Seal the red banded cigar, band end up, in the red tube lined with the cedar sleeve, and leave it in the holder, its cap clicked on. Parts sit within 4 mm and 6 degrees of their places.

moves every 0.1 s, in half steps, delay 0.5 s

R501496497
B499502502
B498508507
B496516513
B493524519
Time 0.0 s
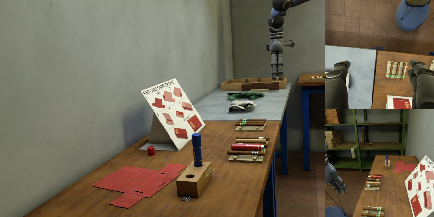C511 R641552673501600499466500406152t500408677i515590678m485590678e747433674

B490531525
B488538532
B486545537
B484551542
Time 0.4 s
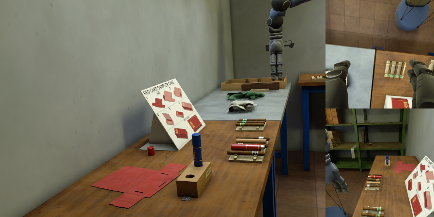C511 R637552668501600499468499405152t500408677i515590678m485590678e743433670

B483556547
B481560550
B480564553
B479566555
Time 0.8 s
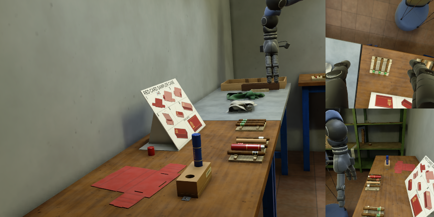C511 R621552641501600499477500403152t500408677i515590678m485590678e726433654

B478567556
B477568556
B478567556
B479565554
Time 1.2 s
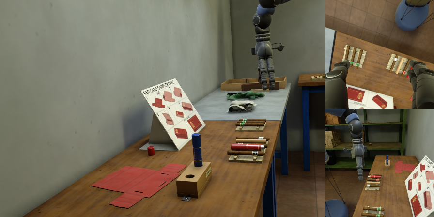C511 R601552596501600499491500400152t500408677i515590678m485590678e702433624

B480563552
B481560550
B482555547
B484551542
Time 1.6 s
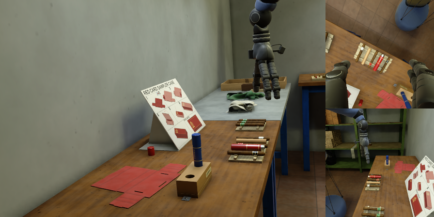C511 R586552541501600500508500400152t500408677i515590678m485590678e682433586

B486545537
B488539532
B491531526
B493523519
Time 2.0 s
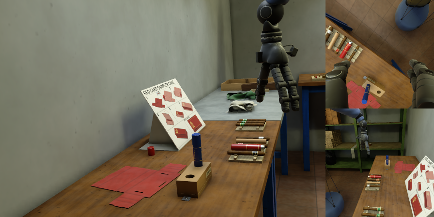C511 R581552491501600500523500403152t500408677i515590678m485590678e668433550

B495515512
B498508506
hold
hold
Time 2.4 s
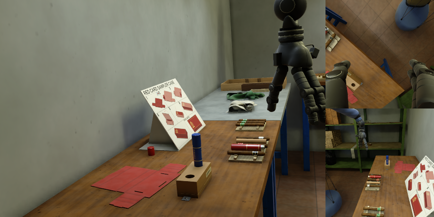C511 R582552458501600500533500405152t500408677i515590678m485590678e663433525

hold
hold
R505496507t500501500i500499500m500499500
R503500523500498500500t500510500i500490500m500490500
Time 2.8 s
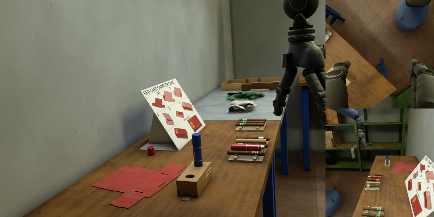C511 R582552450501600500535500406152t500408677i515590678m485590678e662434519

R500508548500492500500t500512500i500488500m500488500
R498512568500484500500t500511500i500489500m500489500
R498520583500470500500t500508499i500490499m500490499
R498524590503456501500t500507500i500489500m500489500
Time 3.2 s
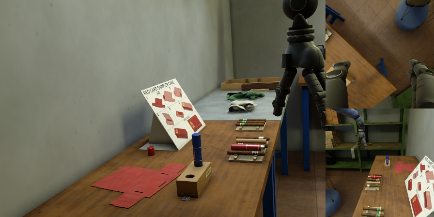C511 R582552451501600500535500406152t500408677i515590678m485590678e662434520

R499524587503446501500t500506500i500489500m500489500
R499524585503440501500t500506500i500489500m500489500
R499524581503434501500t500507500i500489500m500489500
R500522578504430500500t500507500i500489500m500489500
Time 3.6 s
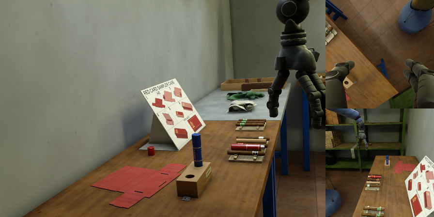C511 R581555465501600499547499412132t500422677i515576679m485576679e667438527

R499522574504430498500t500508500i500489500m500489500
R498522572502430499500t500509500i500488500m500488500
R498524572503426501500t500509500i500488500m500488500
R500522572503426501500t500509500i500488500m500488500
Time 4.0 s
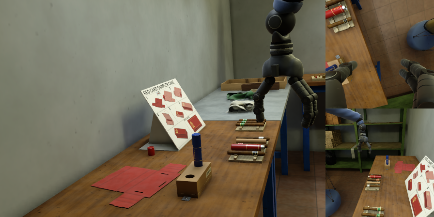C511 R580562484501600500581499441110t500430677i515562678m485562678e673442533

R502522573502426499500t500509500i500488500m500488500
R500524574502428499500t500509500i500488500m500488500
R498526572502428499500t500510500i500488500m500488500
R499528574502428499500t500511500i500487500m500487500
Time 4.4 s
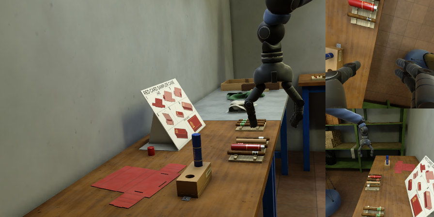C511 R579567500501600501600499491087t500440677i515549678m485549678e676441534

R500528578502432499500t500512500i500494500m500494500
R501530580503436501500t500512500i500494500m500494500
R500532582503440501500t500513500i500496500m500496500
R499536585502446499500t500513500
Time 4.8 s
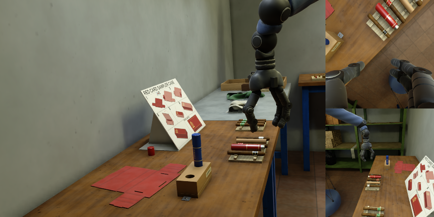C511 R578573516502600502590498544062t500450677i515535678m485535678e677439532

R497538577502460499500t500506499i500494499m500494499
R498538568502472499500t500503500i500499500m500499500
R502538551503484501500t500502500
R502536532501494502500
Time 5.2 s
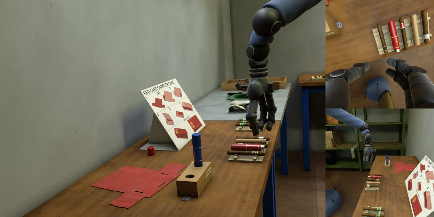C511 R578581534501600503558497581039t500465677i515527678m485527678e675438531

R504526514501498502500
R503518503i500501500m500501500
hold
hold
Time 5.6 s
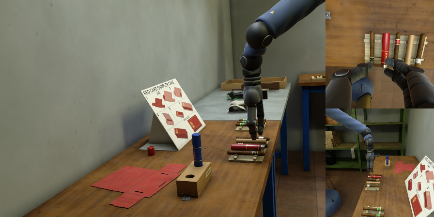C511 R577590549502600503538496592029t500472677i515523678m485524678e670442531

hold
hold
hold
R505494496
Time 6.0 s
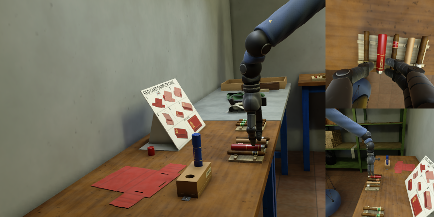C511 R577595551501600503537496593028t500474677i515525678m485525678e669445533

hold
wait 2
R504496498
R508500499500502500500
R512502497
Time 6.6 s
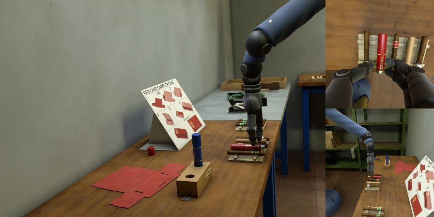C511 R577595551501600504537496593029t500474677i515525678m485525678e670445532

R510504498
R506504498
R504506498
R502508499
R502508499
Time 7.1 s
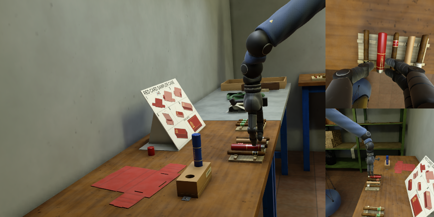C511 R578595551501600504538496592029t500474677i515525678m485525678e670445533

R502508499
R504508498
R504508498
R504508498
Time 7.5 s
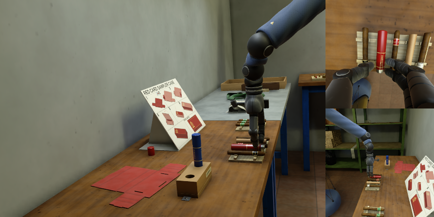C511 R578598551501600503538496592029t500474677i515525678m485525678e670446533

R502508499
R502508499
R502506499
R504504498
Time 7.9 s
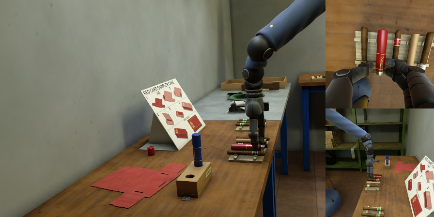C511 R579600551501600503538496592029t500474677i515525678m485525678e669448534

R504500498
R504500498
R504496498
hold
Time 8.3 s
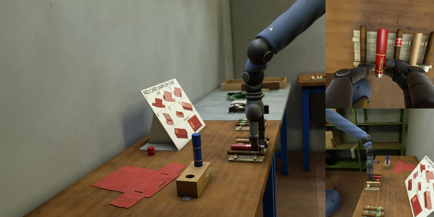C511 R578603551501600503538496592029t500474677i515525678m485525678e668449535

hold
R501496497
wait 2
Rt500506500i500494500m500494500
hold
Rt500502500
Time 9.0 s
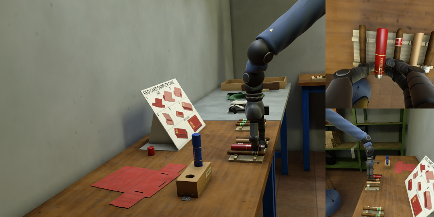C511 R579603551501600503538496592028t500474677i515525678m485525678e668450535

Rt500503499i500498499m500498499
Rt500507497i500496498m500496498
Rt500511496i500494497m500494497
hold
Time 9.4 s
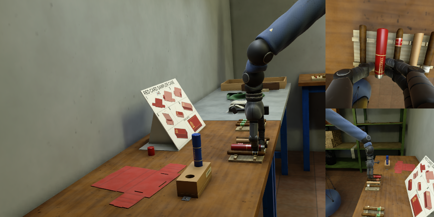C511 R578603551501600503538496592024t500476677i515522679m485522679e668450535

Ri500493498m500493498
hold
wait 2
R504484498
R503470497
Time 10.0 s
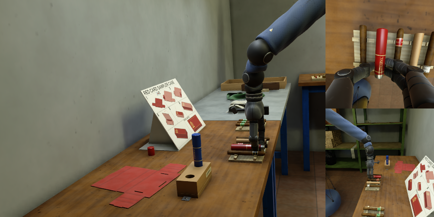C511 R578603551501600503538496592022t500477677i515522678m485522678e668450535

R500448494501502502500
R494432490501506502500
R480428474503516507500
R465432458504530514500
R456442447504544520500
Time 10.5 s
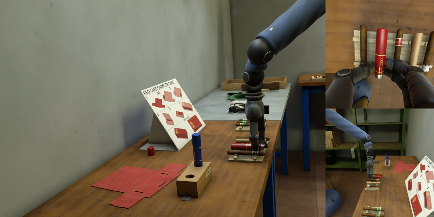C511 R578600551501600503538496592022t500477677i515522678m485522678e669448534

R455452445504554524500
R457464444501560528500
R460468445498564531500
R459470448496566536500
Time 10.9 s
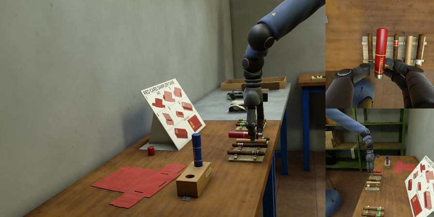C511 R574586546496600506549497587022t500477677i515522678m485522678e674441532

R462474451492566538500
R465478454488566540500
R465480452485564541500
R465482454482562544500
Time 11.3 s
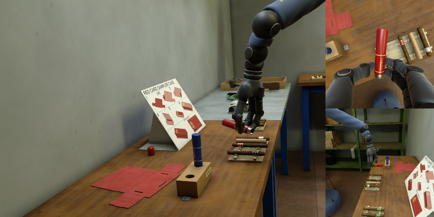C511 R563578534480597512582510557022t500477677i515522678m485522678e679444537

R465484454478562546500
R465484454474560548500
R466486456472558546500
R465486454468556548500
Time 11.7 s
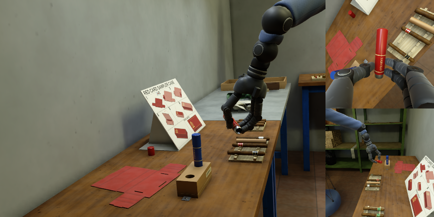C511 R554573524460590520592538511022t500477677i515522678m485522678e682452543

R465488452466552549500
R463490453465548551500e475592517
R463490453463546550500e474606515
R470492460468536542500
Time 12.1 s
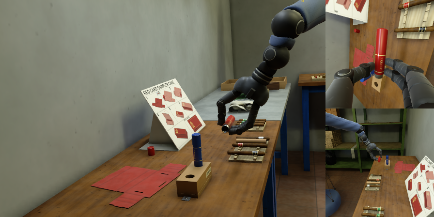C511 R546570515442577527568564463022t500477677i515522678m485522678e681464548

R475496467473526535500
R477496466476522532500
R474494463475520532500
R470496458470522536500
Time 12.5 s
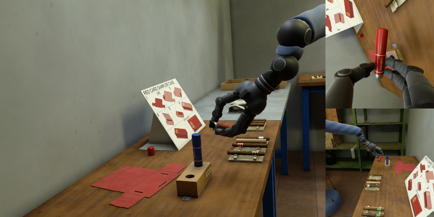C511 R537568505428561533523565428022t500477677i515522678m485522678e676484551

R465496452467522540500
R462500451469520539500
R463500453472516536500e495554489
R465502454475514532500e487514490
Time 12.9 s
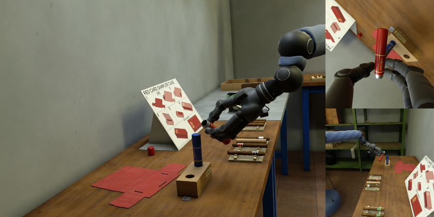C511 R531567499421550535494551414022t500477677i515522678m485522678e673511553

R465506454477510527500e481502491
R464510456481506523500e477506486
R467518462486504519500e476514484
R474526470491502515500e478516483
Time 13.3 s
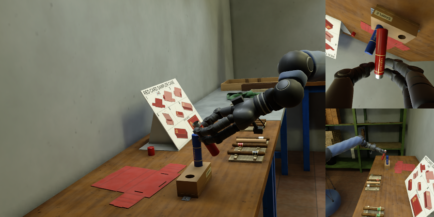C511 R522567490415536538469524408022t500477677i515522678m485522678e670539549

R483532479
R494526490500498504500
R502514499
hold
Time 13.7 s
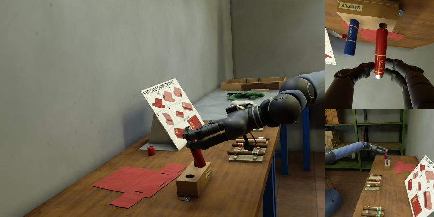C511 R514569481413528540460504409022t500477677i515522678m485522678e665545544

hold
hold
hold
hold
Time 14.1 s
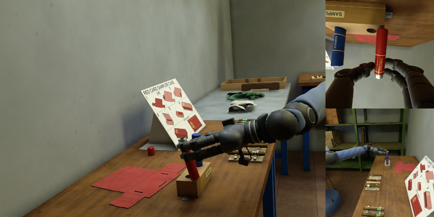C511 R511575478412526539460500409022t500477677i515522678m485522678e662546542

R498490516
R494486533499498498500
R491490536
R493498531
R494502522
R495502513
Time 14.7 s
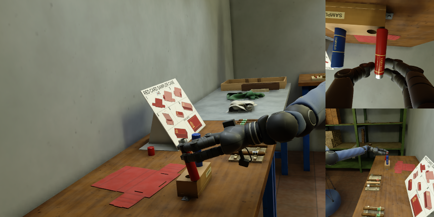C511 R511576478411526539460500408022t500477677i515522678m485522678e662545543

R498502505
R501502502
R500502500
R497500499
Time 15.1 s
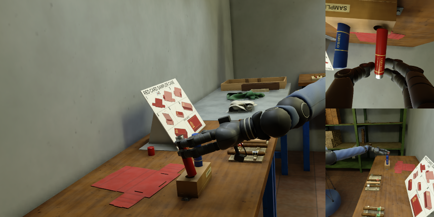C511 R509575486411527538461500408022t500477677i515522678m485522678e665543545

R499500498502500504500
R503500497503500507500
R508502492505500513500
R514504492507500517500e481500491
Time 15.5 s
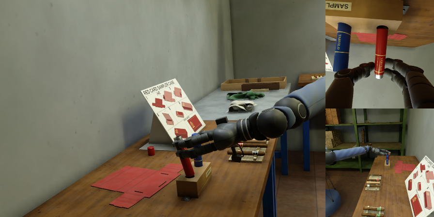C511 R508576488411527538461500408022t500477677i515522678m485522678e665543545

R518504492508500518500
R519504494508500518500
R518510492510502518500
R517512493510502518500
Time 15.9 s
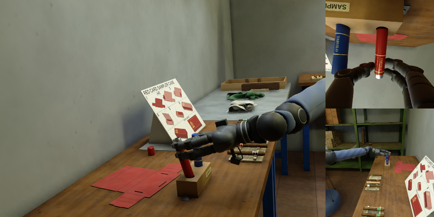C511 R508577487411523538461500408022t500477677i515522678m485522678e664543544

R515516494506502515500
R511520495504502509500
R507520495502502506500
R504516498
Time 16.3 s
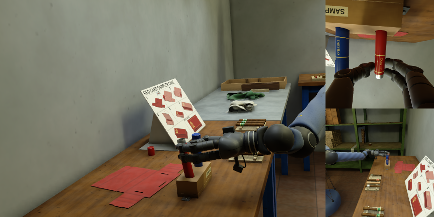C511 R511579486408511539461500408022t500477677i515521678m485522678e660546541

R504512498
R503506497t500507498i500495498m500495498
R503502497t500502499i500498499m500498499
Rt500499500i500501500m500501500
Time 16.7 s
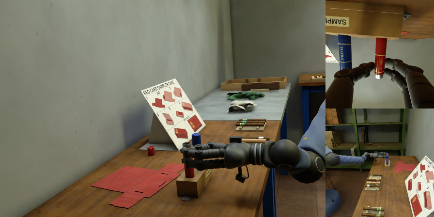C511 R513583485408502539461501408022t500477677i515522678m485522678e658554538

Rt500498500i500502500m500502500
R502494499t500497500i500504500m500504500
Rt500496500i500505500m500505500
Rt500494500i500506500m500506500
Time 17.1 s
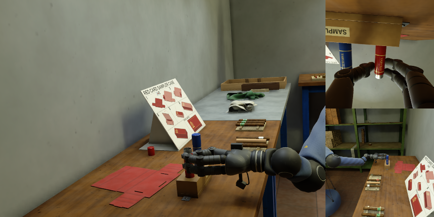C511 R513586485408501540460500408022t500477677i515522678m485522678e658556537

Rt500496500
hold
hold
hold
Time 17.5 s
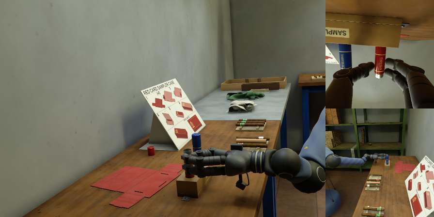C511 R513586485408501540460500408030t500473677i515525678m485525678e658556537

hold
R504484498
R504468498
R504444498e504468514
R504424498t500505500i500495500m500495500e506454519
R508408503499500498500t500506500e513440527
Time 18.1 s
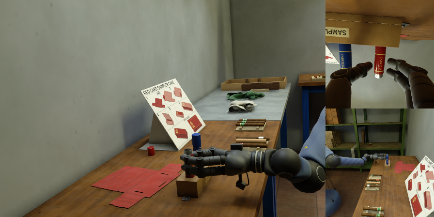C511 R513586485408501540460500408038t500469677i515530678m485530678e658556537

R513404510498500496500t500506500i500495500m500495500e524426536
R521422524498500494500t500501500i500499500m500499500
R525448535496500491500t500504499i500497499m500497499
R530460540495498489500t500502500i500497500m500497500
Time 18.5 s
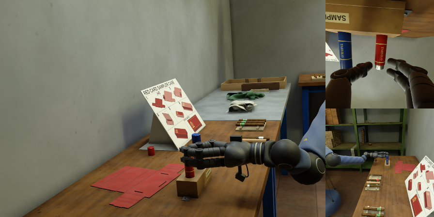C511 R513575486408501540460500408037t500470677i515529678m485529678e658550539

R529472538495498489500t500504499i500498499m500498499
R528484536495500487500t500506498i500496499m500496499
R527492532494500485500t500499500i500499500m500499500
R525492535494500485500t500498501
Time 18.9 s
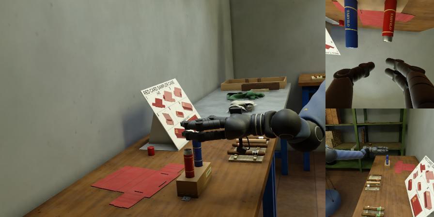C511 R516560491409506540459501409027t500475677i515525678m485525678e665533547

R526494537494498485500
R528496540492500482500
R531500543493500477500
R531502543492500475500
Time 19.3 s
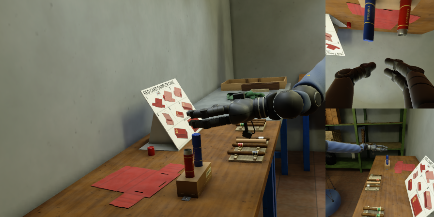C511 R522556498410515540460501409018t500480675i515521677m485521677e675511554

R533506549488502472500
R540510564485502465500
R546514574484502457500
R549516575483502453500
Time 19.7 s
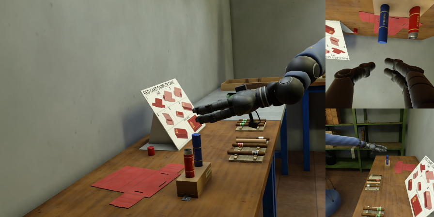C511 R527556507412527539460502408022t500477677i515522678m485522678e683498556

R547518571483502453500
R545522570483502453500
R542524569483502453500
R540528570483502455500
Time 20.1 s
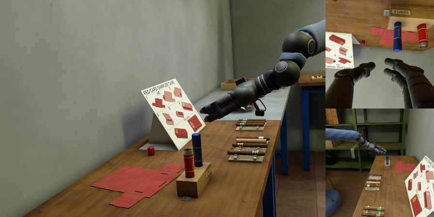C511 R536560521421551535460503408022t500477677i515522678m485522678e690490558

R540530570485502454500
R542532569485502454500
R535530559486500462500
R524522538492500475500
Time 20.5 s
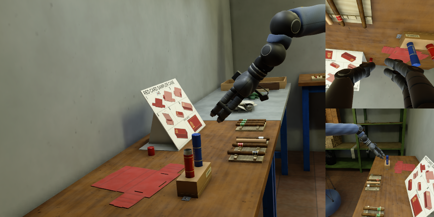C511 R546566536444578528461504408022t500477677i515522678m485522678e692487558

R516512522496500486500
R512508512498500490500
R512508514499500492500
R511508517499500492500e482504494
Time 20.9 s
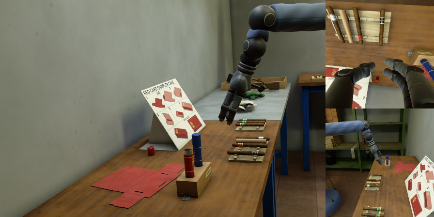C511 R555573551470594518461505408022t500477677i515522678m485522678e686493557

R511508517498500490500e479492491
R511508517496500491500e484488492
R513508516497500493500e482492492
R517508521499500492500e484494494
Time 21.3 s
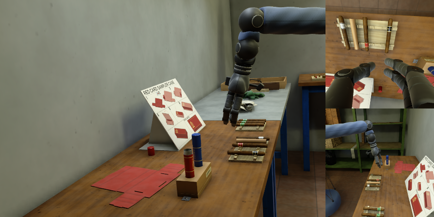C511 R558576555478596515461506408022t500477677i515522678m485522678e683496556

R520514528495500489500e484492492
R525518533495500487500e478494490
R526520537495502487500e478496490
R527522539496502486500e475490487
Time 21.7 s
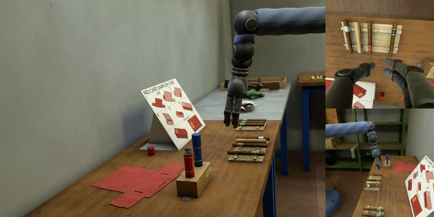C511 R560578559485598513462506408022t500477677i515522678m485522678e681492555

R533532547497500488500e473470483
R537542552495500489500e476460480
R531540543e478470483
R522536528499500498500e483488490
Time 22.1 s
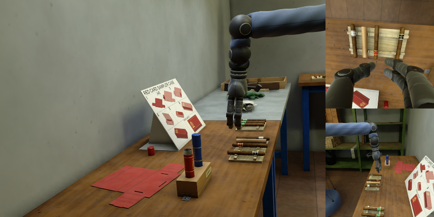C511 R564583566494599509462506408022t500477677i515522678m485522678e677488553

R514526514e484498494
R508516503e487502495
R504506498
hold
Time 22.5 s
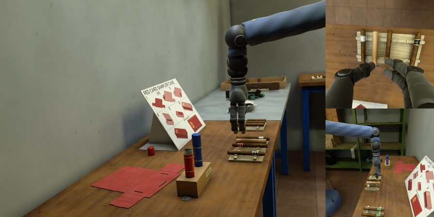C511 R570592576502600506462507408022t500477677i515522678m485522678e674480549

hold
hold
hold
hold
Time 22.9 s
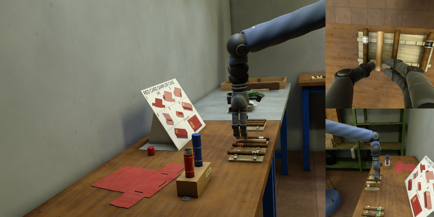C511 R571597578503600506462507408022t500477677i515522678m485522678e673478548

R504498498
R504500500502500499500e482502492
R505504502e481498491
R504506500e484504494
R506508498e485508495
R504508498e485508495
R506508498e488510496
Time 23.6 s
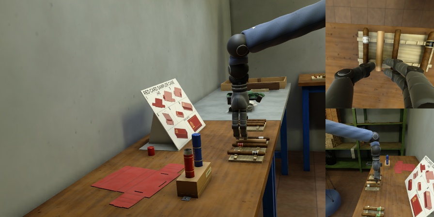C511 R571597579503600507462507408022t500477677i515522678m485522678e672478548

R506508498
R504506498
R504506500
R504506500
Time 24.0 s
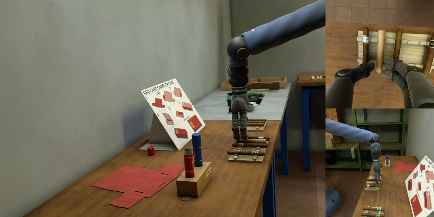C511 R571600579503600507462508408022t500477677i515522678m485522678e671476547

R504504498
R504502498
R506502498
R506496498
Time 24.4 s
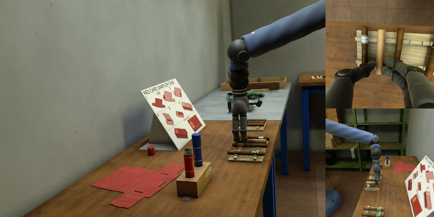C511 R572602579503600507462508408022t500477677i515522678m485522678e671477547

hold
hold
hold
hold
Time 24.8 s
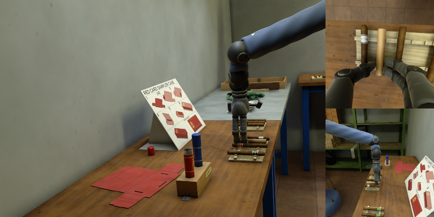C511 R572603579503600507462507408022t500477677i515521678m485522678e670478547

Ri500500501
Rt500505500i500497501m500497501
Ri500496500m500496500
Rt500506500i500494500m500495500
Rt500502499i500498499m500499499
Rt500504498i500497499m500497499
Rt500507497i500495498m500495498
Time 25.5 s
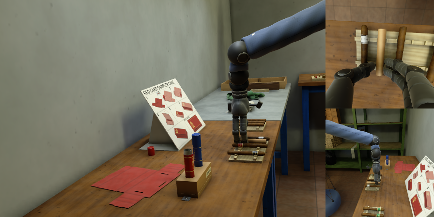C511 R572603579503600507462507408021t500478677i515521678m485521678e670478547

hold
hold
hold
hold
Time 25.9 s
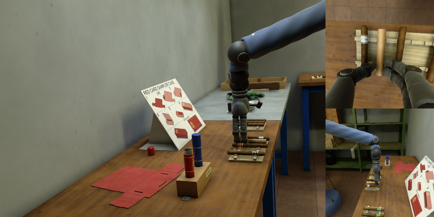C511 R572603579503600507462508408017t500480677i515519679m485520678e670478547

hold
R506494498
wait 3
R504486498
R503470497
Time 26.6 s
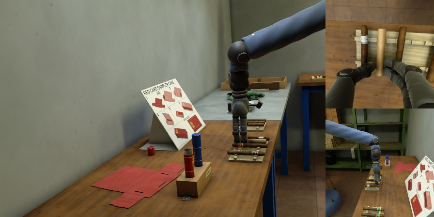C511 R572603579503600507462508408016t500481677i515519678m485519678e671478547

R501446493
R499428487501500502500
R486416467502500506500
R472414444505500511500
R461422427506500519500e516446487
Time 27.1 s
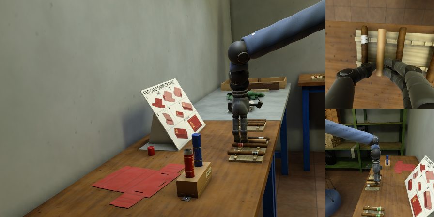C511 R572601579503600507462508408016t500481677i515519678m485519678e671476547

R458434420507500523500e522450491
R458442416510498528500e532474504
R459450417511498532500
R458456420510500535500
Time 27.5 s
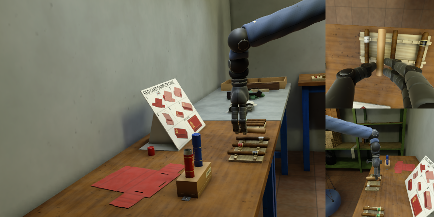C511 R569587574500600508462508408016t500481677i515519678m485519678e675467546

R457458418511500537500
R457462418512498538500
R459464417513498540500
R460468419514498540500
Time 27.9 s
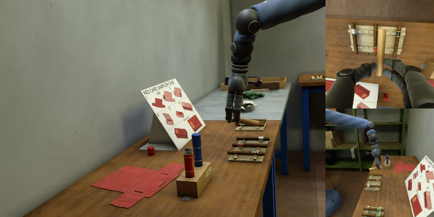C511 R559573557482597515462507408016t500481677i515519678m485519678e682458545

R458470420514498540500
R457472418513498540500e483530505
R456472416513498540500e474538504
R456474416514498538500e464554507
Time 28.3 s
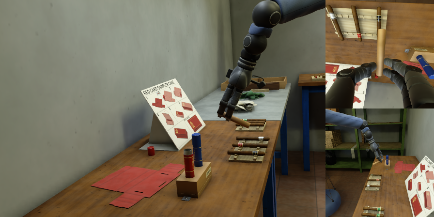C511 R548565540456587524460505408016t500481677i515519678m485519678e688458548

R455476417513498536500e457566507
R462480429510498528500
R472486444508500520500
R475488452508500518500
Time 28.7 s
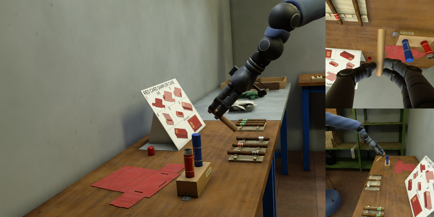C511 R538558523434568532460503409016t500481677i515519678m485519678e684464548

R476488454505498517500e470552500
R479488459504498514500e474532496
R483490464505500511500e470498484
R483490466504500509500e465464473
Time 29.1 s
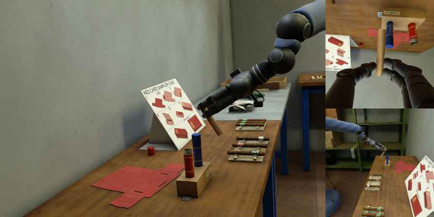C511 R529554507420548536460501408016t500481677i515519678m485519678e675477549

R483488464504498509500e461442464
R483488464504498509500e459438459
R479490459503500507500e448428444
R473492451503500507500e434422426
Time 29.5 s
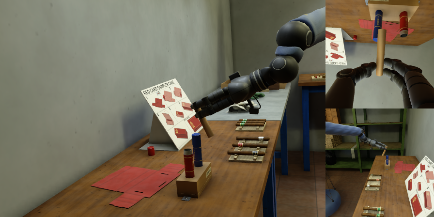C511 R523552499416538537460500408016t500481677i515519678m485519678e668483547

R471494445502498506500e433444428
R475502450502498504500e445476447
R483512466e457498464
R493514483e474504480
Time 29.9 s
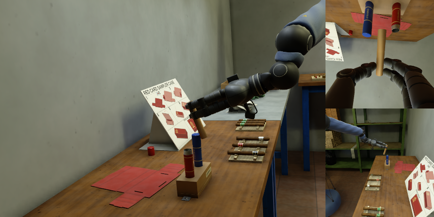C511 R519550491413532538460500408016t500481677i515519678m485519678e658468537

R502510495
R506504498
hold
hold
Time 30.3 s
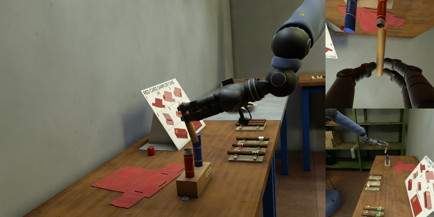C511 R513551481412528538460500408016t500481677i515519678m485519678e646460525

hold
R499502507498502501500
R494504516
R492504523
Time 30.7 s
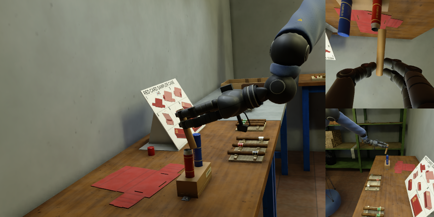C511 R512554479412528538461500408016t500481677i515519678m485519678e645461524

R493500525
R494498522
R497500514
R499500507i500494498m500496499
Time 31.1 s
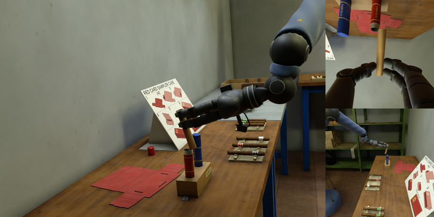C511 R511554481412528538460499408016t500481677i515519678m485519678e645462524

R501502502
R500502500
R497500499
R497498499501500502500
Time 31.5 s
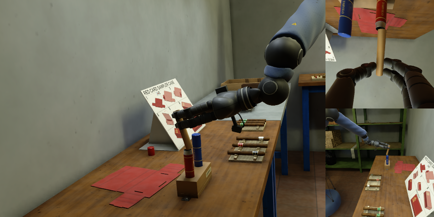C511 R509555486412528538460499408016t500481677i515519678m485519678e647462526

R502498499502500504500
R509502496504500509500
R514502492506500515500
R518504490508500518500
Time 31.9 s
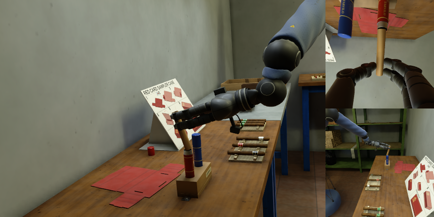C511 R508557487412528538460499408016t500481677i515519678m485519678e646462526

R520504490508500520500
R520508492510500518500
R520510492510500518500
R517512493507500517500
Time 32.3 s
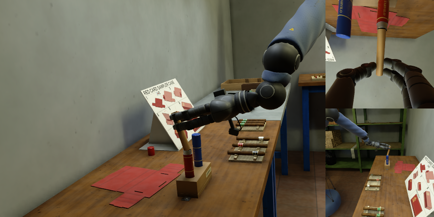C511 R508557486411523539460499408016t500481677i515519678m485519678e645462524

R512516493505500513500
R509522496
R506528498
R502530499
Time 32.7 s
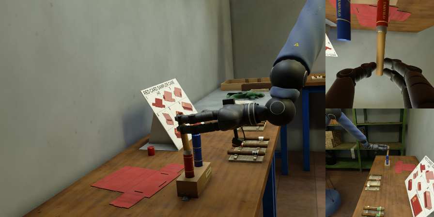C511 R512559485409509540460499408016t500481677i515519678m485519678e637455513

R502532499
R504530498
R503522497
R504510498
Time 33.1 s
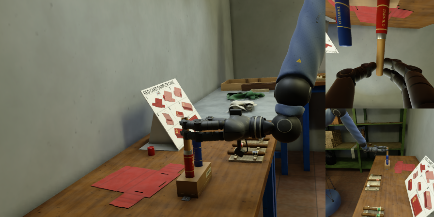C511 R514564484408501540460499408016t500481677i515519678m485519678e630455505

R503502501t500505498i500496498m500497499
Rt500502500i500499500m500499500
Rt500499500i500501500m500501500
Rt500498500i500502500m500502500
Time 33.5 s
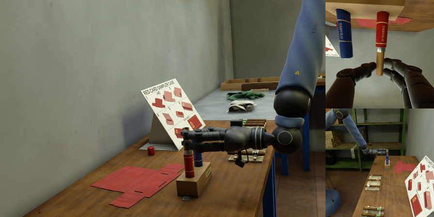C511 R514572484408501540460499408016t500481677i515519678m485519678e625458502

Rt500497500i500503500m500504500
Rt500496500i500504500m500505500
Rt500494500i500505500
hold
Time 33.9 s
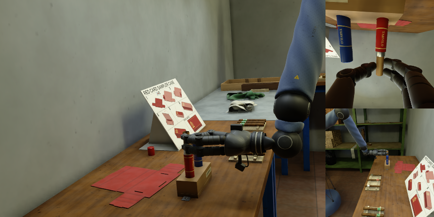C511 R514573484408501540460499408017t500480677i515519678m485520678e625459501

hold
hold
hold
hold
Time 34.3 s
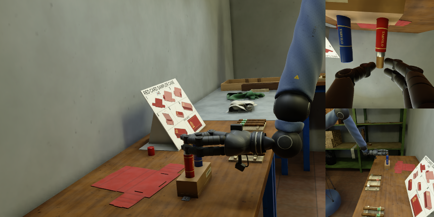C511 R514573484408501540460499408024t500476677i515523678m485524678e625459501

R504484498
R504472500t500505500i500495500m500495500
R510456509t500503499i500497499m500497499
R517448521498500496500t500506498i500495499m500495499
R533454543495500489500t500502500i500499500m500499500e547442515
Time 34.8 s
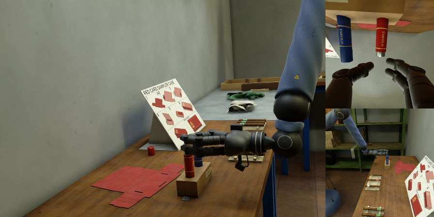C511 R514573484408501540460499408030t500473677i515526678m485525678e625459501

R549468566492502482500t500504499i500497499m500497499e553430508
R552482573492502475500t500500501i500499500m500499500e561428511
R551492574491502469500t500501500i500498500m500498500e570444527
R549502575487504464500t500499501i500501501m500501501e576454536
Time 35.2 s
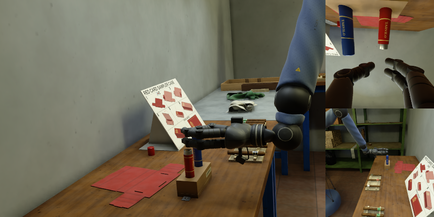C511 R515565487408502540460499408023t500476676i515522678m485522678e631452504

R549504575485504459500i500500501m500500501e576454531
R548506573485504454500e568454517
R547506571484504452500e557456507
R545510570484504450500e556480526
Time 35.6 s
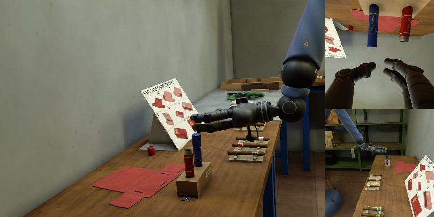C511 R525562501410520539460501408019t500478676i515520678m485520678e644436506

R542512569484504450500e552502541
R541518567484504450500e528506525
R540518565484504450500e503502503
R540516565484504450500e484504492
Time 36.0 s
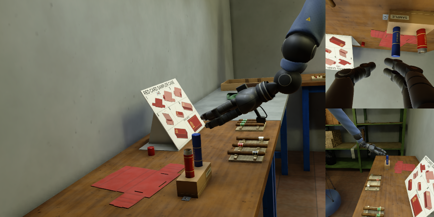C511 R536565518423551537459504409020t500478677i515521678m485520679e660424510

R540520565484504450500
R541524567485504454500
R543530571486502456500
R543536573487502458500e431546490
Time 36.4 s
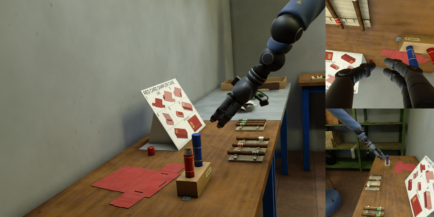C511 R545570533447579531459508409020t500478677i515521678m485520679e669423515

R544542575487502460500e424554489
R542548569491502467500e429562497
R538552560493502477500e447564507
R533550547496500486500
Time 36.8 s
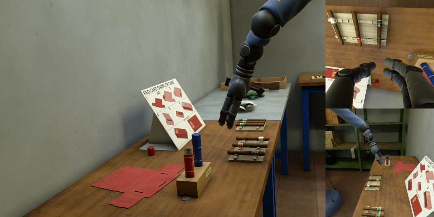C511 R555576548478595521461511409020t500478677i515521678m485520679e663426514

R523546529500500494500
R512536512
R506524504
R503510501
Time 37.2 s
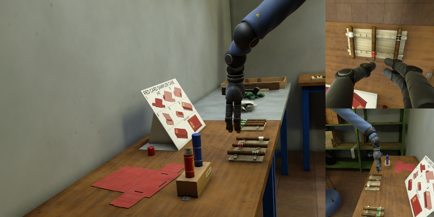C511 R564588563502599513463513408020t500478677i515521678m485520679e651436513

hold
hold
hold
hold
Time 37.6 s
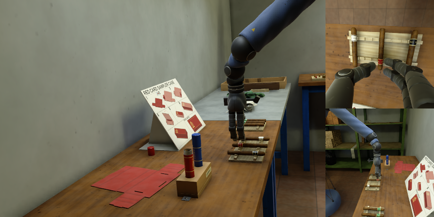C511 R567596567505599513463514408020t500478677i515521678m485520679e648443515

R501496497
hold
R502496499
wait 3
R503498497
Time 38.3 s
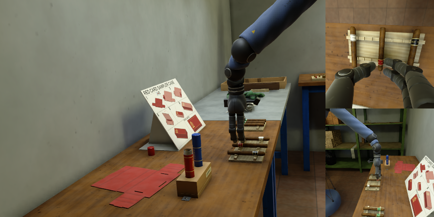C511 R566597567505599513463514408020t500478677i515521678m485520679e648443516

R506502493
R507506495500498500500
R506506498
R504508498
R504508498
R504508500
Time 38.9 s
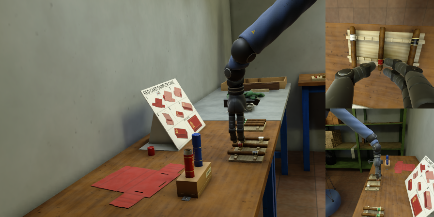C511 R567598567505599513463514408020t500478677i515521678m485520679e648443516

R504506500
R503506501
R502506499
R502506499
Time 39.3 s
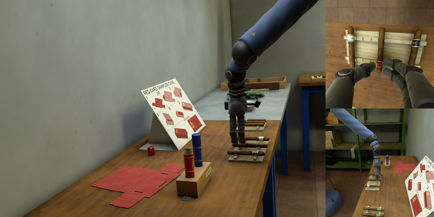C511 R567600567505599513464514408020t500478677i515521678m485520679e648445516

R502506499
R504506500
R504504500
hold
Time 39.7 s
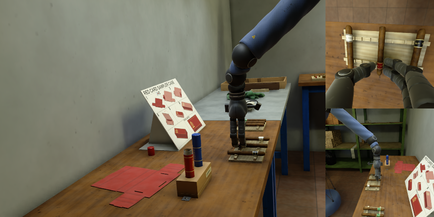C511 R567602567505599513464514408020t500478677i515521678m485520679e647446517

R501500497
Rt500506500i500494500m500494500
R504496498
Ri500494500m500494500
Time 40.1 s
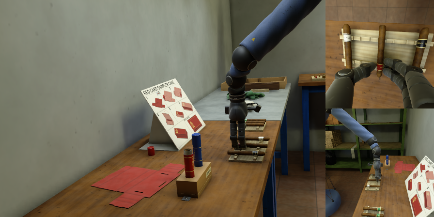C511 R567604568505599513464514408020t500478677i515521678m485520678e647447518

Rt500502499i500498499m500498499
Rt500505498i500497498m500496498
hold
Rm500497499
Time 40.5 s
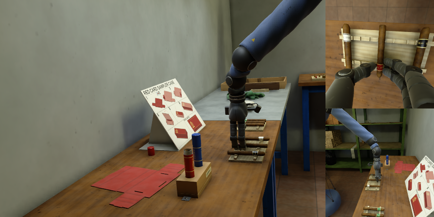C511 R567604568505599513464514408015t500480677i515517679m485517679e647448518

Rt500506498i500497499m500497499
Rt500508497i500495498m500495498
hold
hold
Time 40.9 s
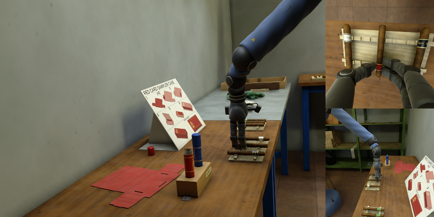C511 R567604568505599513464514408013t500480677i515516678m485516678e647448518

R504486498i500495499
R504472498
R500450496
R498432490501500502500
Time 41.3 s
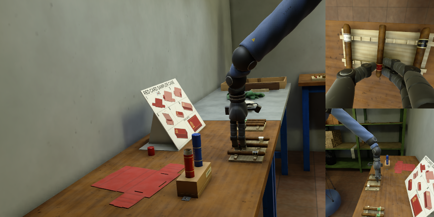C511 R567604568505599513464514408013t500481677i515516678m485515678e647448518

R487420473502500506500
R475418452503500512500e516458480
R465422437505500517500
R461432427507498523500
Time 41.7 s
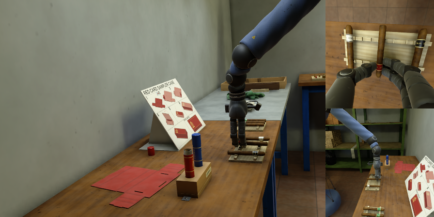C511 R567600567505599513464514408012t500481677i515516678m485516678e649444517

R458440426510498528500
R461448427509500533500
R461452427510498535500
R461456427511498537500e530482505
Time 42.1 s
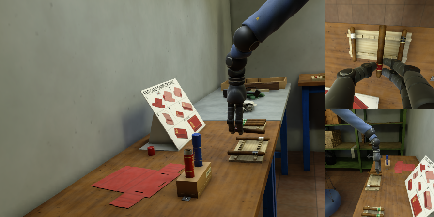C511 R562583558496599515463513408012t500481677i515516678m485516678e655432513

R461458427512498538500e523486503
R463462427513498540500e516494506
R461464427511498541500e517518530
R464468429511498541500e513538547
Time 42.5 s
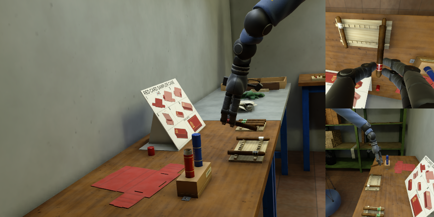C511 R552572543474594523461511409012t500481677i515516678m485516678e665424513

R462468429513498540500e496536532
R460468426513498540500e475528508
R456470421512498538500e459524495
R456472421513496536500e448528489
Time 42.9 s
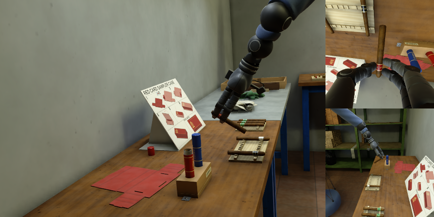C511 R542564527448580530459508409012t500481677i515516678m485516678e670421514

R456474421513496536500e440530482
R453474420510498535500e432532472
R453476420508498529500e426530464
R453478420507498523500e426526457
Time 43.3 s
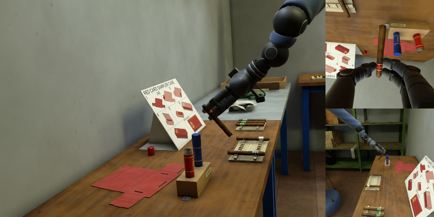C511 R532557512427559536458504409012t500481677i515516678m485516678e666426516

R458484426505498517500e433526459
R464490435503498512500e447540483
R474500452e463554511
R482508468502500504500e469546509
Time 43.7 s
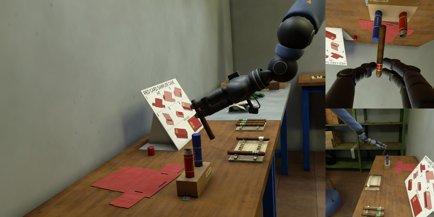C511 R521551495415537538459501409012t500481677i515516678m485516678e653430509

R493512483
R499512492
hold
hold
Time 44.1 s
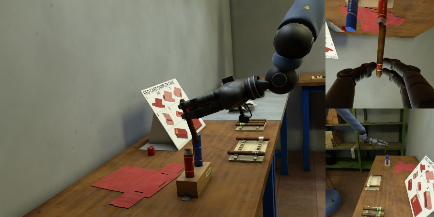C511 R513550481412529538460500408012t500481677i515516678m485516678e642437505

hold
hold
R497500508501498497500
R492502518502498495500
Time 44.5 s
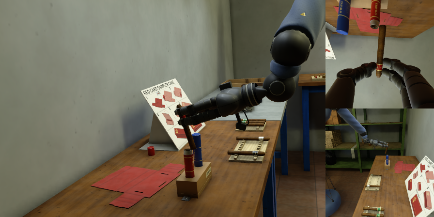C511 R511553479412528539460500408012t500481677i515516678m485516678e639441504

R491500525502498495500
R493498525e503500503
R493500520
R495502513
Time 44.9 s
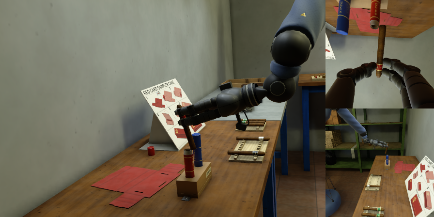C511 R511553480412528538460500408012t500481677i515516678m485516678e639440504

R497504508
R499502503
R502502499
R501500497
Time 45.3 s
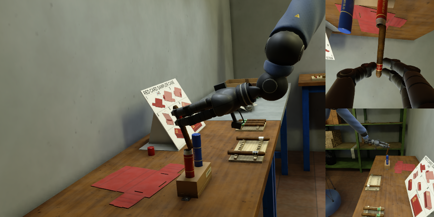C511 R508554485412530538461502408012t500481677i515516678m485516678e641439505

R501500497501500502500
R502500499502500504500
R506500498503500507500
R511502495505500513500
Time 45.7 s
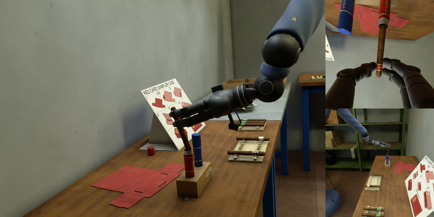C511 R507555487412530538461502408012t500481677i515516678m485516678e640440506

R518504492507500517500
R522506491508500518500e470518480
R523508488508500520500e465518473
R521512489508500520500e461520469
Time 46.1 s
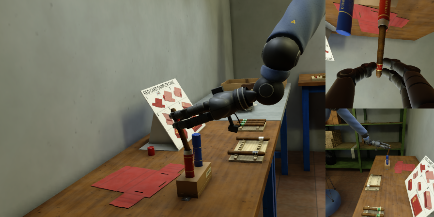C511 R507556487412527538461502408012t500481677i515516678m485516678e639442505

R518516492508500518500e461522469
R517518493506500515500e460524467
R511526495
R505530496503500503500
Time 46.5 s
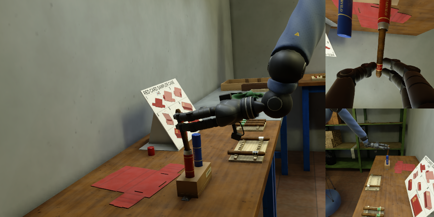C511 R511558485409513539461502408012t500481677i515516678m485516678e635445503

R504534498
R504538498
R502532499
R502522499
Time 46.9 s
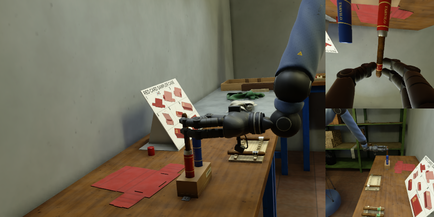C511 R514563484408503539461502408012t500481677i515516678m485516678e629450499

R504512498
R503504497t500505498m500497499
Rt500502500i500498500m500499500
Rt500499500i500501500m500501500
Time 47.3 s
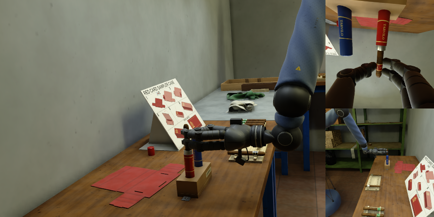C511 R514571484408502540460502408012t500481677i515516678m485516678e624455497

Rt500498500i500502500m500502500
Rt500497500i500504500m500503500
Rt500496500i500505500m500504500
Rt500495500i500507500m500507500
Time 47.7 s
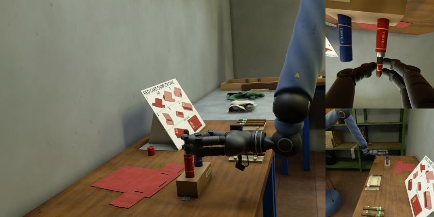C511 R514573484408502540460502408013t500481677i515516679m485516678e623457496

hold
Ri500503499
hold
hold
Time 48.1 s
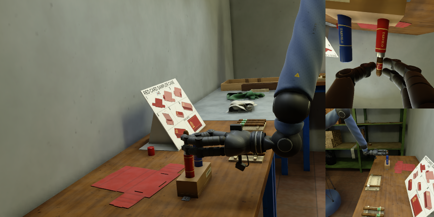C511 R514573484408502540460502408019t500478677i515520679m485519678e623457496

hold
R504476498
R504456498
R504444498
R504444498t500497499i500504500m500503499
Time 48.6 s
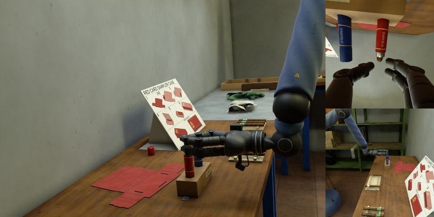C511 R514573484408502540460502408028t500474677i515524678m485525678e623457496

R503456501t500494499i500506500m500506499e513476499
R503468501m500506500e506482493
R501480497e500492494
hold
hold
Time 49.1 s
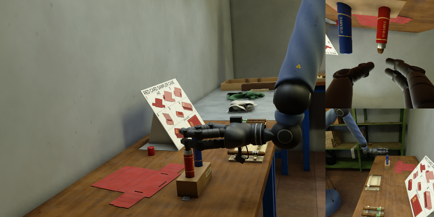C511 R514565484408502539461502408028t500474677i515525678m485525678e628450499

R504498500
hold
hold
B502498502
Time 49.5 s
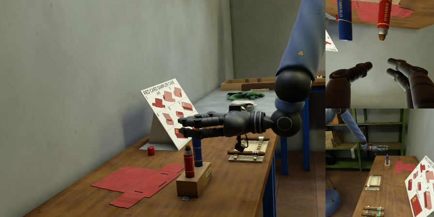C511 R513559484408502539461502408040t500468676i515530678m485530678e630448500

B508492506
B517483512
B525474518
B532467523
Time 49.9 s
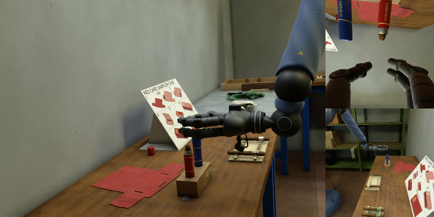C511 R514560484408502540461502408040t500468676i515530678m485531678e630448500

B537464527
B540462529
B540461528
B537464526
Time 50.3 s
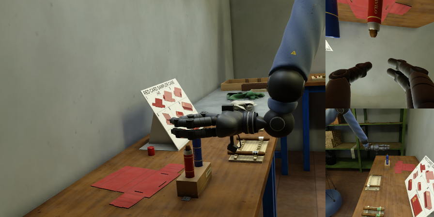C511 R502559479407502536464502407040t500468676i515530678m485531678e617448498

B532468524
B525474519
B517482513
B509492506
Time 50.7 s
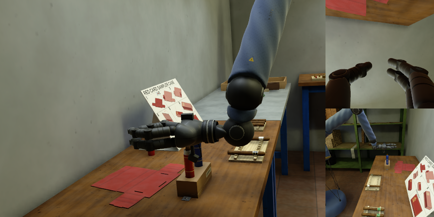C511 R472560466404502529472502404040t500468676i515530678m485531678e586448495

hold
hold
hold
hold
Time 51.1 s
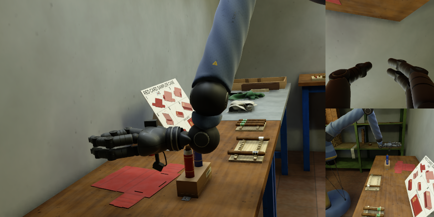C511 R453560456403502523477502403040t500468676i515530678m485531678e566448492

R500502511
R507498523
R514498544495500498500
R519502566491500495500
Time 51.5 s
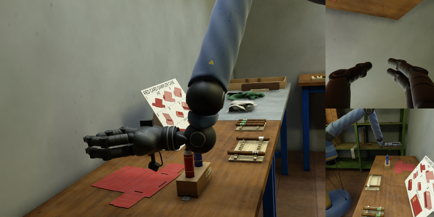C511 R453559455403502523477502403040t500468676i515530678m485531678e564448491

R522506588485502489500e523458493
R524512598476504484500e544476559
R525518602469506478500e560488596
R522516599466508475500e565490594
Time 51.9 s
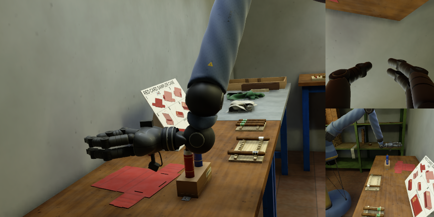C511 R453560460403503523477501403040t500468676i515530678m485531678e565443487

R519512587463510474500e568494591
R521512580463514474500e565498583
R521512580462516472500e560498570
R516512580462520471500e553498558
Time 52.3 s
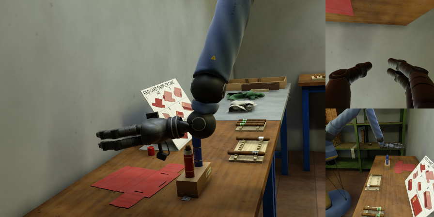C511 R458564481404517524474488404040t500468676i515530678m485531678e575435495

R514512581461522469500e540502544
R516514580463526468500e533504536
R517512577465528469500e521510530
R515512576465530469500e511516526
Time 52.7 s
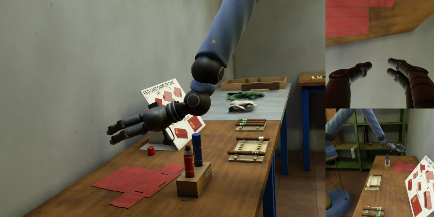C511 R462568500412542524461468413040t500468676i515530678m485531678e590432512

R515512576467532468500e497522519
R515516578471534467500e486532514
R516516580473536468500e474540511
R516518580476538469500e460536493
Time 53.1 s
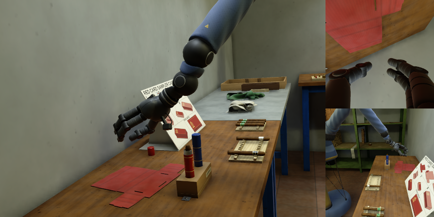C511 R465572517429567523439458433040t500468676i515530678m485531678e598432520

R516518580481538469500e447538483
R516520580483536470500e439550484
R516520584486536471500
R517522586491534473500
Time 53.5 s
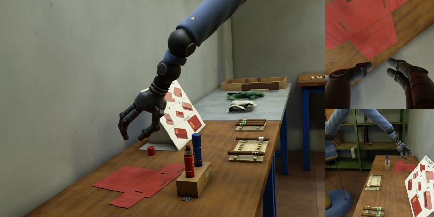C511 R468577535453586521416463461040t500468676i515530678m485531678e598436524

R518526586494530476500
R518528584495526478500e434590488
R519530581498522484500e443596498
R520534578499516487500e454590498
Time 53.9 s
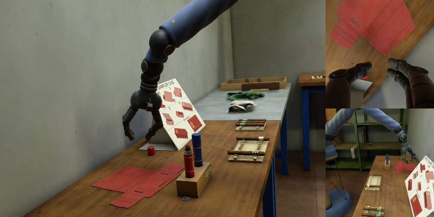C511 R472582553479596518402480491040t500468676i515530678m485531678e588444521

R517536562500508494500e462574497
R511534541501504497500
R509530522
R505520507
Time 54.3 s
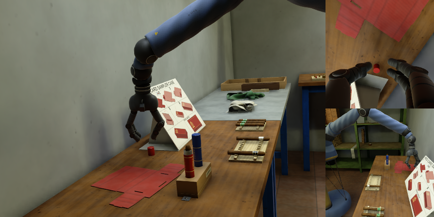C511 R475589571499599516401497512040t500468676i515530678m485531678e577459520

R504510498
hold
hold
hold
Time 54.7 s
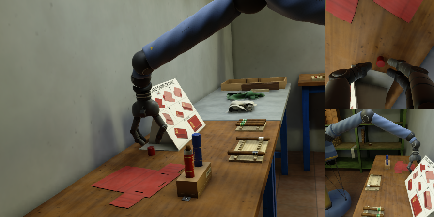C511 R477598582503599515401501516040t500468676i515530678m485531678e573469520

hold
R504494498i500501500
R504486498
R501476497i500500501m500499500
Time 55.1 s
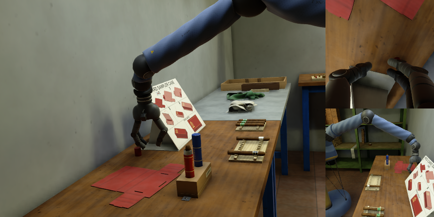C511 R477600582503599515401500516040t500468676i515530678m485531678e573470521

R489470500i500499500m500500499
R476470504i500499500m500500499
R459474506500494500500m500501500
R450478510500486500500m500500501
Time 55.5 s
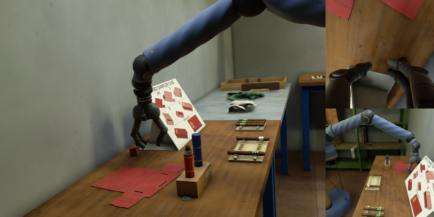C511 R477599582503599515401500516040t500468676i515531678m485531678e573469520

R448484511501474502500
R453492511501464502500
R466504506501470502500
R479516502501482502500
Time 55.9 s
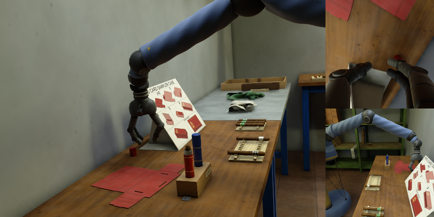C511 R471594583503599515401500514040t500468676i515530678m485530677e569471516

R494520500
R502516499
R505508496
hold
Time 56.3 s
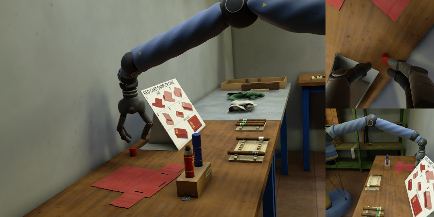C511 R461593585500599515400501494040t500468676i515530678m485530678e562480510

R506494498501500502500
hold
hold
hold
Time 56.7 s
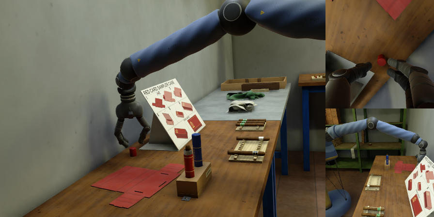C511 R459598585499599515400500490040t500468676i515530678m485530678e561483510

hold
hold
R505494496
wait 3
R504498498
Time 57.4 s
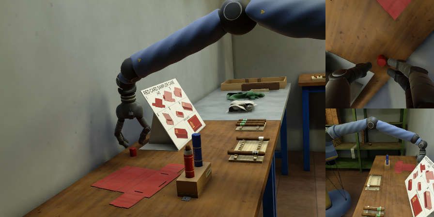C511 R459598585498599516400500490040t500468676i515530678m485530678e562483511

R504500498
R504506498
R504512500
R506520500
R506522498
R505522496
R503518497
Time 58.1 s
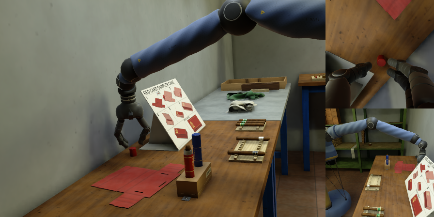C511 R459598585498599516400500490040t500468676i515530678m485530678e561484511

R506512498
R506504498
hold
hold
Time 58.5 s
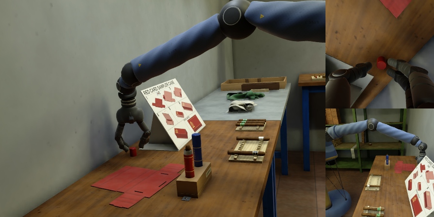C511 R459604586499599516400500490040t500468676i515530678m485530678e561488511

R506496498t500503501i500496500m500495500
Rt500504501i500495500m500494500
Rt500504500i500495500
Rt500506500i500495500m500494500
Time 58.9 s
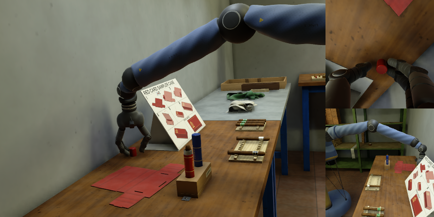C511 R459607586499599516400500490040t500468676i515530678m485530678e560489511

Rt500506500i500495500m500494500
Ri500495500m500494500
Rt500505500i500495500m500494500
Rt500506500i500495500m500494500
Rt500501500i500495500m500499499
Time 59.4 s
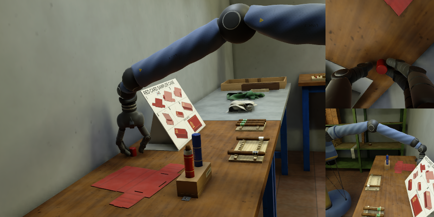C511 R459607586498599516400500490031t500472677i515526678m485525678e560489511

Rt500505498i500497499m500495498
Rt500512495i500492497m500490496
Rt500519492i500488495m500485495
Rt500515494i500490496m500488496
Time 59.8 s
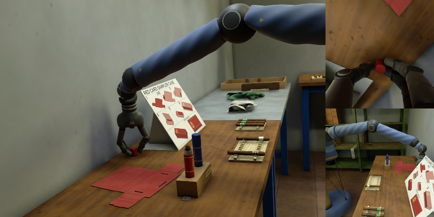C511 R459607586498599516400500490021t500477677i515521678m485520679e560489511

Ri500490496m500488496
hold
hold
R505484496
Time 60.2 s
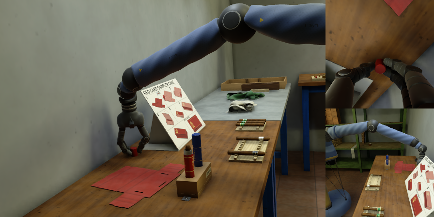C511 R459607586498599516400500490018t500478677i515519678m485518678e560489511

R507472495
R512458482
R520454470
R526454459i500489496m500487495e515460505
R532460452502500499500i500490496e518466512
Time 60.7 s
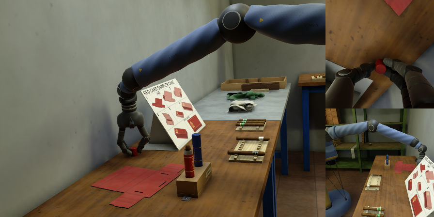C511 R459607586499599516400500490017t500479676i515519678m485518678e561489511

R532464447t500515494i500488496m500486495e522472517
R534466447502500499500t500517493i500487495m500485494e524476520
R535468444504500498500t500519492i500486494m500484493e522476517
R535466440m500484494e521468509
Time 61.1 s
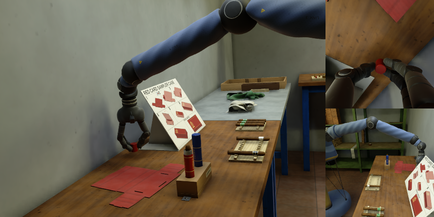C511 R461599582498599516400499490017t500479676i515519678m485518678e565477513

R538464434504500498500
R541462427506502500500i500486495
R544464423506502500500
R548462413506500498500t500517494i500488496m500486495
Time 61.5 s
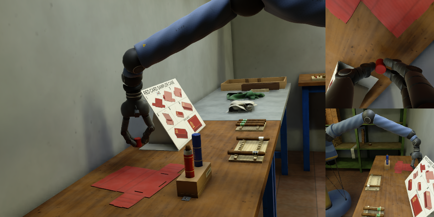C511 R467592571497598518401499490017t500479676i515519678m485518678e574466519

R553458404508500499500t500519492i500486495m500484494
R555458399508500499500e520450485
R555460399508500499500e515452479
R557460398508500499500e510458476
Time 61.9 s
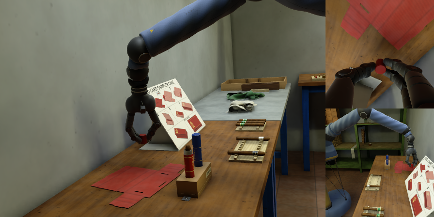C511 R475584556496598522401499490016t500479676i515518677m485518678e583454522

R556464396508500499500e507464475
R555466399506502500500e503466471
R554468397506502498500e499466468
R555468399504500498500e497468467
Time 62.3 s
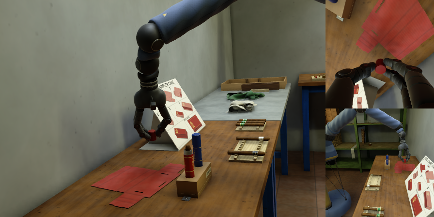C511 R486576536496596528401499489016t500479676i515518678m485518678e590442521

R552474402504500498500
R548480413
R540488425
R531498444499502498500
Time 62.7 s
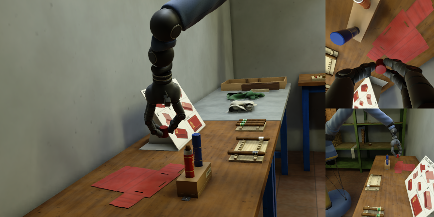C511 R498569515495594534401499490016t500479676i515518678m485518678e593432515

R522508458t500518493m500485494
R513514475t500516494i500488495m500486495
R507514491t500513495i500490496m500488496
R504508498
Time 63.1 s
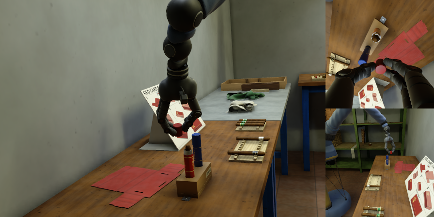C511 R508564495495593537401499489016t500479676i515518678m485518678e594426510

hold
hold
hold
R502498495
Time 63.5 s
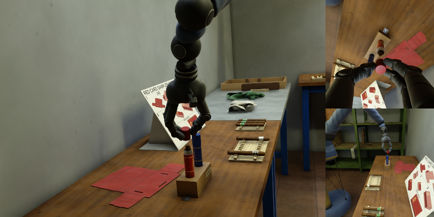C511 R512566488496593537401500490016t500479676i515519678m485518678e592426508

R502500490499498503500
R504500488
R504498490
R504498490498500501500e494504496
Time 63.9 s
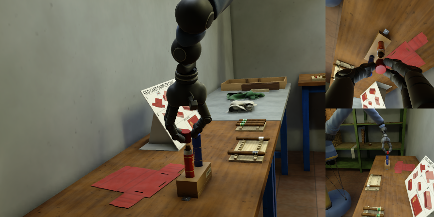C511 R512567488496593537400500490017t500479676i515519678m485518678e592427508

R504502490
R503504492
R503506492
R503506492
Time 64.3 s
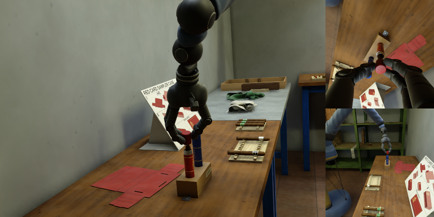C511 R512568486495593536401499489017t500479676i515519678m485518678e591427508

R504506494
R503508497
R504506498
R504504498
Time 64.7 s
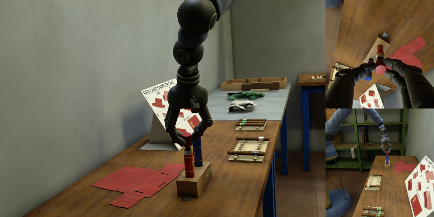C511 R512569484495593536401498489017t500479676i515519678m485518678e590427507

R504502500
R503500503
R502498504
R502498504
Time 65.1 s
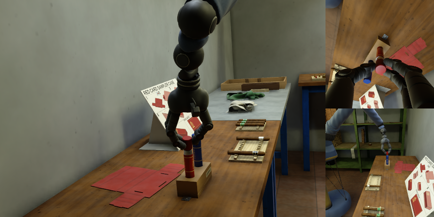C511 R512572483495593536401499489017t500479676i515519678m485518678e589428507

R502500506496500502500
R504500505489500500500
R504500505484500498500
R504500505480500498500
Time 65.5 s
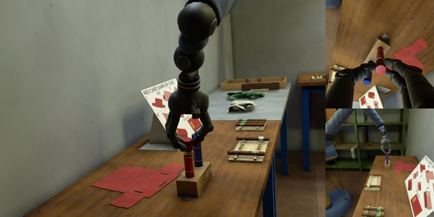C511 R512573484495593536401499489017t500479676i515519678m485518678e589429508

R502500504480500498500
R502500504480500500500
R501502502485500500500
R502504499491500499500
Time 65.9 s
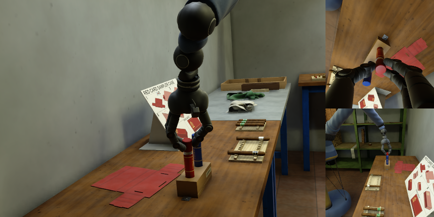C511 R512573485495596529401498489017t500479676i515519678m485518678e592432514

R504506498
R504504498
R504504498t500514495i500489496m500487495
R503506501t500516494i500487496m500486495
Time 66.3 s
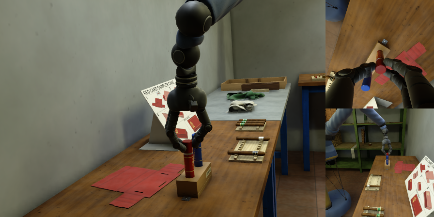C511 R512574485496599515401498490017t500479676i515519678m485518678e598437525

R503508501t500518493i500486495m500484494
R503512501i500485495
R503512501
R502498499t500518493
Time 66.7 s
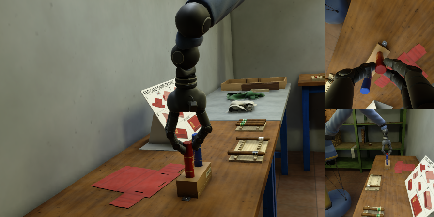C511 R512575485496599514401498490017t500479676i515519677m485518678e598439526

hold
hold
hold
hold
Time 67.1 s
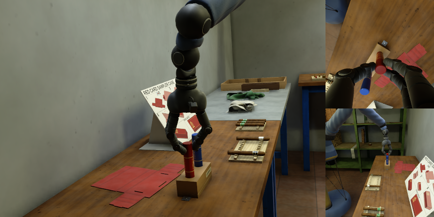C511 R512576485496599514401498490016t500479676i515518677m485518678e598439526

hold
R502496499
hold
hold
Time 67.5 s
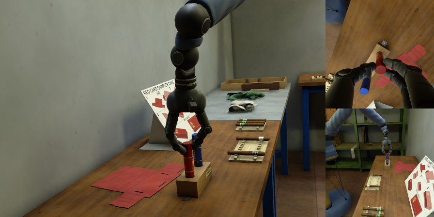C511 R512576485497599514401498490016t500479676i515518678m485518678e598439526

hold
hold
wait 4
Rt500512496i500490497m500489497
Rt500503499i500498499m500497499
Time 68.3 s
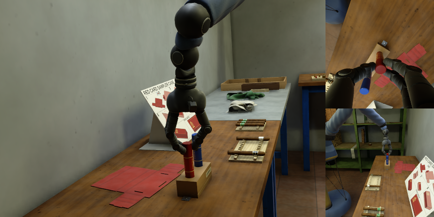C511 R512575485497599514401498490019t500478677i515520678m485519678e598439526

Rt500499500i500501500m500501500
Rt500498500i500502500m500502500
Rt500497500i500503500m500503500
Rt500495500i500505500m500507500
Rt500494500i500507500m500508500
Rt500497500i500505500m500505500
Ri500502500
hold
R504494498t500496500i500504500m500504500
hold
R504488500
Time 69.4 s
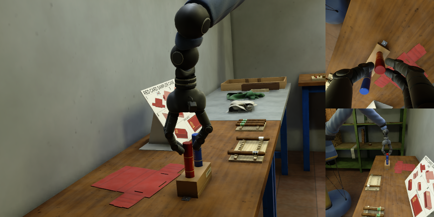C511 R512576485497599514401498490031t500472677i515525678m485526679e598439526

R504476500t500499500
R504460500
R504444498
R504430498
R504422498
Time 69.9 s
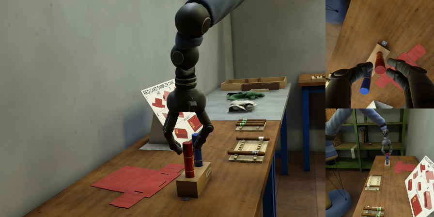C511 R512575485497599514401498490039t500468677i515530678m485530679e598439526

R504422498e519464483
R502428499
R502440499
R502458499
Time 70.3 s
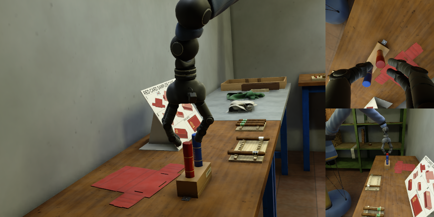C511 R512566485496599514401498490040t500468677i515530678m485531679e602433525

R502472499
hold
R504494498
hold
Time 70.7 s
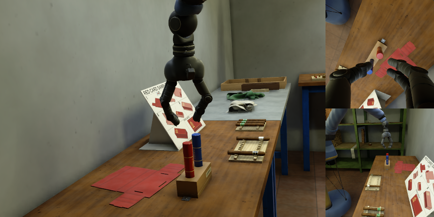C511 R512550485496599514401498490040t500468677i515531678m485531679e608426523

hold
hold
hold
R503498501
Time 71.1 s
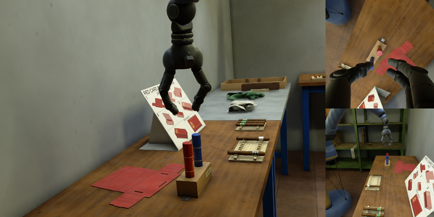C511 R512546485497599514401498490040t500468677i515531678m485531679e608424522

hold
hold
hold
hold
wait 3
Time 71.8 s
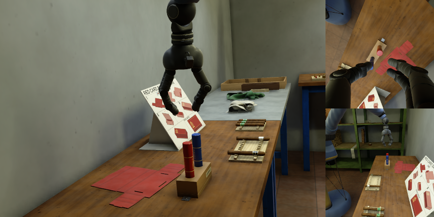C511 R512546486497599514401498490040t500468677i515531678m485531679e608424522

hold
hold
hold
hold
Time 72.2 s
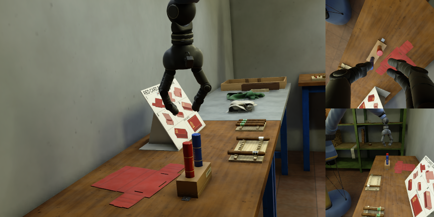C511 R512546485497599514401498490040t500468677i515531678m485531679e608424522

hold
hold
hold
hold
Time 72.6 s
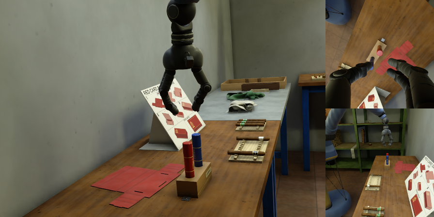C511 R512546486497599514401498490040t500468677i515531678m485531679e608424522

done
